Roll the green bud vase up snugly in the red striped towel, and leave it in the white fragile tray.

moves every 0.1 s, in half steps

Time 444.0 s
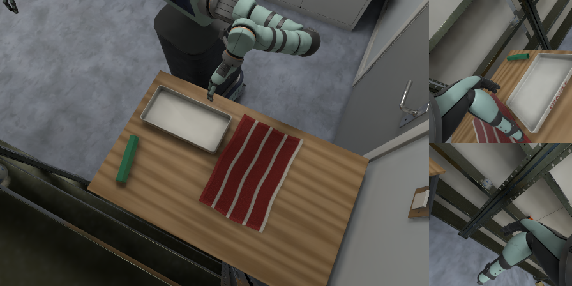C572 R320703446500600500437500423081t513490603i518589604m503590605e337698528 L495717365500600500563500577080t513510603i518411604m503411605e571710403

R501498501 L501496501
B499504504
L500498503 B497513514
B495525526
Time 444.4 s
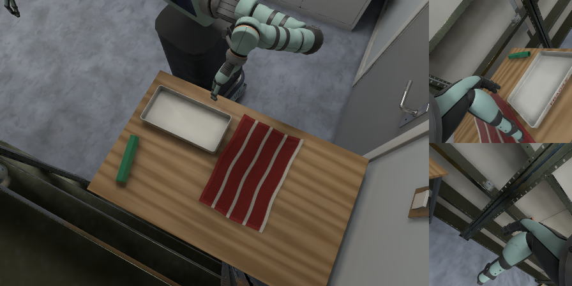C572 R324704441501600500439500421081t513490603i518589604m503590605e339698524 L500716365501600500561500579080t513510603i518411604m503411605e574710404

B492536539
R517490494 B490546550
B488554558
B486559563
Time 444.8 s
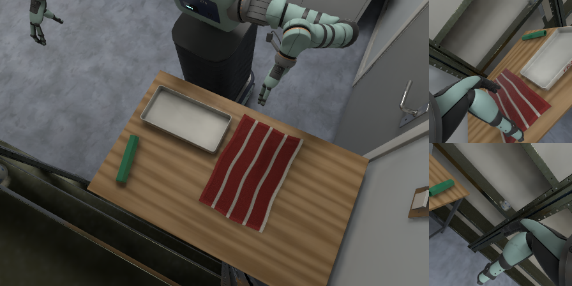C572 R356703408500600500452501412081t513490603i518589604m503590605e353697496 L542717361500600500548500588080t513510603i518411604m503411605e604711412

B485561565
B485560565
B486556561
B488551555
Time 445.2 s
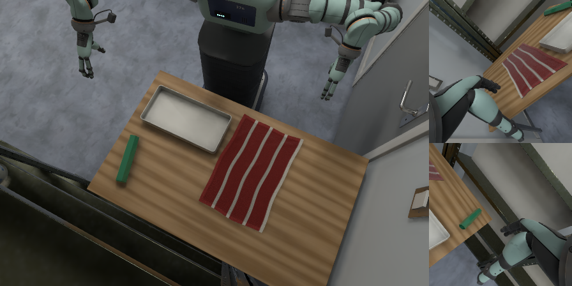C572 R399703378500600500470500405081t513490603i518589604m503590605e380697463 L591717367499600500530500595080t513510603i518411604m503411605e642710429

B490543546
B492532535
B495520522
hold
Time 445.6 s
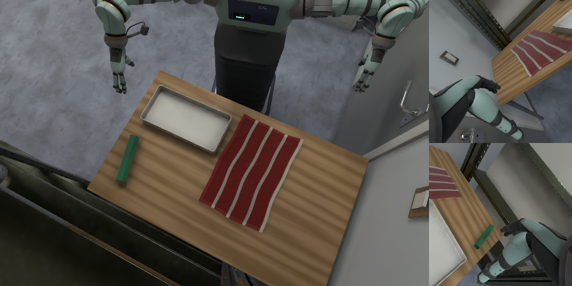C572 R422703366500600500479500402081t513490603i518589604m503590605e397698447 L614717374499600500521500598080t513510603i518411604m503411605e662710442

hold
hold
hold
hold
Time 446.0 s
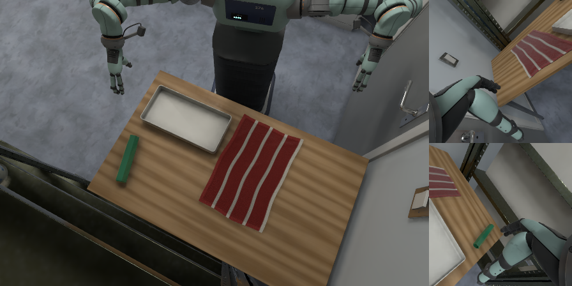C572 R419704366500600500479500402081t513490603i518589604m503590605e398698447 L612717373500600500521500598080t513510603i518411604m503411605e662710442

hold
hold
hold
hold
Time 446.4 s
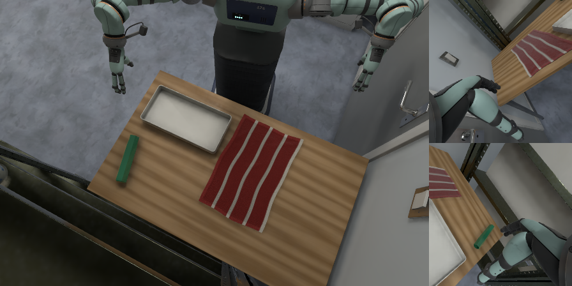C572 R420703366500600500479500402081t513490603i518589604m503590605e398697447 L613717373500600500521500598080t513510603i518411604m503411605e662710442

hold
L500500497500502503500
L500504486500504506500e500510489
L497506475499504507500e497514475
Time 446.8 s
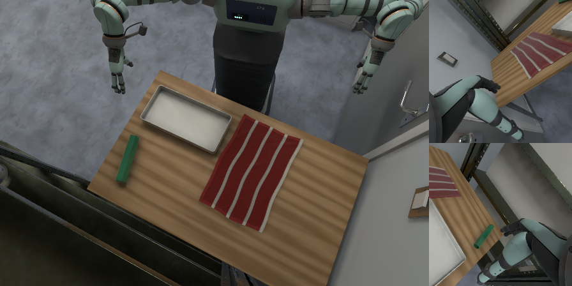C572 R420703367500600500479500402081t513490603i518589604m503590605e398698447 L612718371497600500523500597080t513510603i518411604m503411605e662711441

L494510463500508508500e497520466
L488514452500510511500
L482518444499512513500
L478520437497514511500
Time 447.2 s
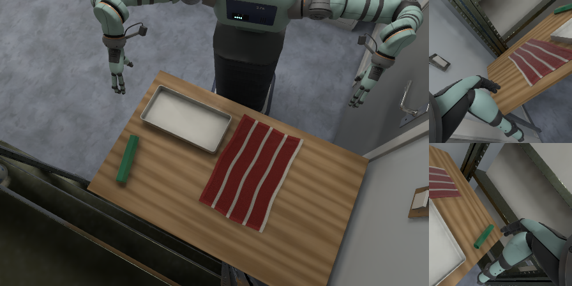C572 R420703366500600500479500402081t513490603i518589604m503590605e398698447 L609722359489599502531502595080t513510603i518411604m503411605e661713434

Re500504497 L473520430497514509500e477548420
L466522426497516506500e470560404
L456522422496518501500e470524418
L458520426494516497500e471504430
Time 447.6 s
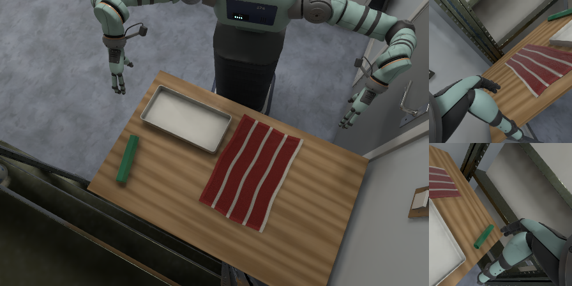C572 R420703366500600500479500402081t513490603i518589604m503590605e398698446 L601727342487599502542504591080t513510603i518411604m503410605e656719418

L459514433493516496500e469498434
L462510438493514493500e471492441
L468508444491512492500e471488447
L474504452491510492500e474486455
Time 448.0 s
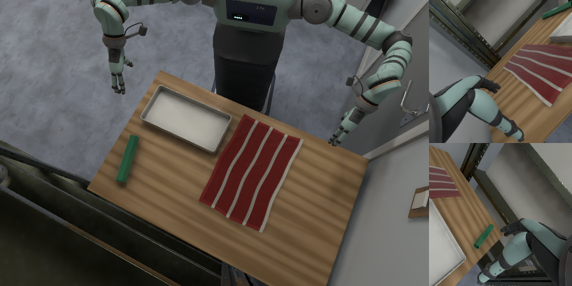C572 R420703366500600500479500402081t513490603i518589604m503590605e398698447 L594730328493600499552505586080t513510603i518411604m503410605e650717405

L481500462493508493500e478486465
L487500473493506493500e484488476
L491498486e488492483
L496496496499500499500
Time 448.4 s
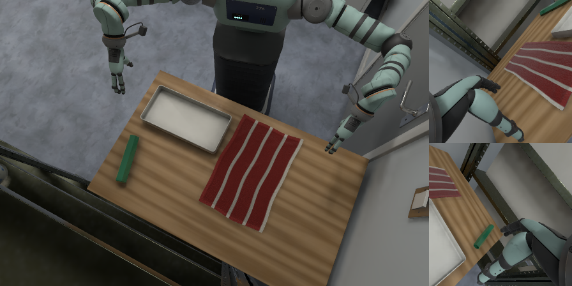C572 R420703366500600500479500402081t513490603i518589604m503590605e398698447 L592731323497600496555505584080t513510603i518411604m503410605e647713400

hold
hold
hold
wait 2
L501494504
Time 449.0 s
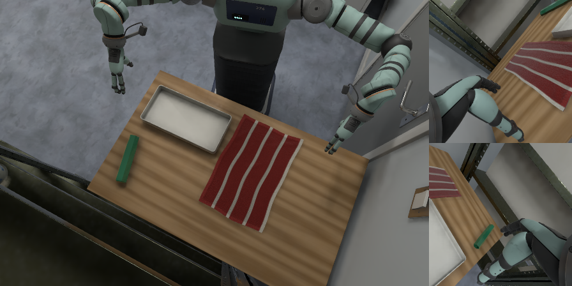C572 R420703366500600500479500402081t513490603i518589604m503590605e398698447 L592731323497600496555505584080t513510603i518411604m503410605e647713399

hold
hold
hold
R499504496499506499500t500505501i500495501m500495500
R496512487496512499500
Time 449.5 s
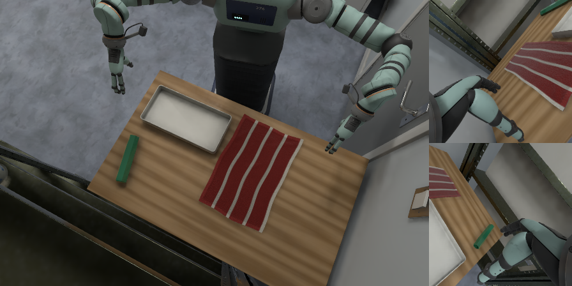C572 R420704366501600500477500403081t513491604i518587605m503588605e398698446 L592730323497600496555505584080t513510603i518411604m503410605e647713399

R491524478494522497500t500504501i500494501m500495500
R488532469493530496500t500502500i500499500m500499500 L500496503
R485536463491534494500t500508501i500496501m500498500
R485538463490534493500t500502500i500499500m500498500
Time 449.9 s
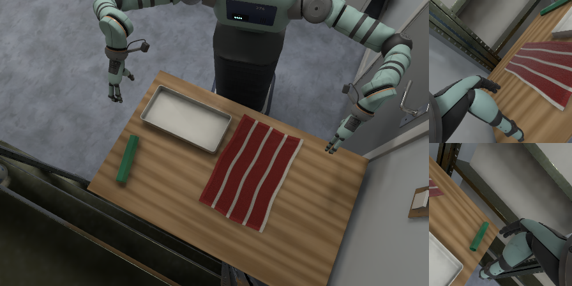C572 R418711359503600495457497410074t513497605i518582606m503584605e398701443 L592730323497600496555505584080t513510603i518411604m503410605e647713399

R485538463489534495500t500505501i500497500
R485538463490536496500t500511501i500493501m500495500
R487538465491536494500t500498500i500501500m500499500
R488538463491534494500t500495499i500503499
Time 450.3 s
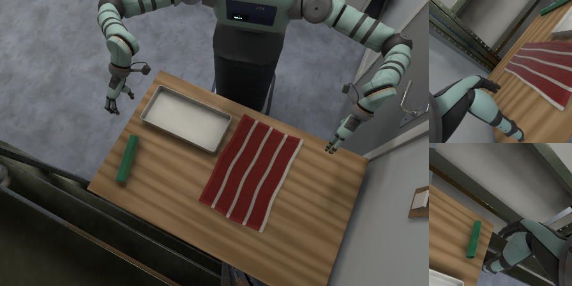C572 R415720350505599487435494425063t513504606i518577606m503580605e400705438 L592730323497600496555505584080t513510603i518411604m503410605e647713399

R485538463490534496500
R487538465490534496500
R487538465490536496500
R487536465490536496500
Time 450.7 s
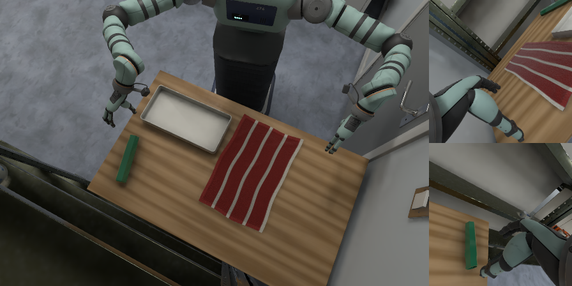C572 R411729341505598479417492445072t513497605i518581605m503582605e403710431 L592730323497600496555505584080t513510603i518411604m503410605e647713400

R488536466490534496500
R488538466491534494500
R488538466491534494500
R488538466490534496500
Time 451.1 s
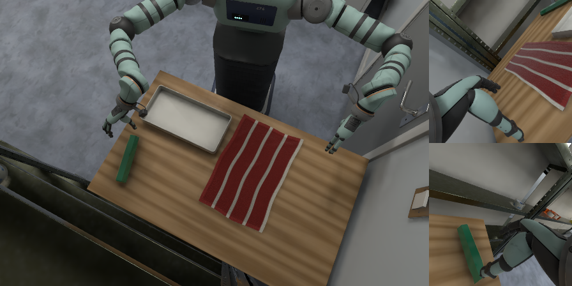C572 R409738332502596472405493470072t513497605i518581605m503582605e408715423 L592730323497600496555505584080t513510603i518411604m503410605e647713400

R488538466490534496500
R488538466490536496500
R490538468490536496500
R490536468491534494500
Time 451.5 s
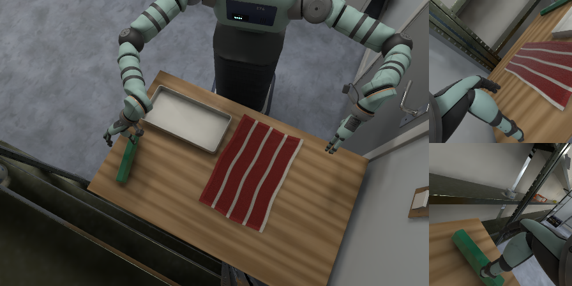C572 R406747324497594465400496497072t513497605i518581605m503582605e417719414 L592730323497600496555505584080t513510603i518411604m503410605e647713400

R490538468491532494500
R490540470491530497500
R494542480493522499500
R497542492496512499500
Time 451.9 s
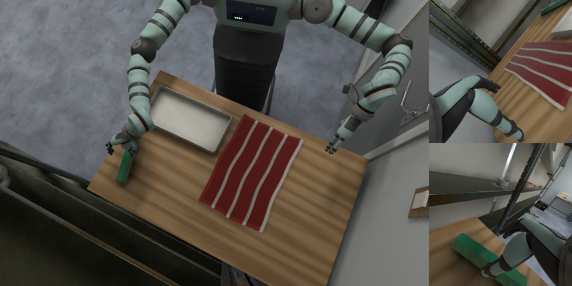C572 R404757317492592462402499518072t513497605i518581605m503582605e427721405 L592730323497600496555505584080t513510603i518411604m503410605e647713400

R499532499
R497520503
R499510504
hold
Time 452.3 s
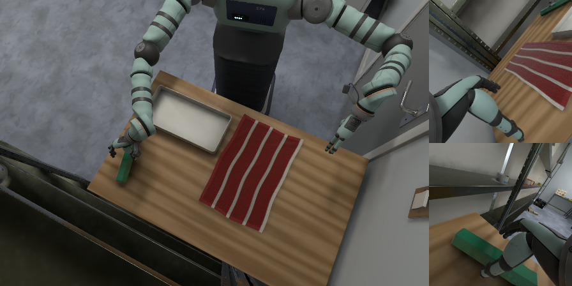C572 R403762317492592461402500520072t513497605i518581605m503582605e429724404 L592730323497600496555505584080t513510603i518411604m503410605e647713400

hold
hold
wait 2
R500494508
hold
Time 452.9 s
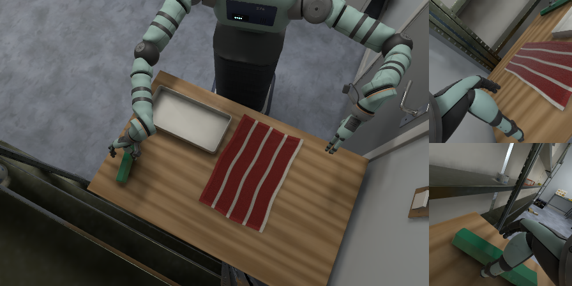C572 R404762317492592461402499520072t513497605i518581605m503582605e429724405 L592730323497600496555505584080t513510603i518411604m503410605e647713400

hold
hold
R500512506499502499500t500504500i500495500m500496500 Lt500497501i500503501m500504500
R499530507t500505500i500494500m500495500 Lt500491501i500509501m500509500
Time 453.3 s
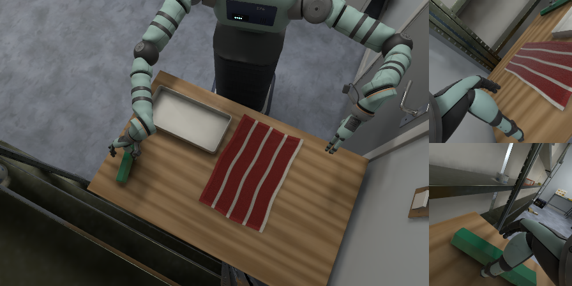C572 R403763317492592461402500521070t513498605i518580605m503581605e428724405 L592730323497600496555505584080t513510603i518412604m503411605e647713400

R497540509i500494500m500495500 Lt500488501i500511501m500512500
R499540507t500501500i500499500m500499500 Lt500488500i500512500m500512500
R500530506t500507500i500495500m500497500 Lt500489500i500510500m500512500
R500520506t500502500i500499500m500498500 Lt500499500i500499500m500501500
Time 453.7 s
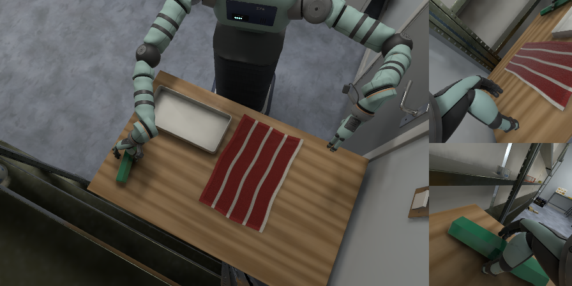C572 R403772318492592461402500521060t513503605i518575605m504576605e429728406 L592730323497600496555505584056t513495605i518427606m504426605e647713400

R499510504t500505500i500496500m500498500 Lt500490500i500506500m500504500
Rt500499500i500502500 Lt500497500i500501500
Lt500497500i500503500m500505500
Ri500502500 Lt500499500m500501500
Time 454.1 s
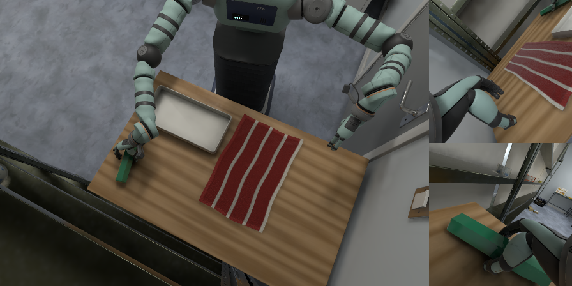C572 R403773318492592461402500521057t513505605i518574605m504575605e429729405 L592730323497600496555505584048t513490605i518429606m504430605e647713400

Lt501487498i500508499m500504499
Lt500499500i500501500m500502500
Rt500505500i500494500m500494500 Lt500498500i500502500m500502500
Rt500510500i500488500m500489500 Lt499505500i500499500m500500501
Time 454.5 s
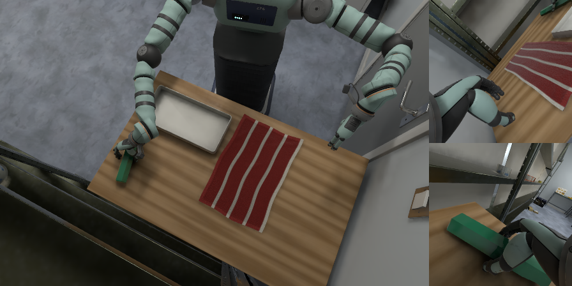C572 R403773318492592461402500521056t513505605i518573605m504574605e430729405 L592730323497600496555505584041t513486604i518432606m504433605e647713400

Rt500511500i500487500m500488500
Rt500510500i500488500m500488500
Rt500497500i500495500m500489500
Rt500504499m500501500 Lm500500499
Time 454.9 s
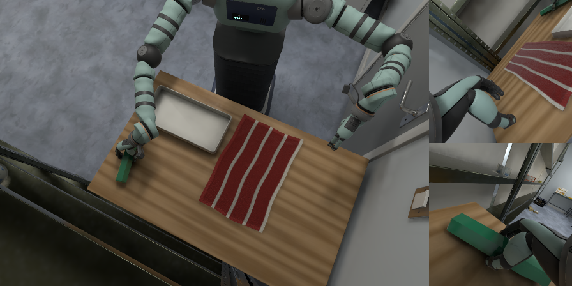C572 R403774318492592461402500521037t513512605i518562606m504560605e430729405 L592730323497600496555505584043t512488604i518432605m504433606e647713400

Rt501514497i500493498
Rt502522495i500490497m500502499
R499490504t501515498i500491498 L500502503
R499474504t502511499i499488498m500497500 L499512504
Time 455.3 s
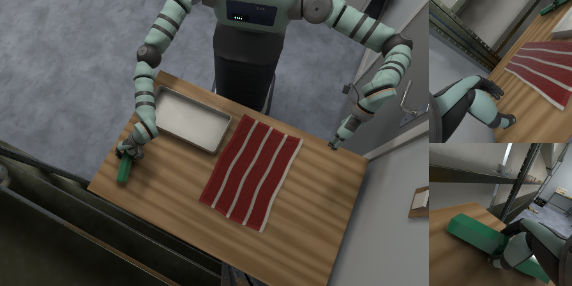C572 R403773318492592461402500521033t512518604i518563605m504562604e429729405 L592731323497600496555505584043t512489604i518432605m504433605e647713400

R503452506i499486498m500496500e497476497 L497530503
R507430507i499487498e494468497 L497548503499502499500
R526424505500494500500t502514497i500487497e492474500 L499560504
R554440505500484500500t502517497i500486497e490486502 L499564504
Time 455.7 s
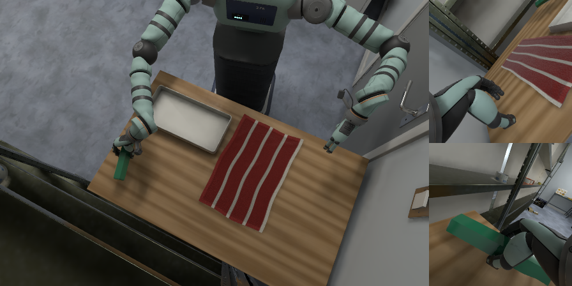C572 R406761318493592461402500519033t512516604i518562605m504560605e427724406 L591741323497600496555505583043t512489604i518432605m504433605e648718401

R576454504500478500500t502518496i499485496m500497499 L497554503
R592464506500474500500 L497534503
R602476507501470499500t503518496 L499516504
R606484505501468499500 L500504503
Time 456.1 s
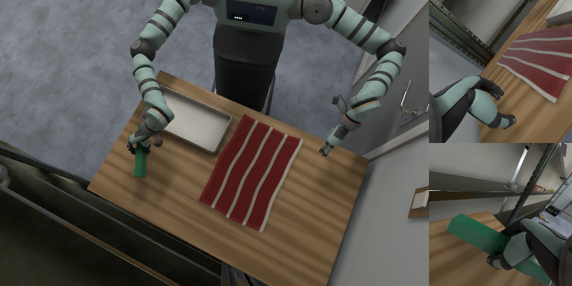C572 R425754319500592460400500500032t512517604i517561605m504560605e425724407 L591750323497600496555505583043t512489604i518432605m504433605e648723402

R606490505500468500500
R608496504500468500500e520506488
R608500504500468497500e522504485
R606500505500468497500e528506483
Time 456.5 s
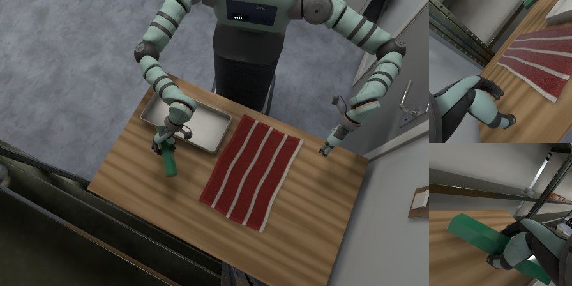C572 R449753319510592461403500476032t513517604i517562605m504560605e429725405 L591750323497600496555505583043t512489604i518432605m504433605e648723402

R606500505500470500500e532508481
R606498505500470500500
R606498505501468499500
R605498504500468497500
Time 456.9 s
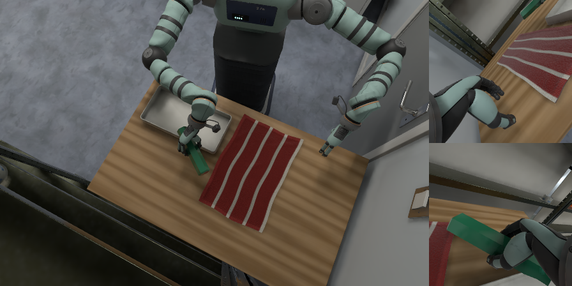C572 R473754320518592465411500454032t513517604i517562605m504560605e436727401 L591750323497600496555505583043t512489604i518432605m504433605e648723402

R603500505499470499500
R603500505500470500500
R605500504500468500500e551496482
R605502504499468499500e552496484
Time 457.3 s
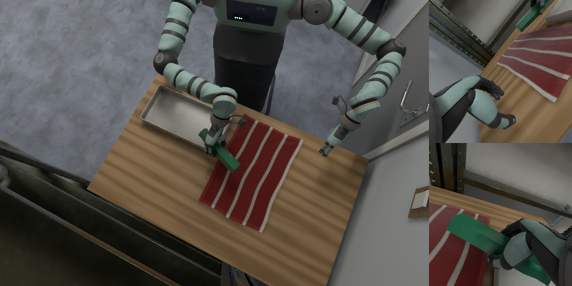C572 R497755320526592471425500434032t513517604i517562605m504560605e447728397 L591750323497600496555505583043t512489604i518432605m504433605e648723402

R601506505499470499500e554500485
R601514505500470497500e556504488
R599520504500470497500e559506491
R596522504500470500500e562506493
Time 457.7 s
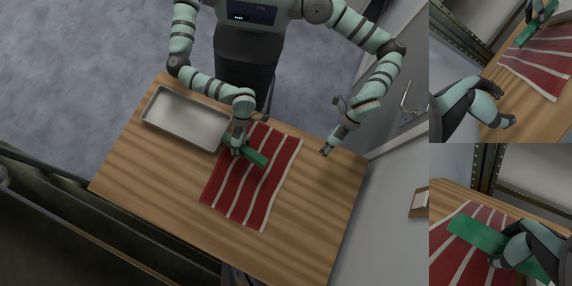C572 R520759321533592477442501419032t513517604i517562605m504560605e459728394 L591750323497600496555505583043t512489604i518432605m504433605e648723402

R581518503500476500500e555504495
R555512503499484499500e538502498
R530506504499490499500
hold
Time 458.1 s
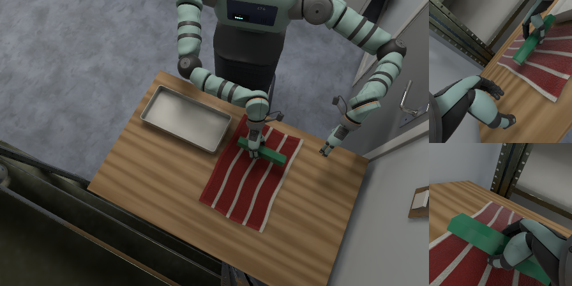C572 R534763321535592482453500412032t513517604i517562605m504560605e468729394 L591750323497600496555505583043t512489604i518432605m504433605e648723402

hold
hold
hold
hold
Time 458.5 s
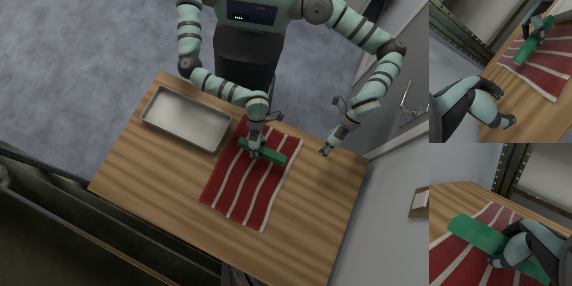C572 R534763321535592482454500411032t513517604i517562605m504560605e468729394 L591750323497600496555505583043t512489604i518432605m504433605e648723402

R497516503
R496534501499500499500
R494538503
R494532503
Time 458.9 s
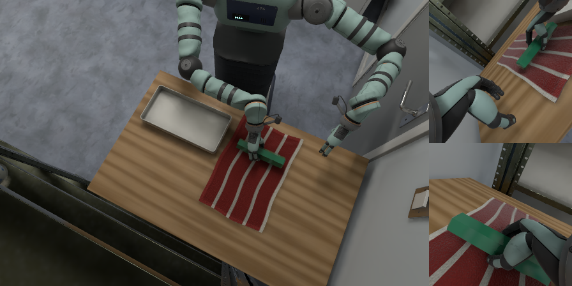C572 R534770321536592482454500411032t513517604i517562605m504560605e468732395 L591750323497600496555505583043t512489604i518432605m504433605e648723402

R497524503
R497514503
R499504504t502518496m500495499 L499496504
hold
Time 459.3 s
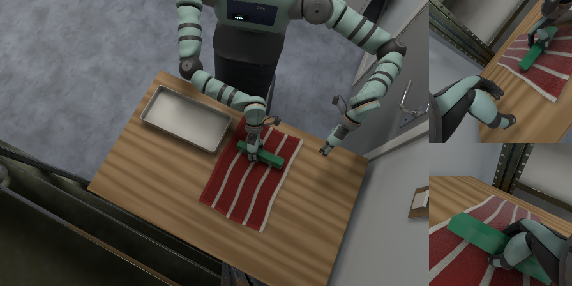C572 R533773321536592481454500411030t513518604i517561605m504559604e468734395 L591750323497600496555505583043t512489604i518432605m504433605e648723402

hold
R497496503
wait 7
Rt501518496i500485497m500495499
Rt501514497i500488498m500498499
Rt500503500i500499500m500505500
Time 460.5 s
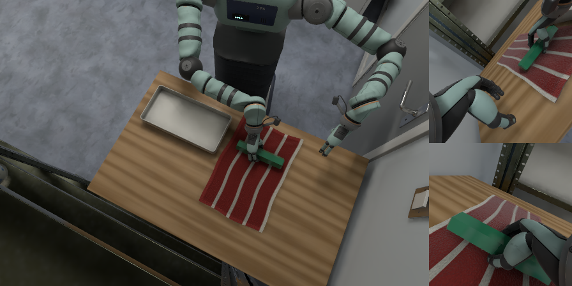C572 R533773321536592481454500411030t513518604i517561605m504559604e468734395 L591750323497600496555505583043t512489604i518432605m504433605e648723402

Rt500491501i500509500m500512501
Rt500488501i500512500m499512501
Rt500487500i500512500m499513501
Rt500493500i500506500m499511500
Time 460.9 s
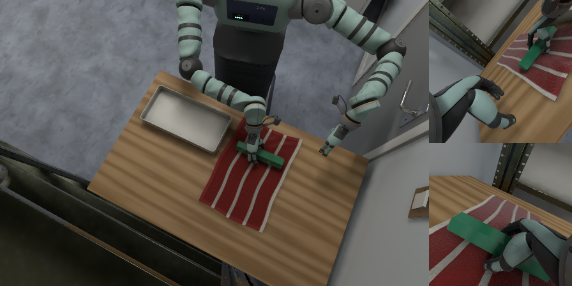C572 R533773321536592481454500411054t513506605i518574606m503570605e468734395 L591750323497600496555505583043t512489604i518432605m504433605e648723402

Rt500498500i500501500m500510500
Rm500508500
R499488501 L494500503
R499474501t500503500i500499500m500499500 L489504509
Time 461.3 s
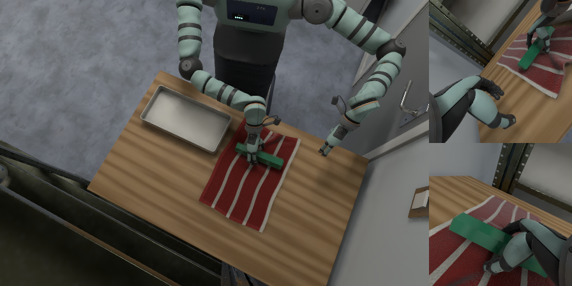C572 R533772321536592482454500411059t513505605i518574606m504578605e468734395 L591751323497600496555505583043t512489604i518432605m504433605e648723402

R500454503t500508500i500496500m500494500 L480512514
R500432506t501513499i500492500m500491500 L472518517
R499436518502498507500t501514499i500491500m500492500 L468520519
R498456537504496515500t500493500i500504500m500501500 L466522520
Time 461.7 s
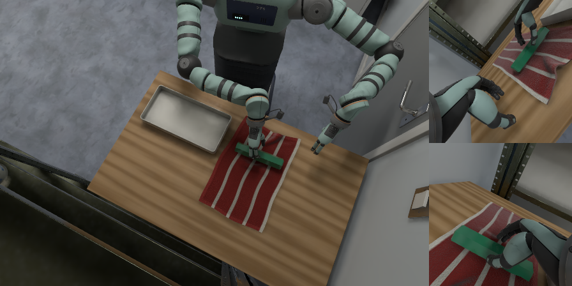C572 R533760323532593483455499411037t513518604i517566606m504569605e467729394 L585756326498600496555505583043t512489604i518432605m504433605e647725402

R497480555506494523500m500504500e499484496 L466524520
R497494567509494528500 L466524520
R496502571512494531500 L466524520
R496504574512492531500 L469524520
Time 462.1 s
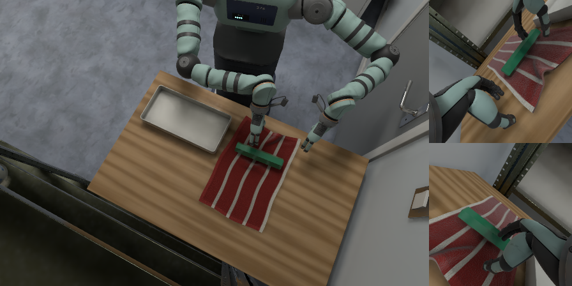C572 R532760338513599490459496409055t513506605i518573606m504573605e467727393 L578762330498600496555505583043t512489604i518432605m504433605e646729401

R494508572509492528500 L468522519
R493516568507494524500 L468522519
R490530560506498517500 L466524520
R485542553504500507500 L466522520
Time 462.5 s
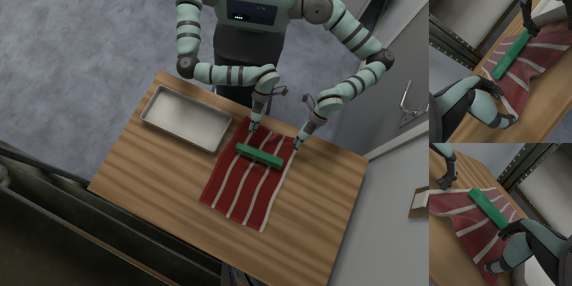C572 R530765351499600494463494407056t513505605i518574606m504573605e467729394 L571768334498600496555505583043t512489604i518432605m504433605e643734400

R487540543503500503500 L472518517499500501500
R489530531 L480512512
R493516518 L487506510
hold
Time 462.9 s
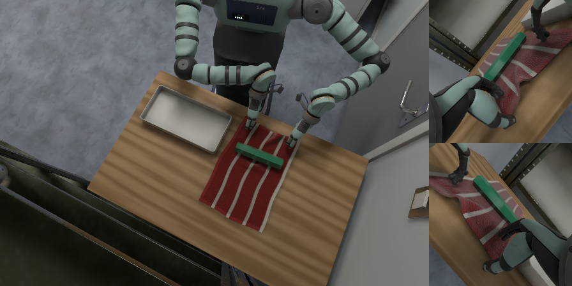C572 R528771356498600495464495407056t513505605i518574606m504573605e464733395 L567771336497600495555506583043t512489604i518432605m504433605e642737400

hold
hold
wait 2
R499498501 L497496500
hold
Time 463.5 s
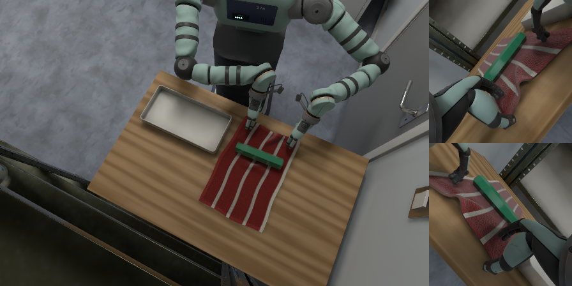C572 R528771356498600495464495407056t513505605i518574606m504573605e464733395 L567771336497600495555506583043t512489604i518432605m504433605e641737400

hold
R496496501 L499498501
R493504496t500504500i500496500m500495501 L496506499
R491512489 L493516496501500499500
R491514492i500496500m500495500 L494516497
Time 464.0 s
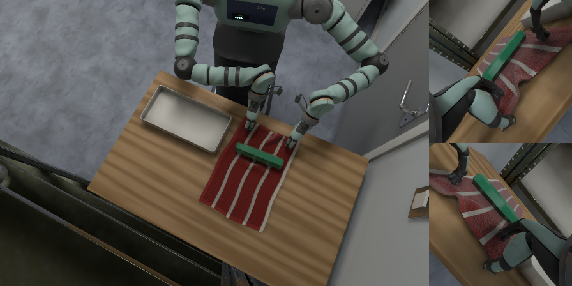C572 R527773355498600495464495407050t513508605i517571606m504570606e463734396 L566773335497600496555505583043t512489604i518432605m504433605e640739399

R496512499t500500499i500500499m500499500 L499514499
R499510504t500506499i500497499m500498499 L500512503
R500512503t500513499i500492499m500495499 L500514503m500499501
Rt501518498i500488499m500493499 L500516500
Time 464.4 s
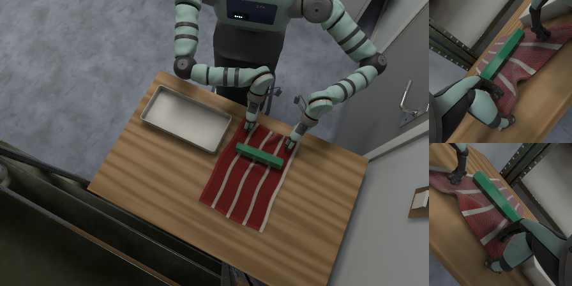C572 R527774355498600495464495407043t513511604i517567605m504567605e463735396 L566774335498600496555505583043t512487604i518432605m504432605e640740399

R497512497500500500500t500500501i500501501m500501501 Lt501502501
Rt500497501
Rt500494501i500507501m500505501 Lt501503501i500501500
Lt501503501
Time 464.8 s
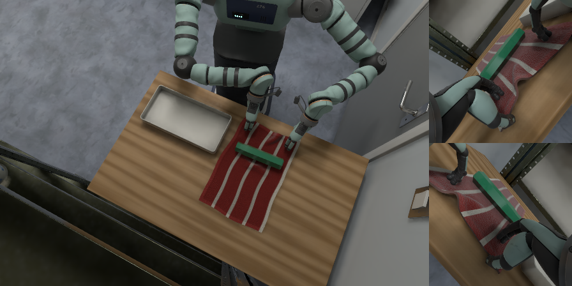C572 R527774355499600495464495407040t513514604i517566606m504566605e463735396 L566774335498600496555505583043t512488604i518432605m504433605e639740399

Rt499494501i501504500m499504500
Rt499494501
Rt499501500i500498500m500497500 L500514500t501499501i500504500m500503500
R499508501t499504500i500495500 L500510500t501496500i500505500m500505500
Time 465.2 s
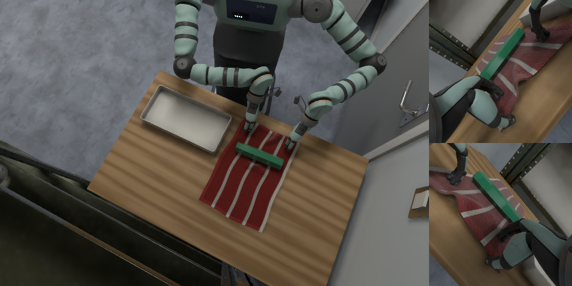C572 R527774354499600496464496407043t513514604i518569606m503569605e463735396 L566774335498600496555504583042t512488604i518433605m504433605e639740398

R499504501m500495500 L501506501i500505500
R500502500i500495500m500495500 L501504501i500505500m500505500
R499502501i500494500m500495500 Lt500495500i500505500m500505500
R497500503t500505500i500494500m500495500 L499502501i500505500m500505500
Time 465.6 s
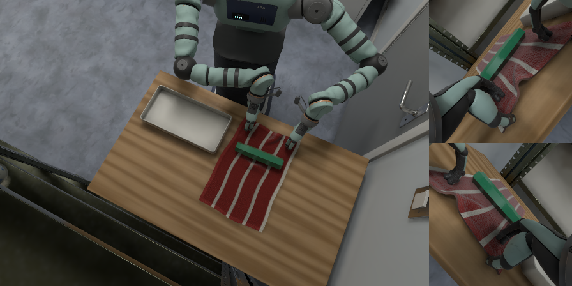C572 R527774354499600496464495407036t513514605i518563606m503563605e463735396 L566774335497600496555505583036t513487604i518438605m504438605e640739399

Ri500494500m500495500 Lt500495500i500505500m500505500
Rt500505500i500494500m500495500 Lt500495500i500506500m500505500
Rt500505500i500493500m500495500 L499502504t500495500i500506500m500505500
Rt500505500i500493500m500495500 Lt500495500i500506500m500505500
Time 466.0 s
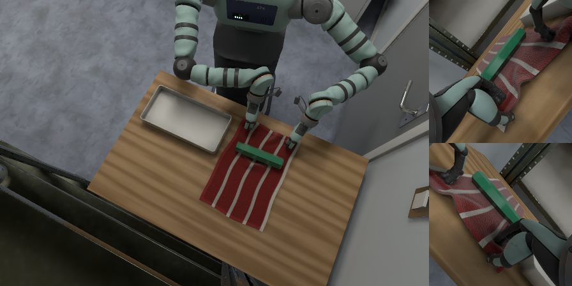C572 R526774354498600495464495407026t513519605i518557606m504558605e463735396 L566774335497600496555505583027t513483605i518443606m504443605e640739399

R500502503t500506500i500493500m500495500 Lt500495500i500507500m500505500
Rt500506500i500492499m500495500 Lt500495500i500507500m500505500
Rt500505500i500491499m500495500 Lt500495500i500508499m500505500
Rt500506500i500492499m500494500 Lt500495500i500509499m500505500
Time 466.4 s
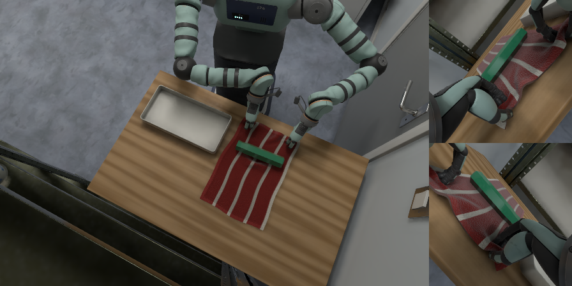C572 R526774354498600495464494407014t513525605i518550606m504552605e463735396 L566774335497600495555506583016t513478605i518449606m504449606e640739399

Rt500506500i500493500m500495500 Lt500495500i500508499m500506500
Rt500506500i500493499m500495500 Lt500494500m500506500
Rt500506500i500492498m500494500 Lt500494500i500501499m500506500
Rt500507499i500497499m500494499 Lt500494499m500506499
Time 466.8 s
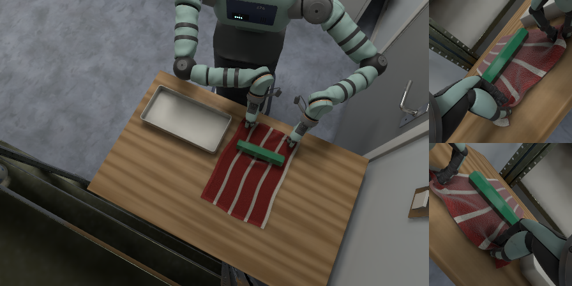C572 R526774354498600495463494407004t513529606i518545606m504547606e463735396 L566774335497600495555506583007t513473605i518454606m504454606e640739399

Rm500494499 Lt500492499m500501499
R500502506t500510497i499493498m500497498
Rt501517494i498488495m500495497 Lt500493498i500504499m500504498
R500502503t502524490i498483493m500493496 Lt501486495i499510497m500507498
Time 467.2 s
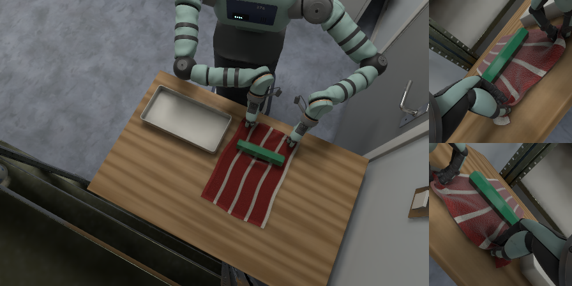C572 R527774354498600495464494407002t513531605i518545606m503546606e463735396 L566774335497600495555505583005t513471605i518452606m504453606e640739399

Rt502524489i498482492m501492496 Lt501479491i499514494m500510496
Rm501492496 Lt502479491i499514494
Lm501509496
Rt502524490
Lt501479491
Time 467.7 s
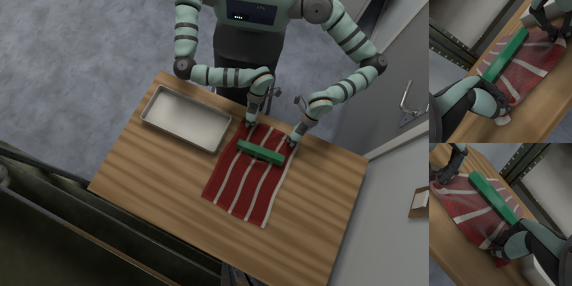C572 R527774354498600495464495407001t513531605i519544606m504545605e463735396 L566774335497600495555505583001t514469605i519455605m504456605e640739399

hold
hold
R494488494501500499500 L497486497501498499500
R490472485504500499500 L493470490504498499500
R487460476504500499500 L488458483506500497500
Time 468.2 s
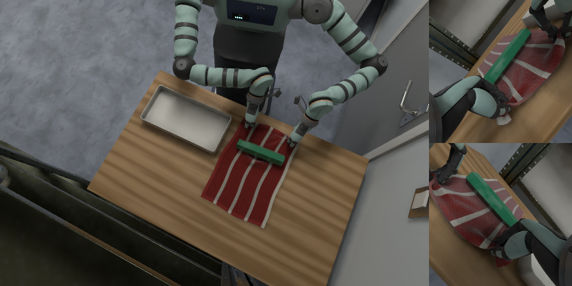C572 R526771352499600496463496407001t513531605i519544606m504545605e462733395 L566771333498600497554504584001t514469605i519455605m505457605e639738397

R485454475506500497500i497484493 L486452480507500496500
R483452475506500497500 L485452478504500496500
R481456473506500497500 L484456473504500496500
R481460471507500498500i496484493 L481460471507500496500
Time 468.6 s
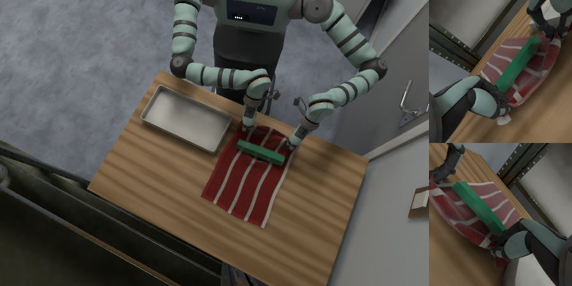C572 R522762346501600501463501407000t514531605i520543606m504545605e461727394 L563761328501600501554498584001t514469605i519455605m505457605e634732389

R481464468507500498500 L480466466507500496500
R478470462507500496500t502525490 L478474462504500496500
R474480458507500496500 L475482459506500494500
R472490457507500496500 L474492458507500496500
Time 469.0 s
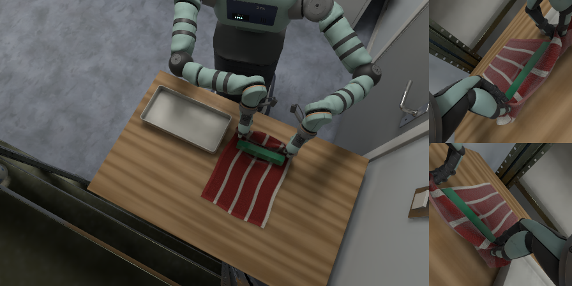C572 R518756337503600508464508407000t513531605i519543606m504544605e461723393 L558756319505600507554492584001t514469605i519455605m505457605e625728381

R475500457508500497500 L474502458507500496500
R477512461508500497500 L477510461506500494500
R478520465506500497500 L480518466506500494500
R481524471506500497500 L483522472504500496500
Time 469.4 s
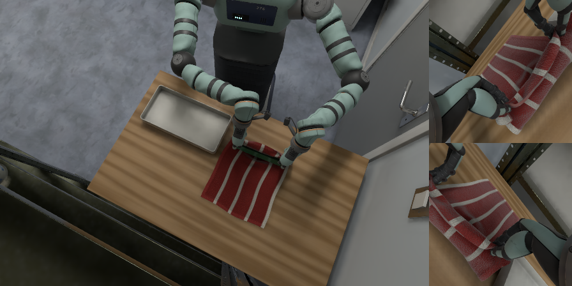C572 R513759328505599514464515408000t513531606i518543606m504544605e463723393 L554759310508599513554484583001t514470605i519455605m505457605e614728375

R487522479 L486522480503500497500
R493512490501500499500 L491512492
hold
hold
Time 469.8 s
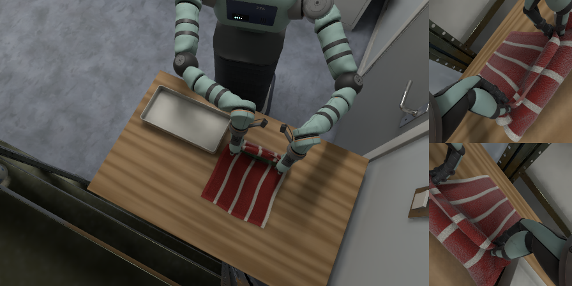C572 R512762325506598517464518408000t513531606i518543606m504544605e465724393 L552762307509598515554482582001t514470605i519455605m505457605e609729373

R497498503 L499500501
R496498501497500500500t501516493i498492496m500499498 Lt500487494i498506497m499501498
R496496499t500499498i499507500m500509500 L497498500497500500500t499502499i499493500m499490500
R496496499497500500500t500487499i500515500m500512500 L496498499t499512500i499484501m499484501
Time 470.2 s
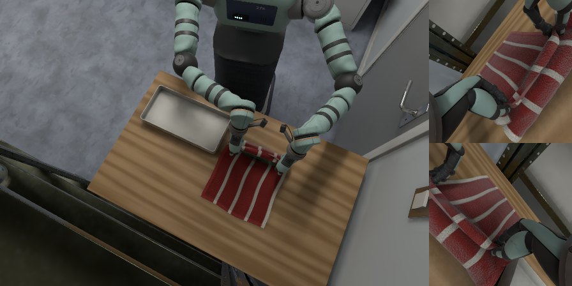C572 R511762324506599515464517408003t512531605i517545606m504547605e465724393 L552762307509599514554483583003t513470604i518454605m504454605e609729373

R497496500496500501500t501485499i500517499m500516500 L497496497499500501500t499514500i500484500m500487500
R496496499t500486500i500514499m500511500 L497496500497500503500t499514500i500488500m500489500
R496494499497500500500t500494500i500506499m500505500 L497496500496500501500t500510500i500496500m500495500
R497494500496500501500t500499500 L499496499
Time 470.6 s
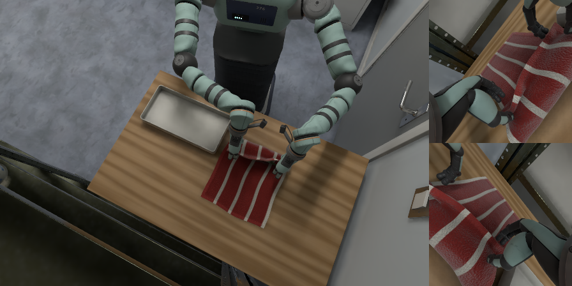C572 R511762323506599513464514408033t513516604i518562605m504562605e464724393 L551762306508599512554485583034t512485604i518438605m503439605e609730373

R496496501 L496494499497500500500t501500500
R496492501496500501500 L496492499496500501500t500497500
R496476499493500502500 L497482500496500504500t500496500
R499458501492498503500 L497470500494500506500
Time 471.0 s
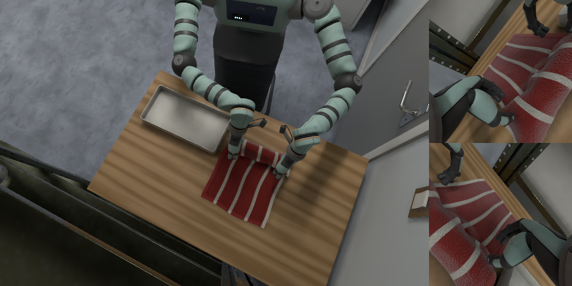C572 R510760322504599510464510407032t513517604i518562605m504561605e464723393 L551761305507599510554488583033t513484604i518438605m503439606e609729373

R507452510489494503500 L500456503493500504500
R520456519487488502500 L506448511492498503500
R540470536486478500500 L520460534493492504500
R557486550486470500500 L536478557497488503500
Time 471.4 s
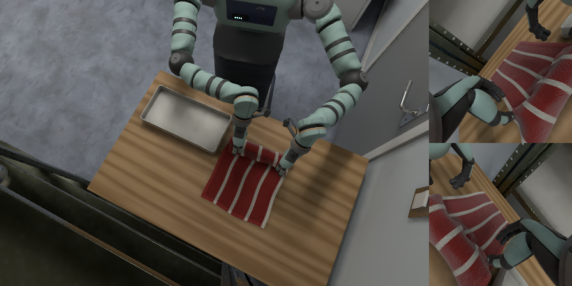C572 R515752326502600500473501404032t513517604i518562605m504561605e461722393 L553752308503600504552495585032t513483604i518438605m503439606e615727375

R563494556484466499500 L546488570500486500500
R563494556484466499500 L549490573500486500500
R563494556486466497500 L548490571501486501500
R563496556486466497500 L548490571501484501500e559486543
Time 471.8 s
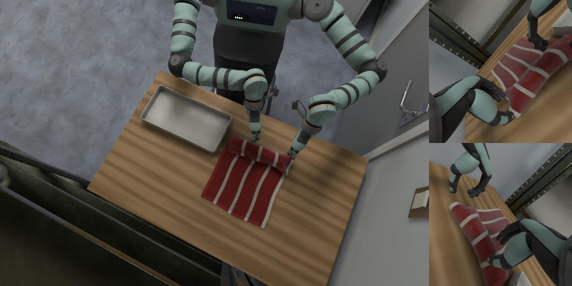C572 R530751337504599489499489401032t513517604i518562605m504561605e460726394 L563750323502600503543496590032t513483604i518438605m503439606e631724384

R562494554486466497500 L548490571501484499500
R562494554486466497500 L549490573501486499500
R562494554484466499500 L549490573501486501500
R563494556484466499500 L548490571501484501500
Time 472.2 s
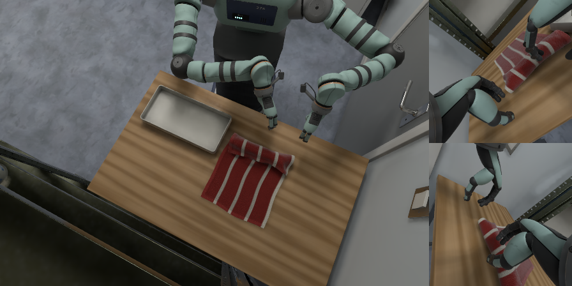C572 R544750348509597479524477406032t513517604i518562605m504561605e462729394 L574749338501600503532497595032t513483604i518438605m503439606e644717396

R565494554486466497500e517504500 L548490571501484499500
R562494551486468497500e518502498 L548490571501484499500
R550494546487472499500 L543492562501486501500
R539496538490476499500 L532492548501490501500
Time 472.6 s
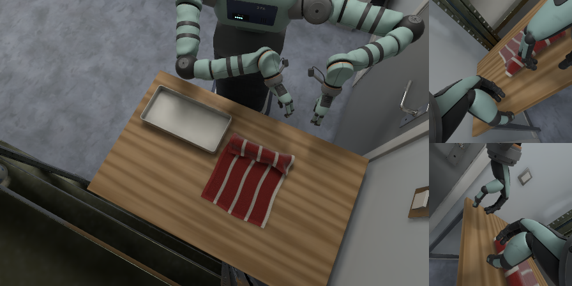C572 R557749359516595472545467417032t513517604i518562605m504561605e466730394 L584747352500600503521497598032t513483604i518438605m503439606e653702412

R522496521496486499500 L515494528
R506498508
R499498501 L501498501
hold
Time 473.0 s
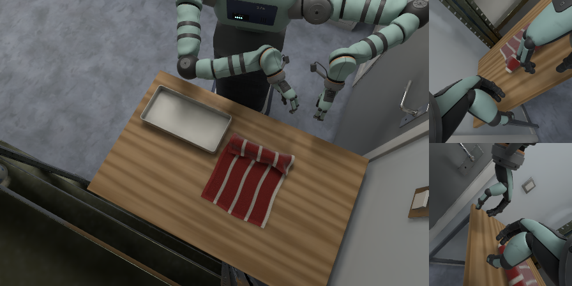C572 R560749361518594471550466420032t513517604i518562605m504561605e467730394 L586747355500600503519497598032t513483604i518438605m503439606e654695417

L500496503
B501500499
B508496489
B520490472
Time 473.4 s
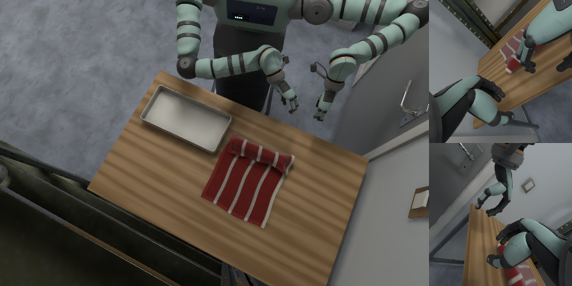C572 R559749361518594470549466420032t513517604i518562605m504561605e465730394 L585747355500600503521497598032t513483604i518438605m503439606e652695414

B532484456
B540480446
B541480444
B536482451
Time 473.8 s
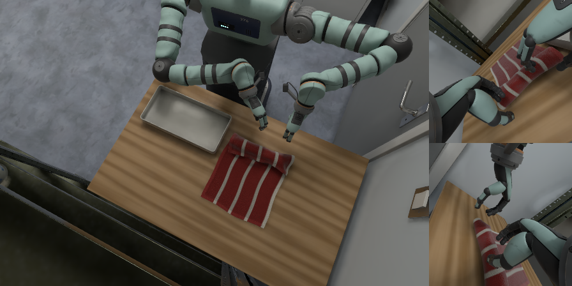C572 R528750342514594469536466413032t513517604i518562605m504561605e441730392 L552748333501600504535496594032t513483604i518438605m503439606e630696383

B525487465
B511494484
hold
hold
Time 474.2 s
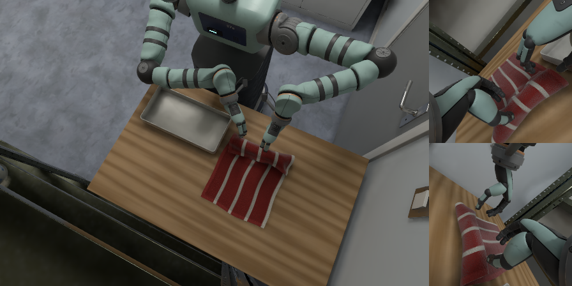C572 R515749339511594467530465411032t513517604i518562605m504561605e432730391 L538747327501600503541496591032t513483604i518438605m503439606e619693372

hold
hold
hold
hold
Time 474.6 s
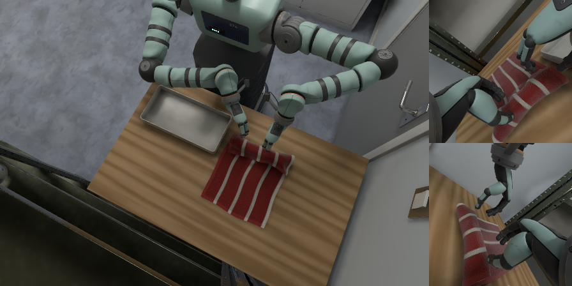C572 R515750338511594468530466411032t513517604i518562605m504561605e432730392 L539747327501600504541496591032t513483604i518438605m503439606e619695371

hold
hold
hold
hold
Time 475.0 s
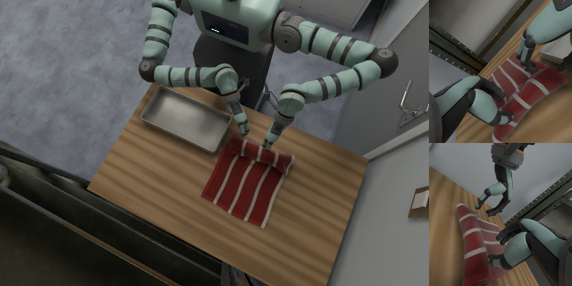C572 R516749339511594467531466411032t513517604i518562605m504561605e432730392 L539747327501600503541497591032t513483604i518438605m503439606e619694372

Lt510495501i500492500m500497501
Lt532479495i502473497m500483503
Lt542462482i503454486m500461499
Lt532450468i504457481m500449488
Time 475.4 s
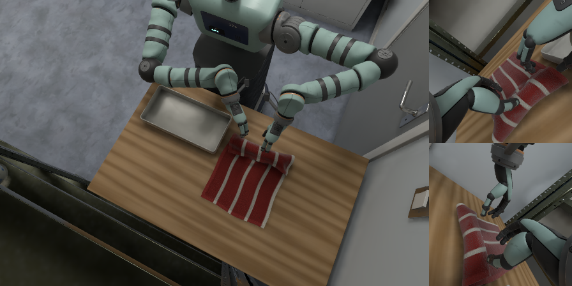C572 R515749338511594468530466411032t513517604i518562605m504561605e432730392 L539747327501600504541496591037t544465600i519411603m503420609e619694372

Lt503448462i503470481m500457483
Lt491464472m500472482
Lt490482486i501494494
Lt496493494i500497496m500494494
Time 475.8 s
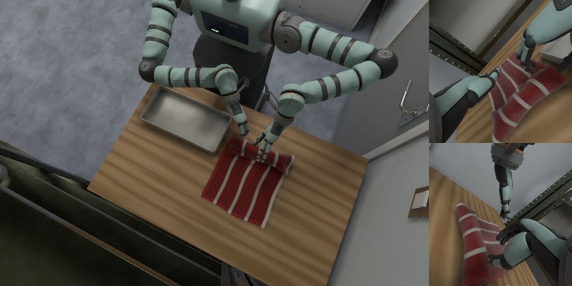C572 R516749338511594468530466411032t513517604i518562605m504561605e432730392 L539747327501600504541496591025t550415563i522381584m503374589e619694372

Rt500497500i500503500m500503500 L500498506t496497499m500497496
R501502504t500491500i500508500m500509500 L506522514
R503510503t500486500i500513500m500514500 L513548524
R503514503 L516558529
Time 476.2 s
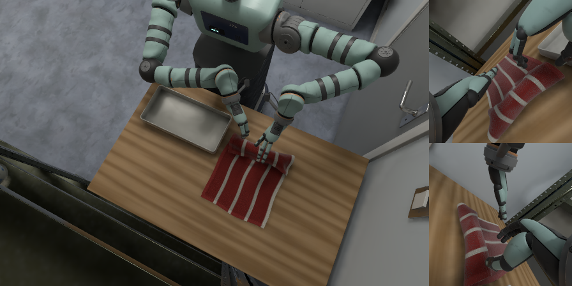C572 R516751338511594468530466411048t513509604i518570605m504570605e432731392 L541753329501600503541497591024t547413562i522380581m503372586e619693373

R504514504i500506500 L517560531t501501500
R504514504 L517562531500498500500
R504514504 L516560529t500500501
R504514501 L513548527
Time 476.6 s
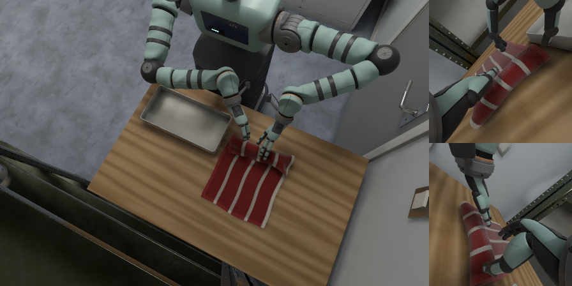C572 R517755339511594468530466411060t513503604i518575605m504576605e433733392 L544767335501600503540497591025t548413562i522380581m503371585e620694374

R503514500500498500500 L509534520
R497516494 L497528494
R491520483500500500500 L485526466501500499500i500505507m501503504e505600480
R488514475 L479526452501500499500i501506509m501505506e495606476
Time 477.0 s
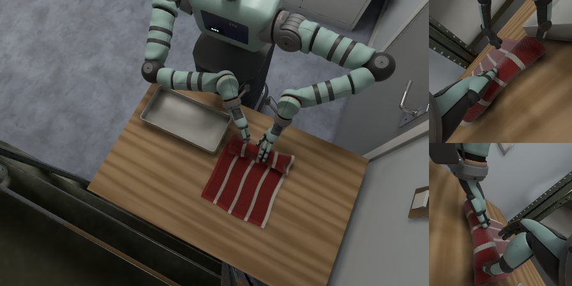C572 R517759337511594468531466411061t513503604i518576605m504576605e433735393 L543773333500600501540499591029t547413563i522375574m503368581e622705372

R487502473 L478524448i501508510m501505507
R488494475 L478524448499500499500i500508510m500505506
R488494478 L476526447493500502500i500508509m500503504
R488494478 L476524444489500503500t499502505
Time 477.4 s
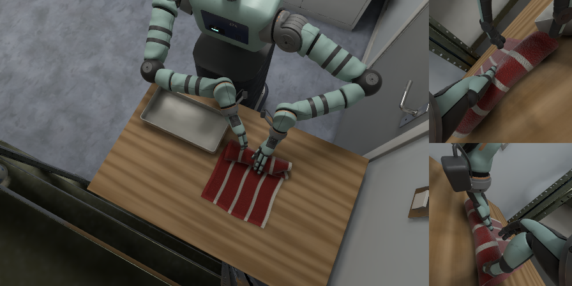C572 R514759331511594468531466411061t513503604i518576605m504576605e433734393 L538776321496600496540505591021t548411558i523382584m504373588e619720368

R488496475 L475524440487500502500t499503506m500499499
R490496473 L474524438489500500500t499503507i500498498m500498497
R490496473 L474524438489500500500t499504507i500496495
R488502475 L474522438486500500500t500504507i500496495m500498498
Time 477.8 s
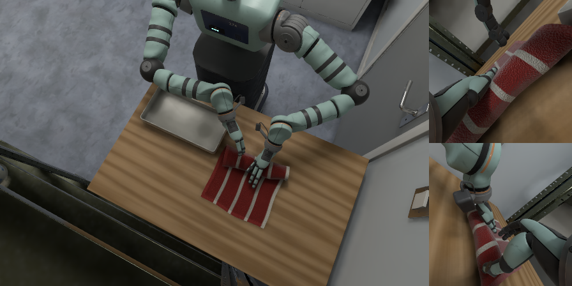C572 R512759325511594468531466411061t513503604i518576605m504576605e433732392 L532778307491599486539517590023t547413563i523382584m504372587e613731365

R488510475 L474522438484500502500t498502504
R488516475e500496497 L472524437486500503500t496500502
R490516476 L474522441483500503500t499501501
R491516486 L482518464t503501499
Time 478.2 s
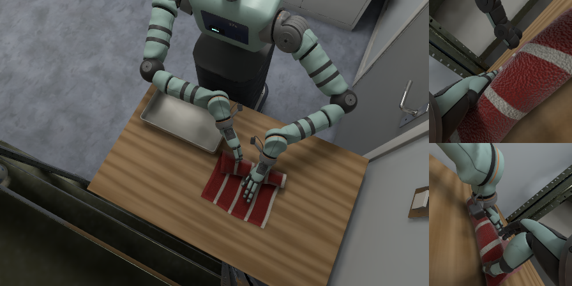C572 R510762320511594468531466411061t513503604i518576605m504576605e433732392 L527779293488596476539527588026t543414567i523380581m504371586e606739361

R497520497 L491514486t504500498
R500514500 L497492494t504500497
L500470503t503499497
R499502501m500499501 L513464532
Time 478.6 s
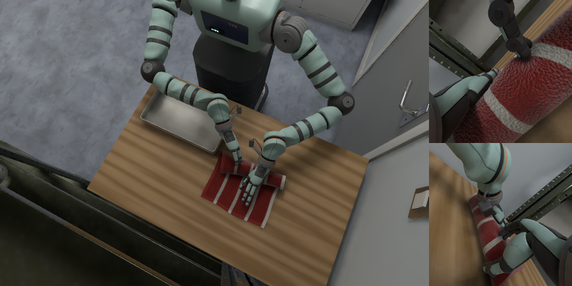C572 R509765319512594467531465411061t513503604i518576605m504577605e433734392 L526777291488596475539528588026t547414564i523380581m504371586e605739360

Ri500499501m500498501 L528470569500500500500
L537476589504500499500t499499499
L538482593e553446537
Rm500497500 L535486584504500499500e544446535
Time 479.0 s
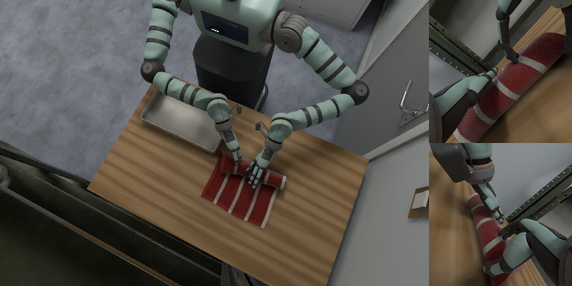C572 R509765319512594467531465412062t513503604i518576606m503577605e433734393 L533772308489596476539527588025t547413562i523380581m504371586e616730367

Ri500499500m500497500 L529488570506500497500
Rm500497500 L516492544
Rm500496500
hold
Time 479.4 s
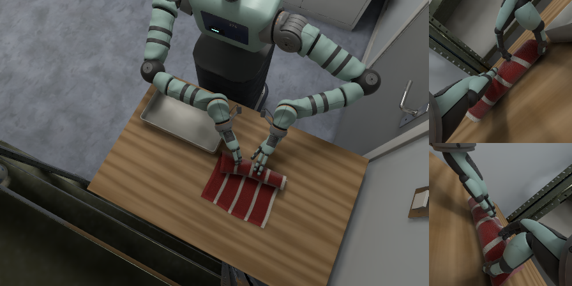C572 R509765319512594467531465412061t513503604i518575605m503577605e433734392 L537771318490597478539525589025t547413562i523380581m504371586e621723372

hold
hold
Li499500501
L503504506
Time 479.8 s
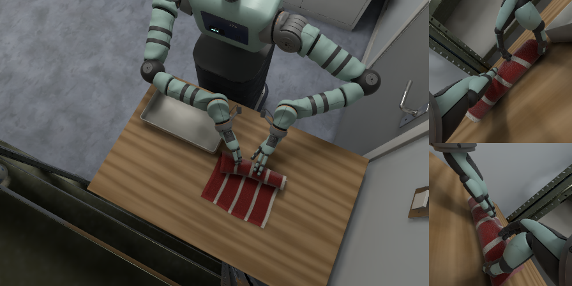C572 R509765319512594467531465412061t513503604i518575605m503576605e433734392 L537771318490597478539524589025t547413562i522379581m504371586e621723372

L507522515
R497490500m500496500 L503528508
R496466493 L490522479m500503503
R493458485504500501500m500499500 L479516452i500505506
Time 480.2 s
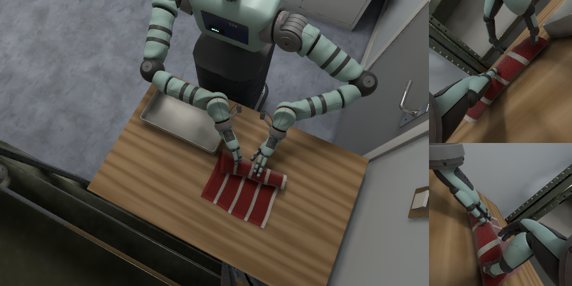C572 R509761318511594468531466411059t513503604i518575606m503573605e433732392 L536775316489596476539526588028t547413562i522375575m504368582e621728372

R488472478m500502500 L476514444504498499500i500507508m500506506
R487490473i500501500m500503500 L476514444i501508509m500505506
R488494475 L476510447i500508509
R490494476 L476510447503500497500t499501502
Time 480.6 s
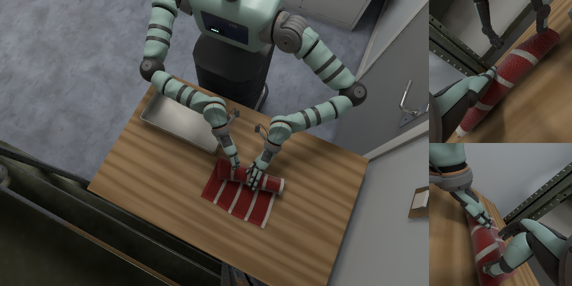C572 R506758312511594469532467411061t513503604i518576606m503575605e434728390 L531776304488596477538526589021t548411558i522382583m504373588e614734366

R488496475 L476512444t498502505i500504504
R487498473 L475514442m500498498
R487496473e508486497 L475510442500500497500t499503506i501501501
R487496473e510486496 L476512444t499503506i500498498m500498498
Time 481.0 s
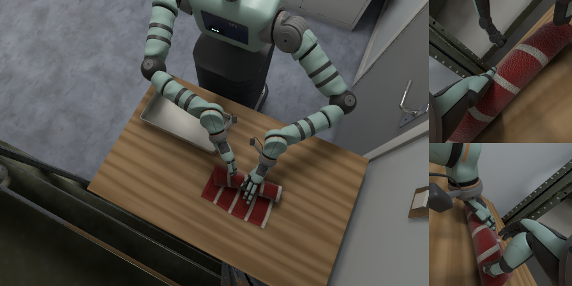C572 R504758306511594469532467411061t513503604i518576606m503576605e436726390 L526776291488596476538527588021t547412561i523384585m504372586e606738360

R487496473e511490497 L476516444t499503506i500497497
R487500473e513494496 L475520442i500497497
R487506473 L475516442t500503505i500498498
R488512475 L476514447i500498499
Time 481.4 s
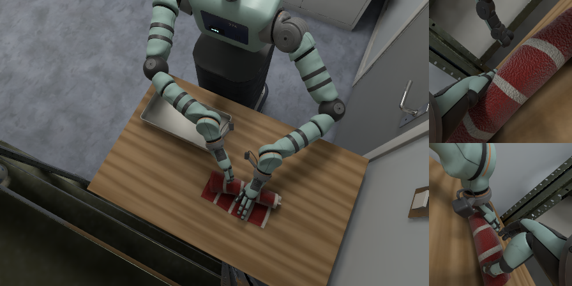C572 R501759300511594469532467411061t513503604i518576606m503576605e438724389 L521777278488597477538526589026t546414565i523380582m504371586e596740354

R487514473 L475518445i500499499
R490518479 L479518455t501500500
R494520489 L488514478t502500499i500499499
R499516501 L497498497t502499498i500499499
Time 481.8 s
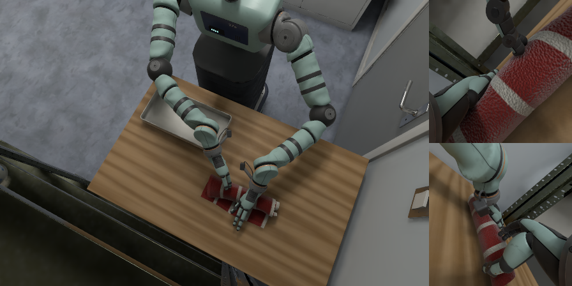C572 R500764296511594469532467411061t513503604i518576606m503576605e442725388 L517778270489597478538524589026t546414565i523380582m504371586e588741349

R500508506 L500476500t501499498i500498497
L504466513t501499498
L518468545t501499498e540480513
Ri500499500 L531476574t501500499i500499499
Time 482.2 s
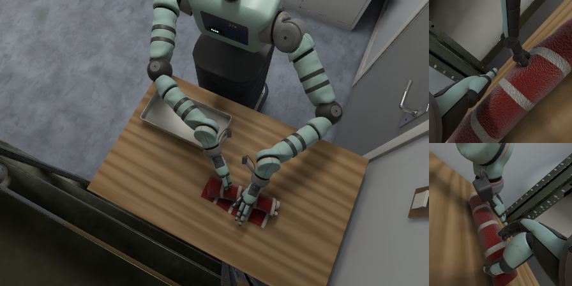C572 R500765296511594469531467411061t513503604i518576605m503576605e441726389 L520773276489597477539526589025t548413563i522381583m504371586e592738350

L537482589501500499500i500498498
L534486586t499499500
L529488573i500498498
L521492553
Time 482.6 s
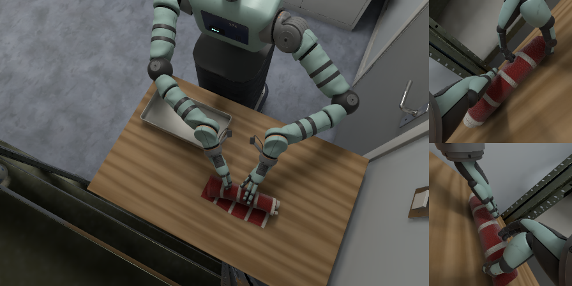C572 R500765296511594468531467411061t513503604i518576605m503576605e442726389 L527770293490597477539525589025t547413563i522379581m504371586e606733358

L509496528
hold
hold
hold
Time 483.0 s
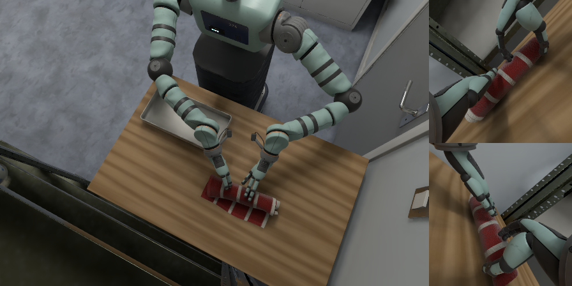C572 R500765296511594468531467411061t513503604i518576605m503576605e442726389 L528770295490597478539525589025t547413563i522379581m504371586e608732359

L504514513503500500500
R500496503 L507528518503498500500
R500476503 L497524492
R494458506500502500500 L482518461
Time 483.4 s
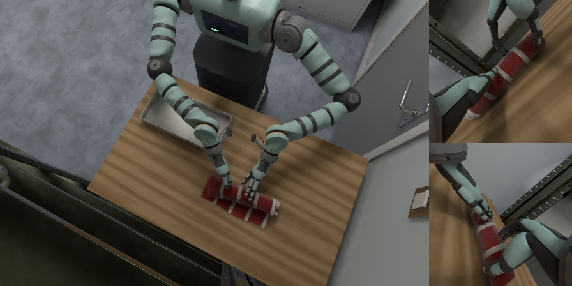C572 R500761296511594468531467411061t513503604i518575605m503576605e441725389 L528774294489597477538525589029t547413563i523376577m504367581e608734360

R476458522503506500500 L475514445501500499500m500506507
R458466540506512500500 L472512442i500504504m500506507
R443474556507516498500e425494517 L472512442i500505506m500506506
R433480566510520498500e420494523 L474512444i501505506
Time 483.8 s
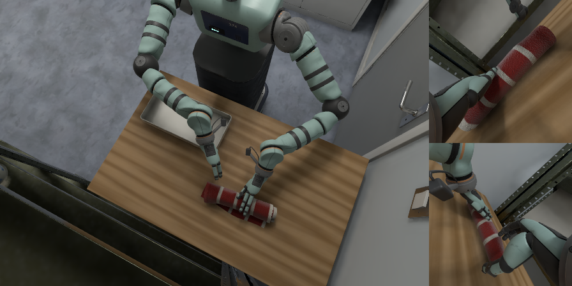C572 R490755306508595471522470407061t513503604i518575605m503576605e429723391 L522774281489597476538526589024t547412561i522377579m503373587e599738355

R430482569510520498500e424496527 L474512444i501505505m500502503
R429482568510520501500e428494531 L474516441i501503502m500499500
R429484568511520500500e434490534 L474518441t500502504i501503501m500498498
R429484568511520500500e437486536 L474516444501500496500t500503505i501502499m500498497
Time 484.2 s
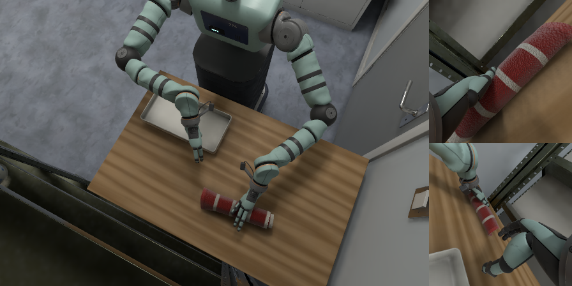C572 R475752321505597476507476403061t513503604i518575605m503576605e413722398 L517776268488597477537526589021t546411559i522382584m503373587e588739349

R430482569511520500500e440482539 L475514445t500503506i501500497
R432482570511520500500e441480541 L475516442i500499498
R429484568511522500500 L474520441t501503504i500499500
R428486566511522500500 L474522441t501503504
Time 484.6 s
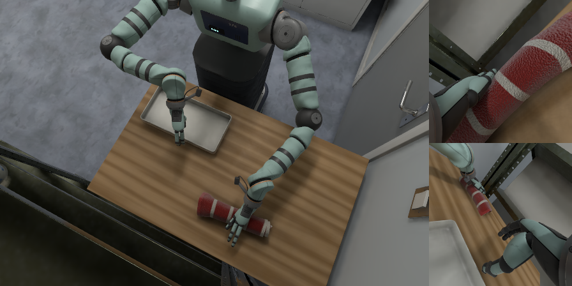C572 R459748335502598482492483402061t513503604i518575605m503576605e400718407 L511777255488597478537525589023t545413564i523381582m503371585e574738343

R429482568510520501500 L475516442t502503503
R432482570510520501500 L477514449t503502501
R430482569511520500500 L484514471i500499500
R429484568511520500500 L493508490t502500499
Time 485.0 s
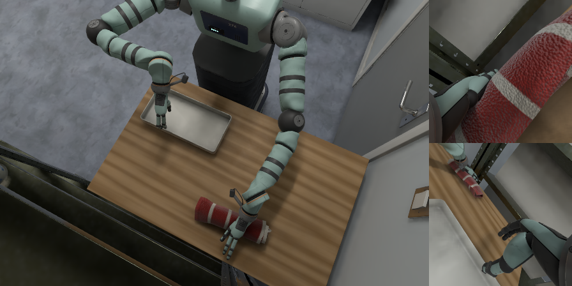C572 R444745350500599489478489403061t513503604i518575605m503576605e389712419 L508778246489597479538524590026t547415565i523381582m503371585e558734340

R430482569511522500500 L497486497t501499498i500499499
R432482570510522498500 L499464501497500497500t501499498i500499499
R432482570510520498500 L500442520507500496500t500499498
R432482570511520500500 L502426541517500491500
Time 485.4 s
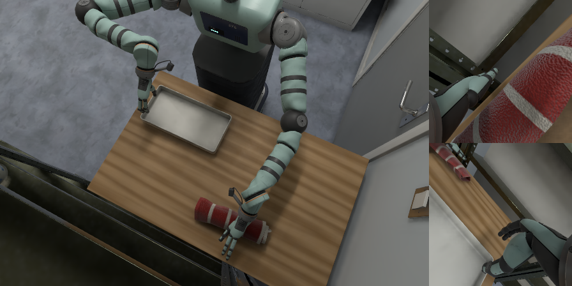C572 R429742365500600495463496407061t513503604i518575605m503576605e380704435 L507770248491598483538519590025t548414563i523380581m503371585e560731339

R439482563510520501500 L507424554525498488500t499499499
R450486552507516501500 L508428555528498488500e510456493
R471492530506508500500 L506438548524500490500
R490496510 L508452538520500491500
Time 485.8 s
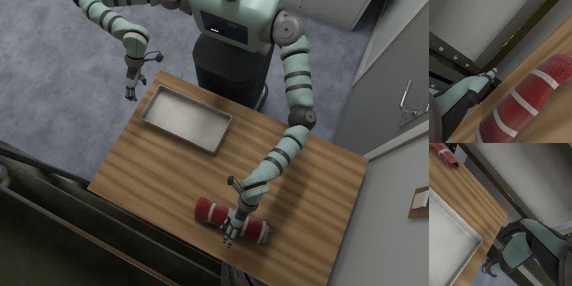C572 R420739374500600500455500411061t513503604i518575605m503576605e377699448 L509756259499600500538500592025t547413562i523379581m503371585e564723338

L505472521513500496500
R501498501
hold
L500496506
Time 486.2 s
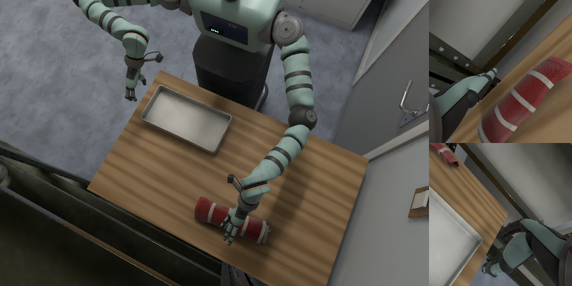C572 R420740374500600500454500411061t513503604i518575605m503576605e377699448 L509754261501600504538496592025t547413562i523379581m503371585e564721337

hold
hold
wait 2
R501498501
R503498500
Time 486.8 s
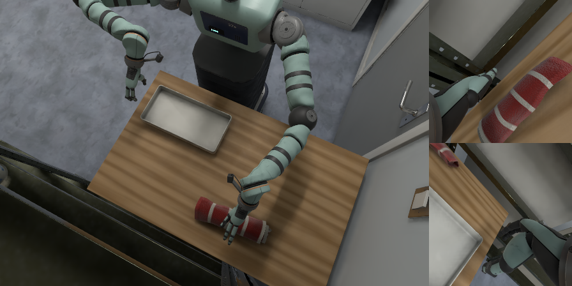C572 R420740374500600500454500411061t513503604i518575605m503576605e377699448 L509754261501600504538496592025t547413562i523379581m503371585e564721337

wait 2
R500498503
hold
Lt503501501i499501502m500500501
Lt516516510i498508509m500505506
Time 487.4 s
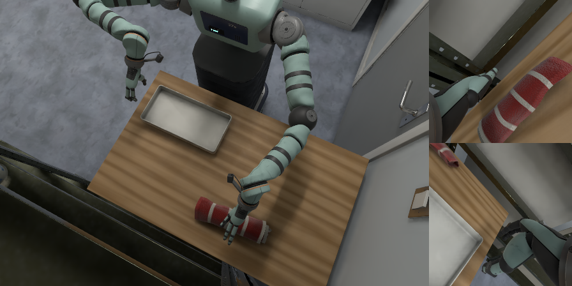C572 R420740374500600500454500411061t513503604i518575605m503576605e377699448 L509754261501600504538496592026t549414563i522380582m503371586e564721337

Lt518540525i497515514m500515513
Lt499563537i496527519m500529517
Lt463576533i497521513m500530513
Lt454561518i498516508
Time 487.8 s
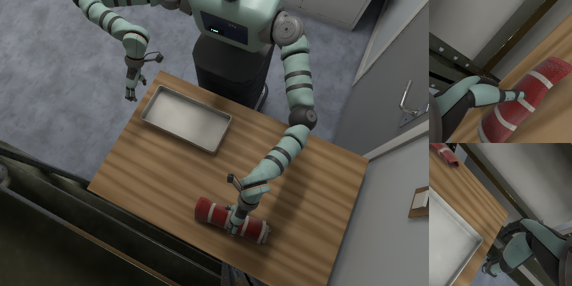C572 R420740374500600500454500411061t513503604i518575605m503576605e377699448 L509754261501600504538496592068t543485604i518406602m503402604e564721337

Lm500512502
Lt484518498
Lt493508498
Lt494503499
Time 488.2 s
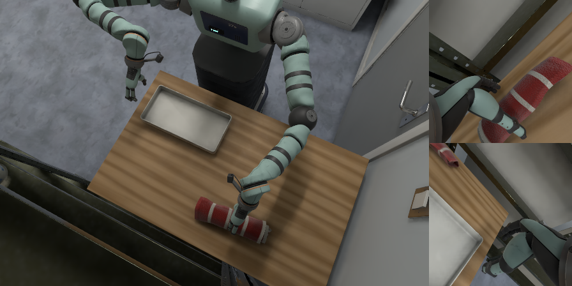C572 R420740374500600500454500411061t513503604i518575605m503576605e377699448 L509754261501600504538496592080t517510604i518411604m503410605e564721337

L493504499500496500500
L476514493499492501500t497500500
L473528493499492501500
L483544497
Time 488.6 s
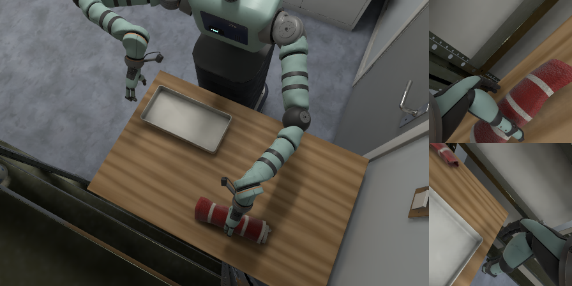C572 R420740374500600500454500411061t513503604i518575605m503576605e377699448 L505759259500600504534496594080t513510603i518411604m503410605e559722337

L494548500499498499500
L503546503
L501538504
L501528504
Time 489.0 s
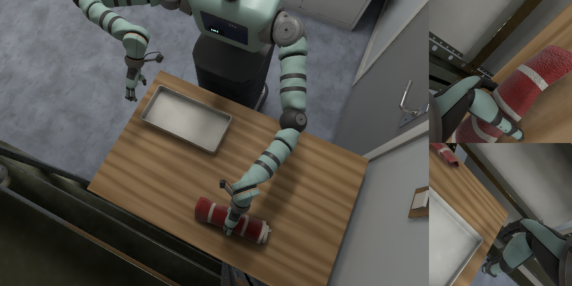C572 R420740374500600500454500411061t513503604i518575605m503576605e377699448 L504769259500600504533496594080t513510603i518411604m503410605e558727338

L501516504
L500506503
hold
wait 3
Lt500495501i500510501m500505500
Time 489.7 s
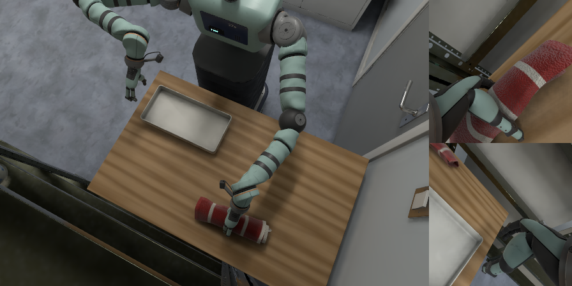C572 R420740374500600500454500411061t513503604i518575605m503576605e377699448 L504771259501600504533496594080t513510603i518411604m503410605e558728338

Lt500490501i500515501m500511500
Lt500488501i500515501m500512500
Lt500488500i500514500m500512500
Lt500489500i500513500m500512500
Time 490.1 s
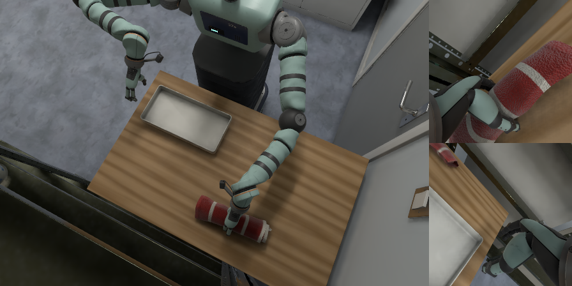C572 R420740374500600500454500411061t513503604i518575605m503576605e377699448 L504771259500600504533496594059t513498605i518427605m504423605e558728338

Lt500489500i500512500m500512500
Lt500488500i500502500m500512500
Lt500496500i500503500m500501500
Lt501487499i499508499m500502499
Lt501479498i499514498m500506498
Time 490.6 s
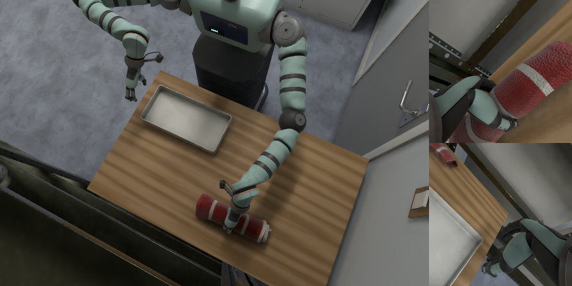C572 R420740374500600500454500411061t513503604i518575605m503576605e377699448 L504771259500600504533496594050t513494605i518431605m503430606e558728338

L503488503t501478497i499515498
L503474503t501478497i500516498m500508499
L500456503
L500436503t501478497
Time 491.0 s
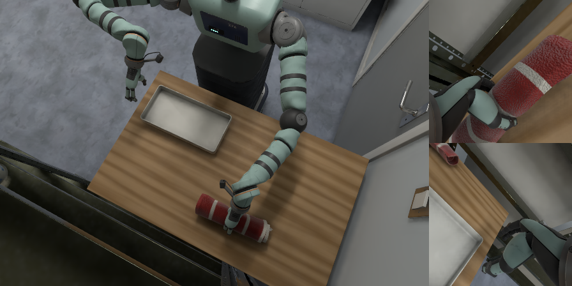C572 R420740374500600500454500411061t513503604i518575605m503576605e377699448 L504767259500600504533496594048t513492604i518432605m503431606e558727338

L499428510
L493434524m500508498
L484450546
L471474573500502500500e528500502
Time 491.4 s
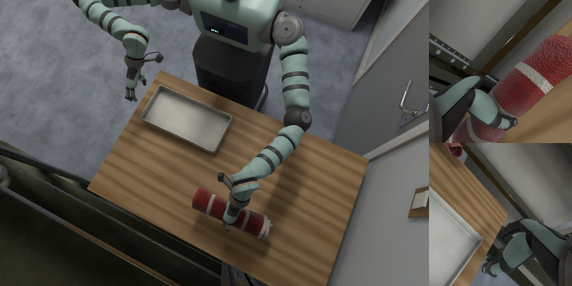C572 R420740374500600500454500411061t513503604i518575605m503576605e377699448 L502754264500600503533497594048t513492605i518432605m503431605e561722337

L462490594501504501500
L456496603501504501500
L456498603501504499500
L456496603503504500500
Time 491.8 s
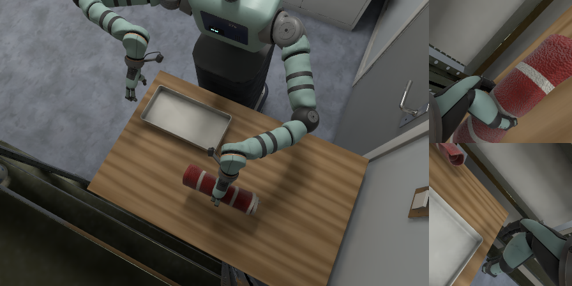C572 R420740374500600500454500411061t513503604i518575605m503576605e377699448 L493753285500600503536497593048t513492605i518433605m503431605e567724338

L458496604503504500500
L456496605
L455496604501504499500
L456496603
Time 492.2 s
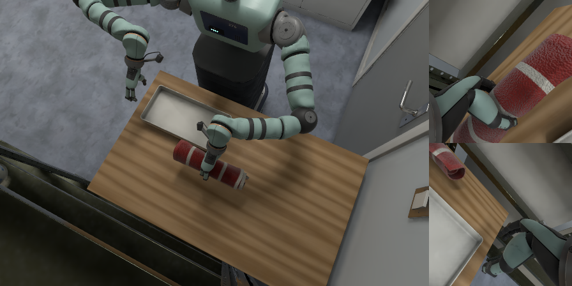C572 R420740374500600500454500411061t513503604i518575605m503576605e377699448 L484753307500600503538497592048t513492605i518433605m503431605e565725338

L456496603501504501500
L456496603501504501500
L456496603503504500500
L456496603503504500500
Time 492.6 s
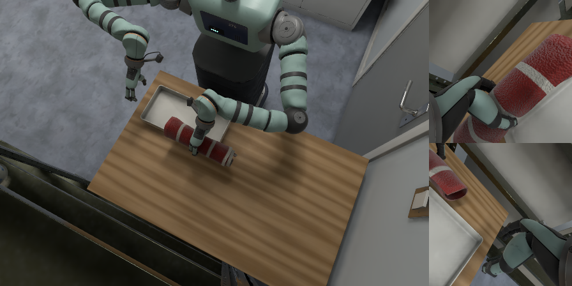C572 R420740374500600500454500411061t513503604i518575605m503576605e377699448 L474753329500600503540497591048t513492605i518433605m503431605e556723337

L456496603501504499500
L458496601500504500500
L461500595
L467508585501504499500
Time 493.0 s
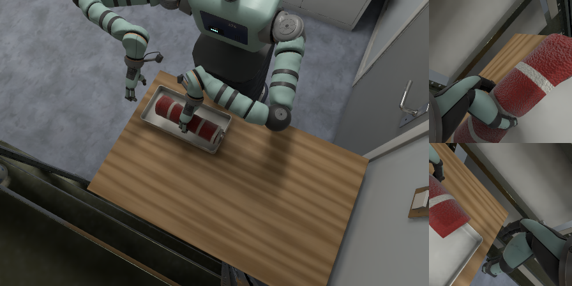C572 R420740374500600500454500411061t513503604i518575605m503576605e377699448 L464754350500600503542497590048t513492605i518433605m503431605e541718338

L476516563
L488524533
L499522510501500501500
L503510503e503524503
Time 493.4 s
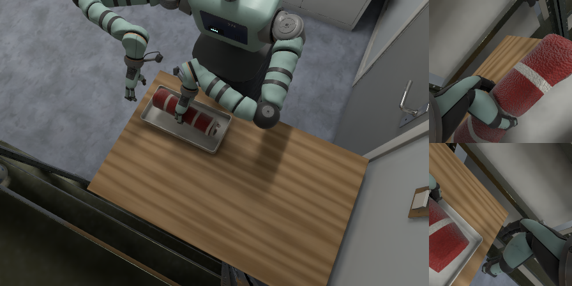C572 R419740374500600500454500411061t513503604i518575605m503576605e377699448 L460759359501600504544496590048t513492605i518433605m503431605e535720340

hold
hold
hold
L503494500
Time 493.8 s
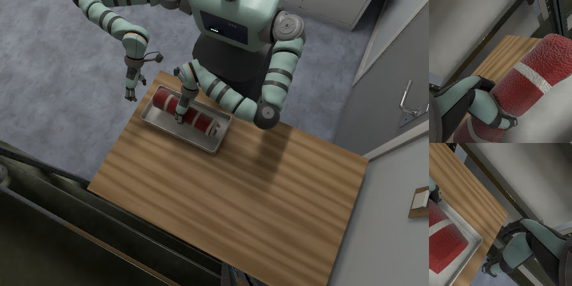C572 R419740374500600500454500411061t513503604i518575605m503576605e377699448 L460760359500600504544496590048t513492605i518433605m503431605e535721341

hold
L504494499
L506494500
hold
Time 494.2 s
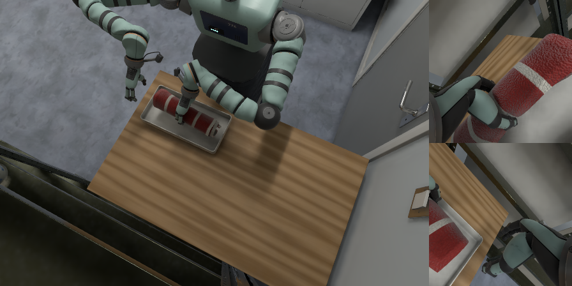C572 R420740374500600500454500411061t513503604i518575605m503576605e377699448 L460759359500600504544496590048t513492605i518433605m503431605e535721340

L503496500
hold
hold
hold
L501512504
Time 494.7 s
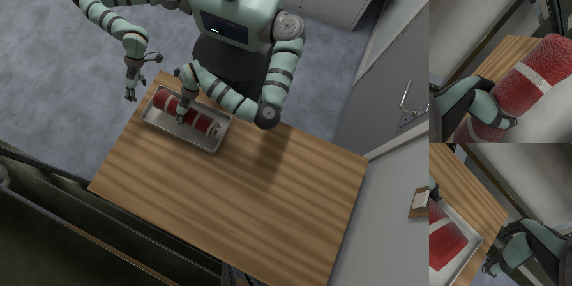C572 R420740374500600500454500411061t513503604i518575605m503576605e377699448 L460760358500600504544496590048t513492605i518433605m503431605e535721340

L503528506
L503534506
L503530503499502499500
L503524503
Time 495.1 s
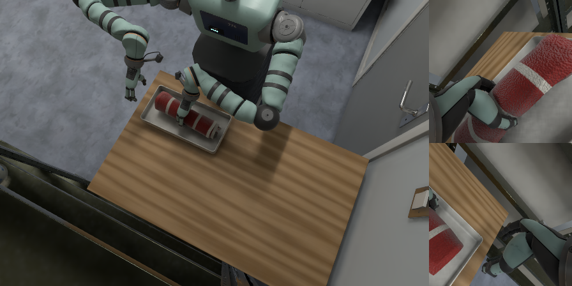C572 R420740374500600500454500411061t513503604i518575605m503576605e377699448 L460767359501600504544496590048t513492605i518433605m503431605e535727341

L503516503
hold
hold
hold
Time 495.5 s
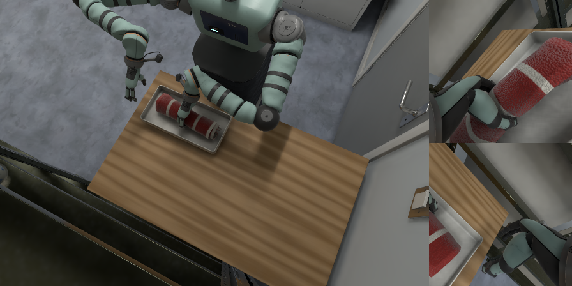C572 R420740374500600500454500411061t513503604i518575605m503576605e377699448 L460770359501600503544496590047t513492605i518433605m503431605e536729342

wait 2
L503498503
hold
L503498503501500501500
hold
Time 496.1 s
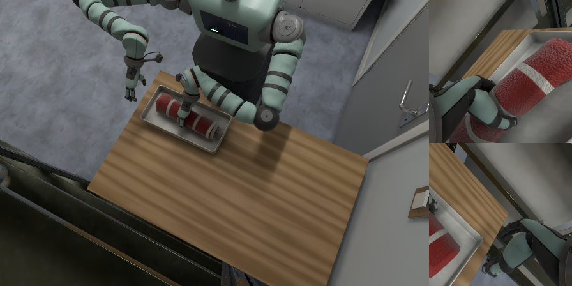C572 R419740374500600500454500411061t513503604i518575605m503576605e377699448 L460770359501600504544496590047t513492605i518433605m503431605e536729342

L501496501
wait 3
Lt501483499i499511500m500504500
Lt500498502i499497502m500494501
Lt500512500i500487500m500485500
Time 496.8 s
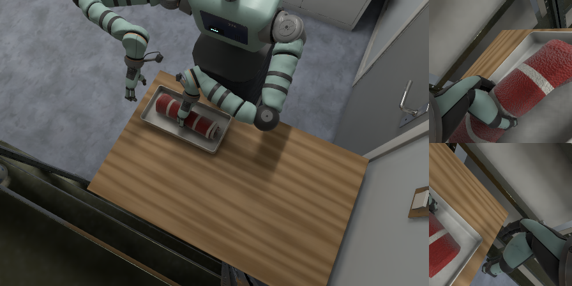C572 R420740374500600500454500411061t513503604i518575605m503576605e377699448 L460770359501600504544496590050t513493605i518431607m503429606e536729342

Lt500515499i500485499m500484499
Lt500515497i500484497
Lt500509498i500491498
Lt500502500i500497500
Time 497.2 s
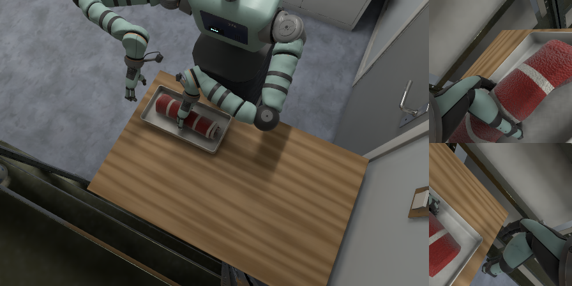C572 R420740374500600500454500411061t513503604i518575605m503576605e377699448 L460770359501600504544496590080t513509604i518413605m503413605e536729342

hold
L503486503
L503470503i500501500
L503450500
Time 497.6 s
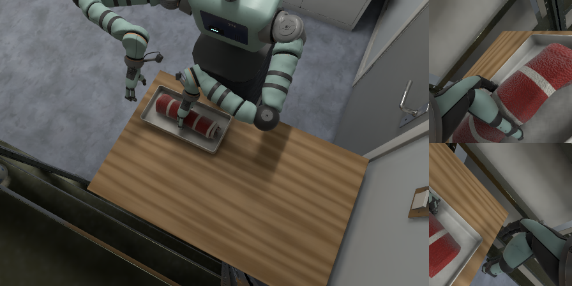C572 R420740374500600500454500411061t513503604i518575605m503576605e377699448 L460767360501600504544496590080t513509604i518415606m503413605e535727342

L503434500
L504426507e493448493
L510424515e494442494
L517424531e494428497
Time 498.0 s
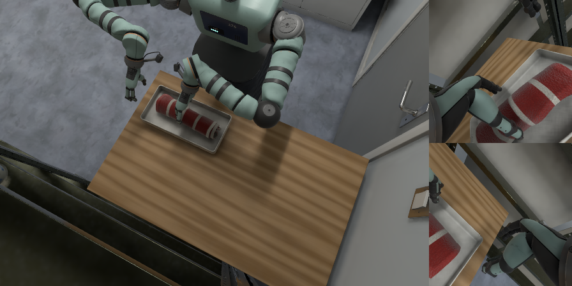C572 R420740374500600500454500411061t513503604i518575605m503576605e377699448 L461752361500600504544496590080t513509604i518417606m503413605e534715340

L526424545e492416503
L528434546e494424506
L520450536e496442507
L513470521e497468506
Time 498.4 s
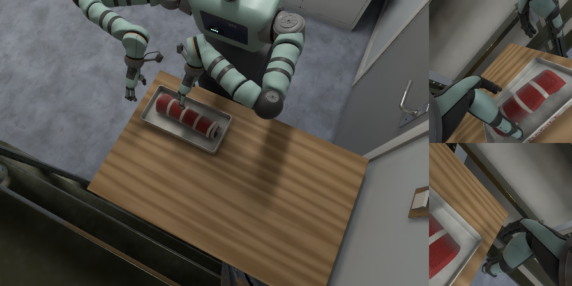C572 R420740374500600500454500411061t513503604i518575605m503576605e377699448 L466739370500600504544497590080t513509604i518417606m503413605e533698341

hold
hold
hold
hold
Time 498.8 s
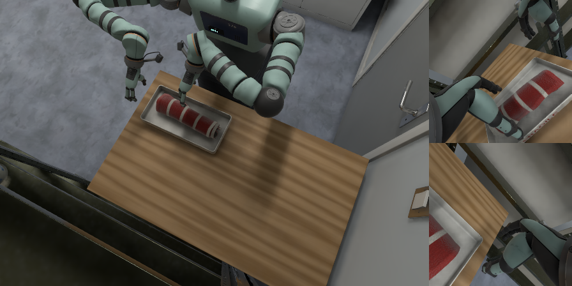C572 R420740374500600500454500411061t513503604i518575605m503576605e377699448 L466738370501600504544496590080t513509604i518417606m503413605e533696341

L503496503
hold
hold
hold
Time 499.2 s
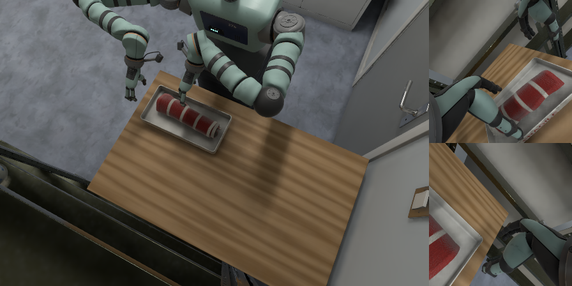C572 R420740374500600500454500411061t513503604i518575605m503576605e377699448 L466737371501600504544496590080t513509604i518417606m503413605e533696341

hold
hold
hold
hold
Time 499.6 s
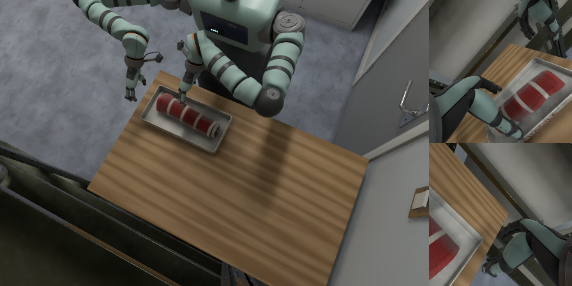C572 R420740374500600500454500411061t513503604i518575605m503576605e377699448 L466738371501600504544496590080t513509604i518417606m503413605e533696341

hold
hold
hold
hold
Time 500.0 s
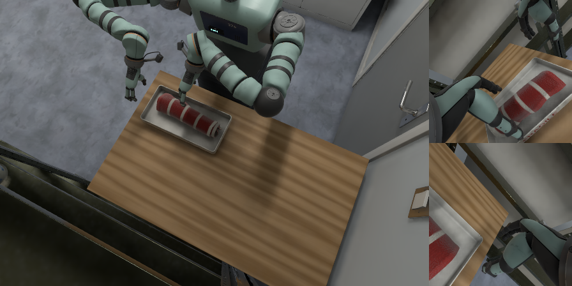C572 R420740374500600500454500411061t513503604i518575605m503576605e377699448 L466738371501600504544496590080t513509604i518417606m503413605e533696341

done
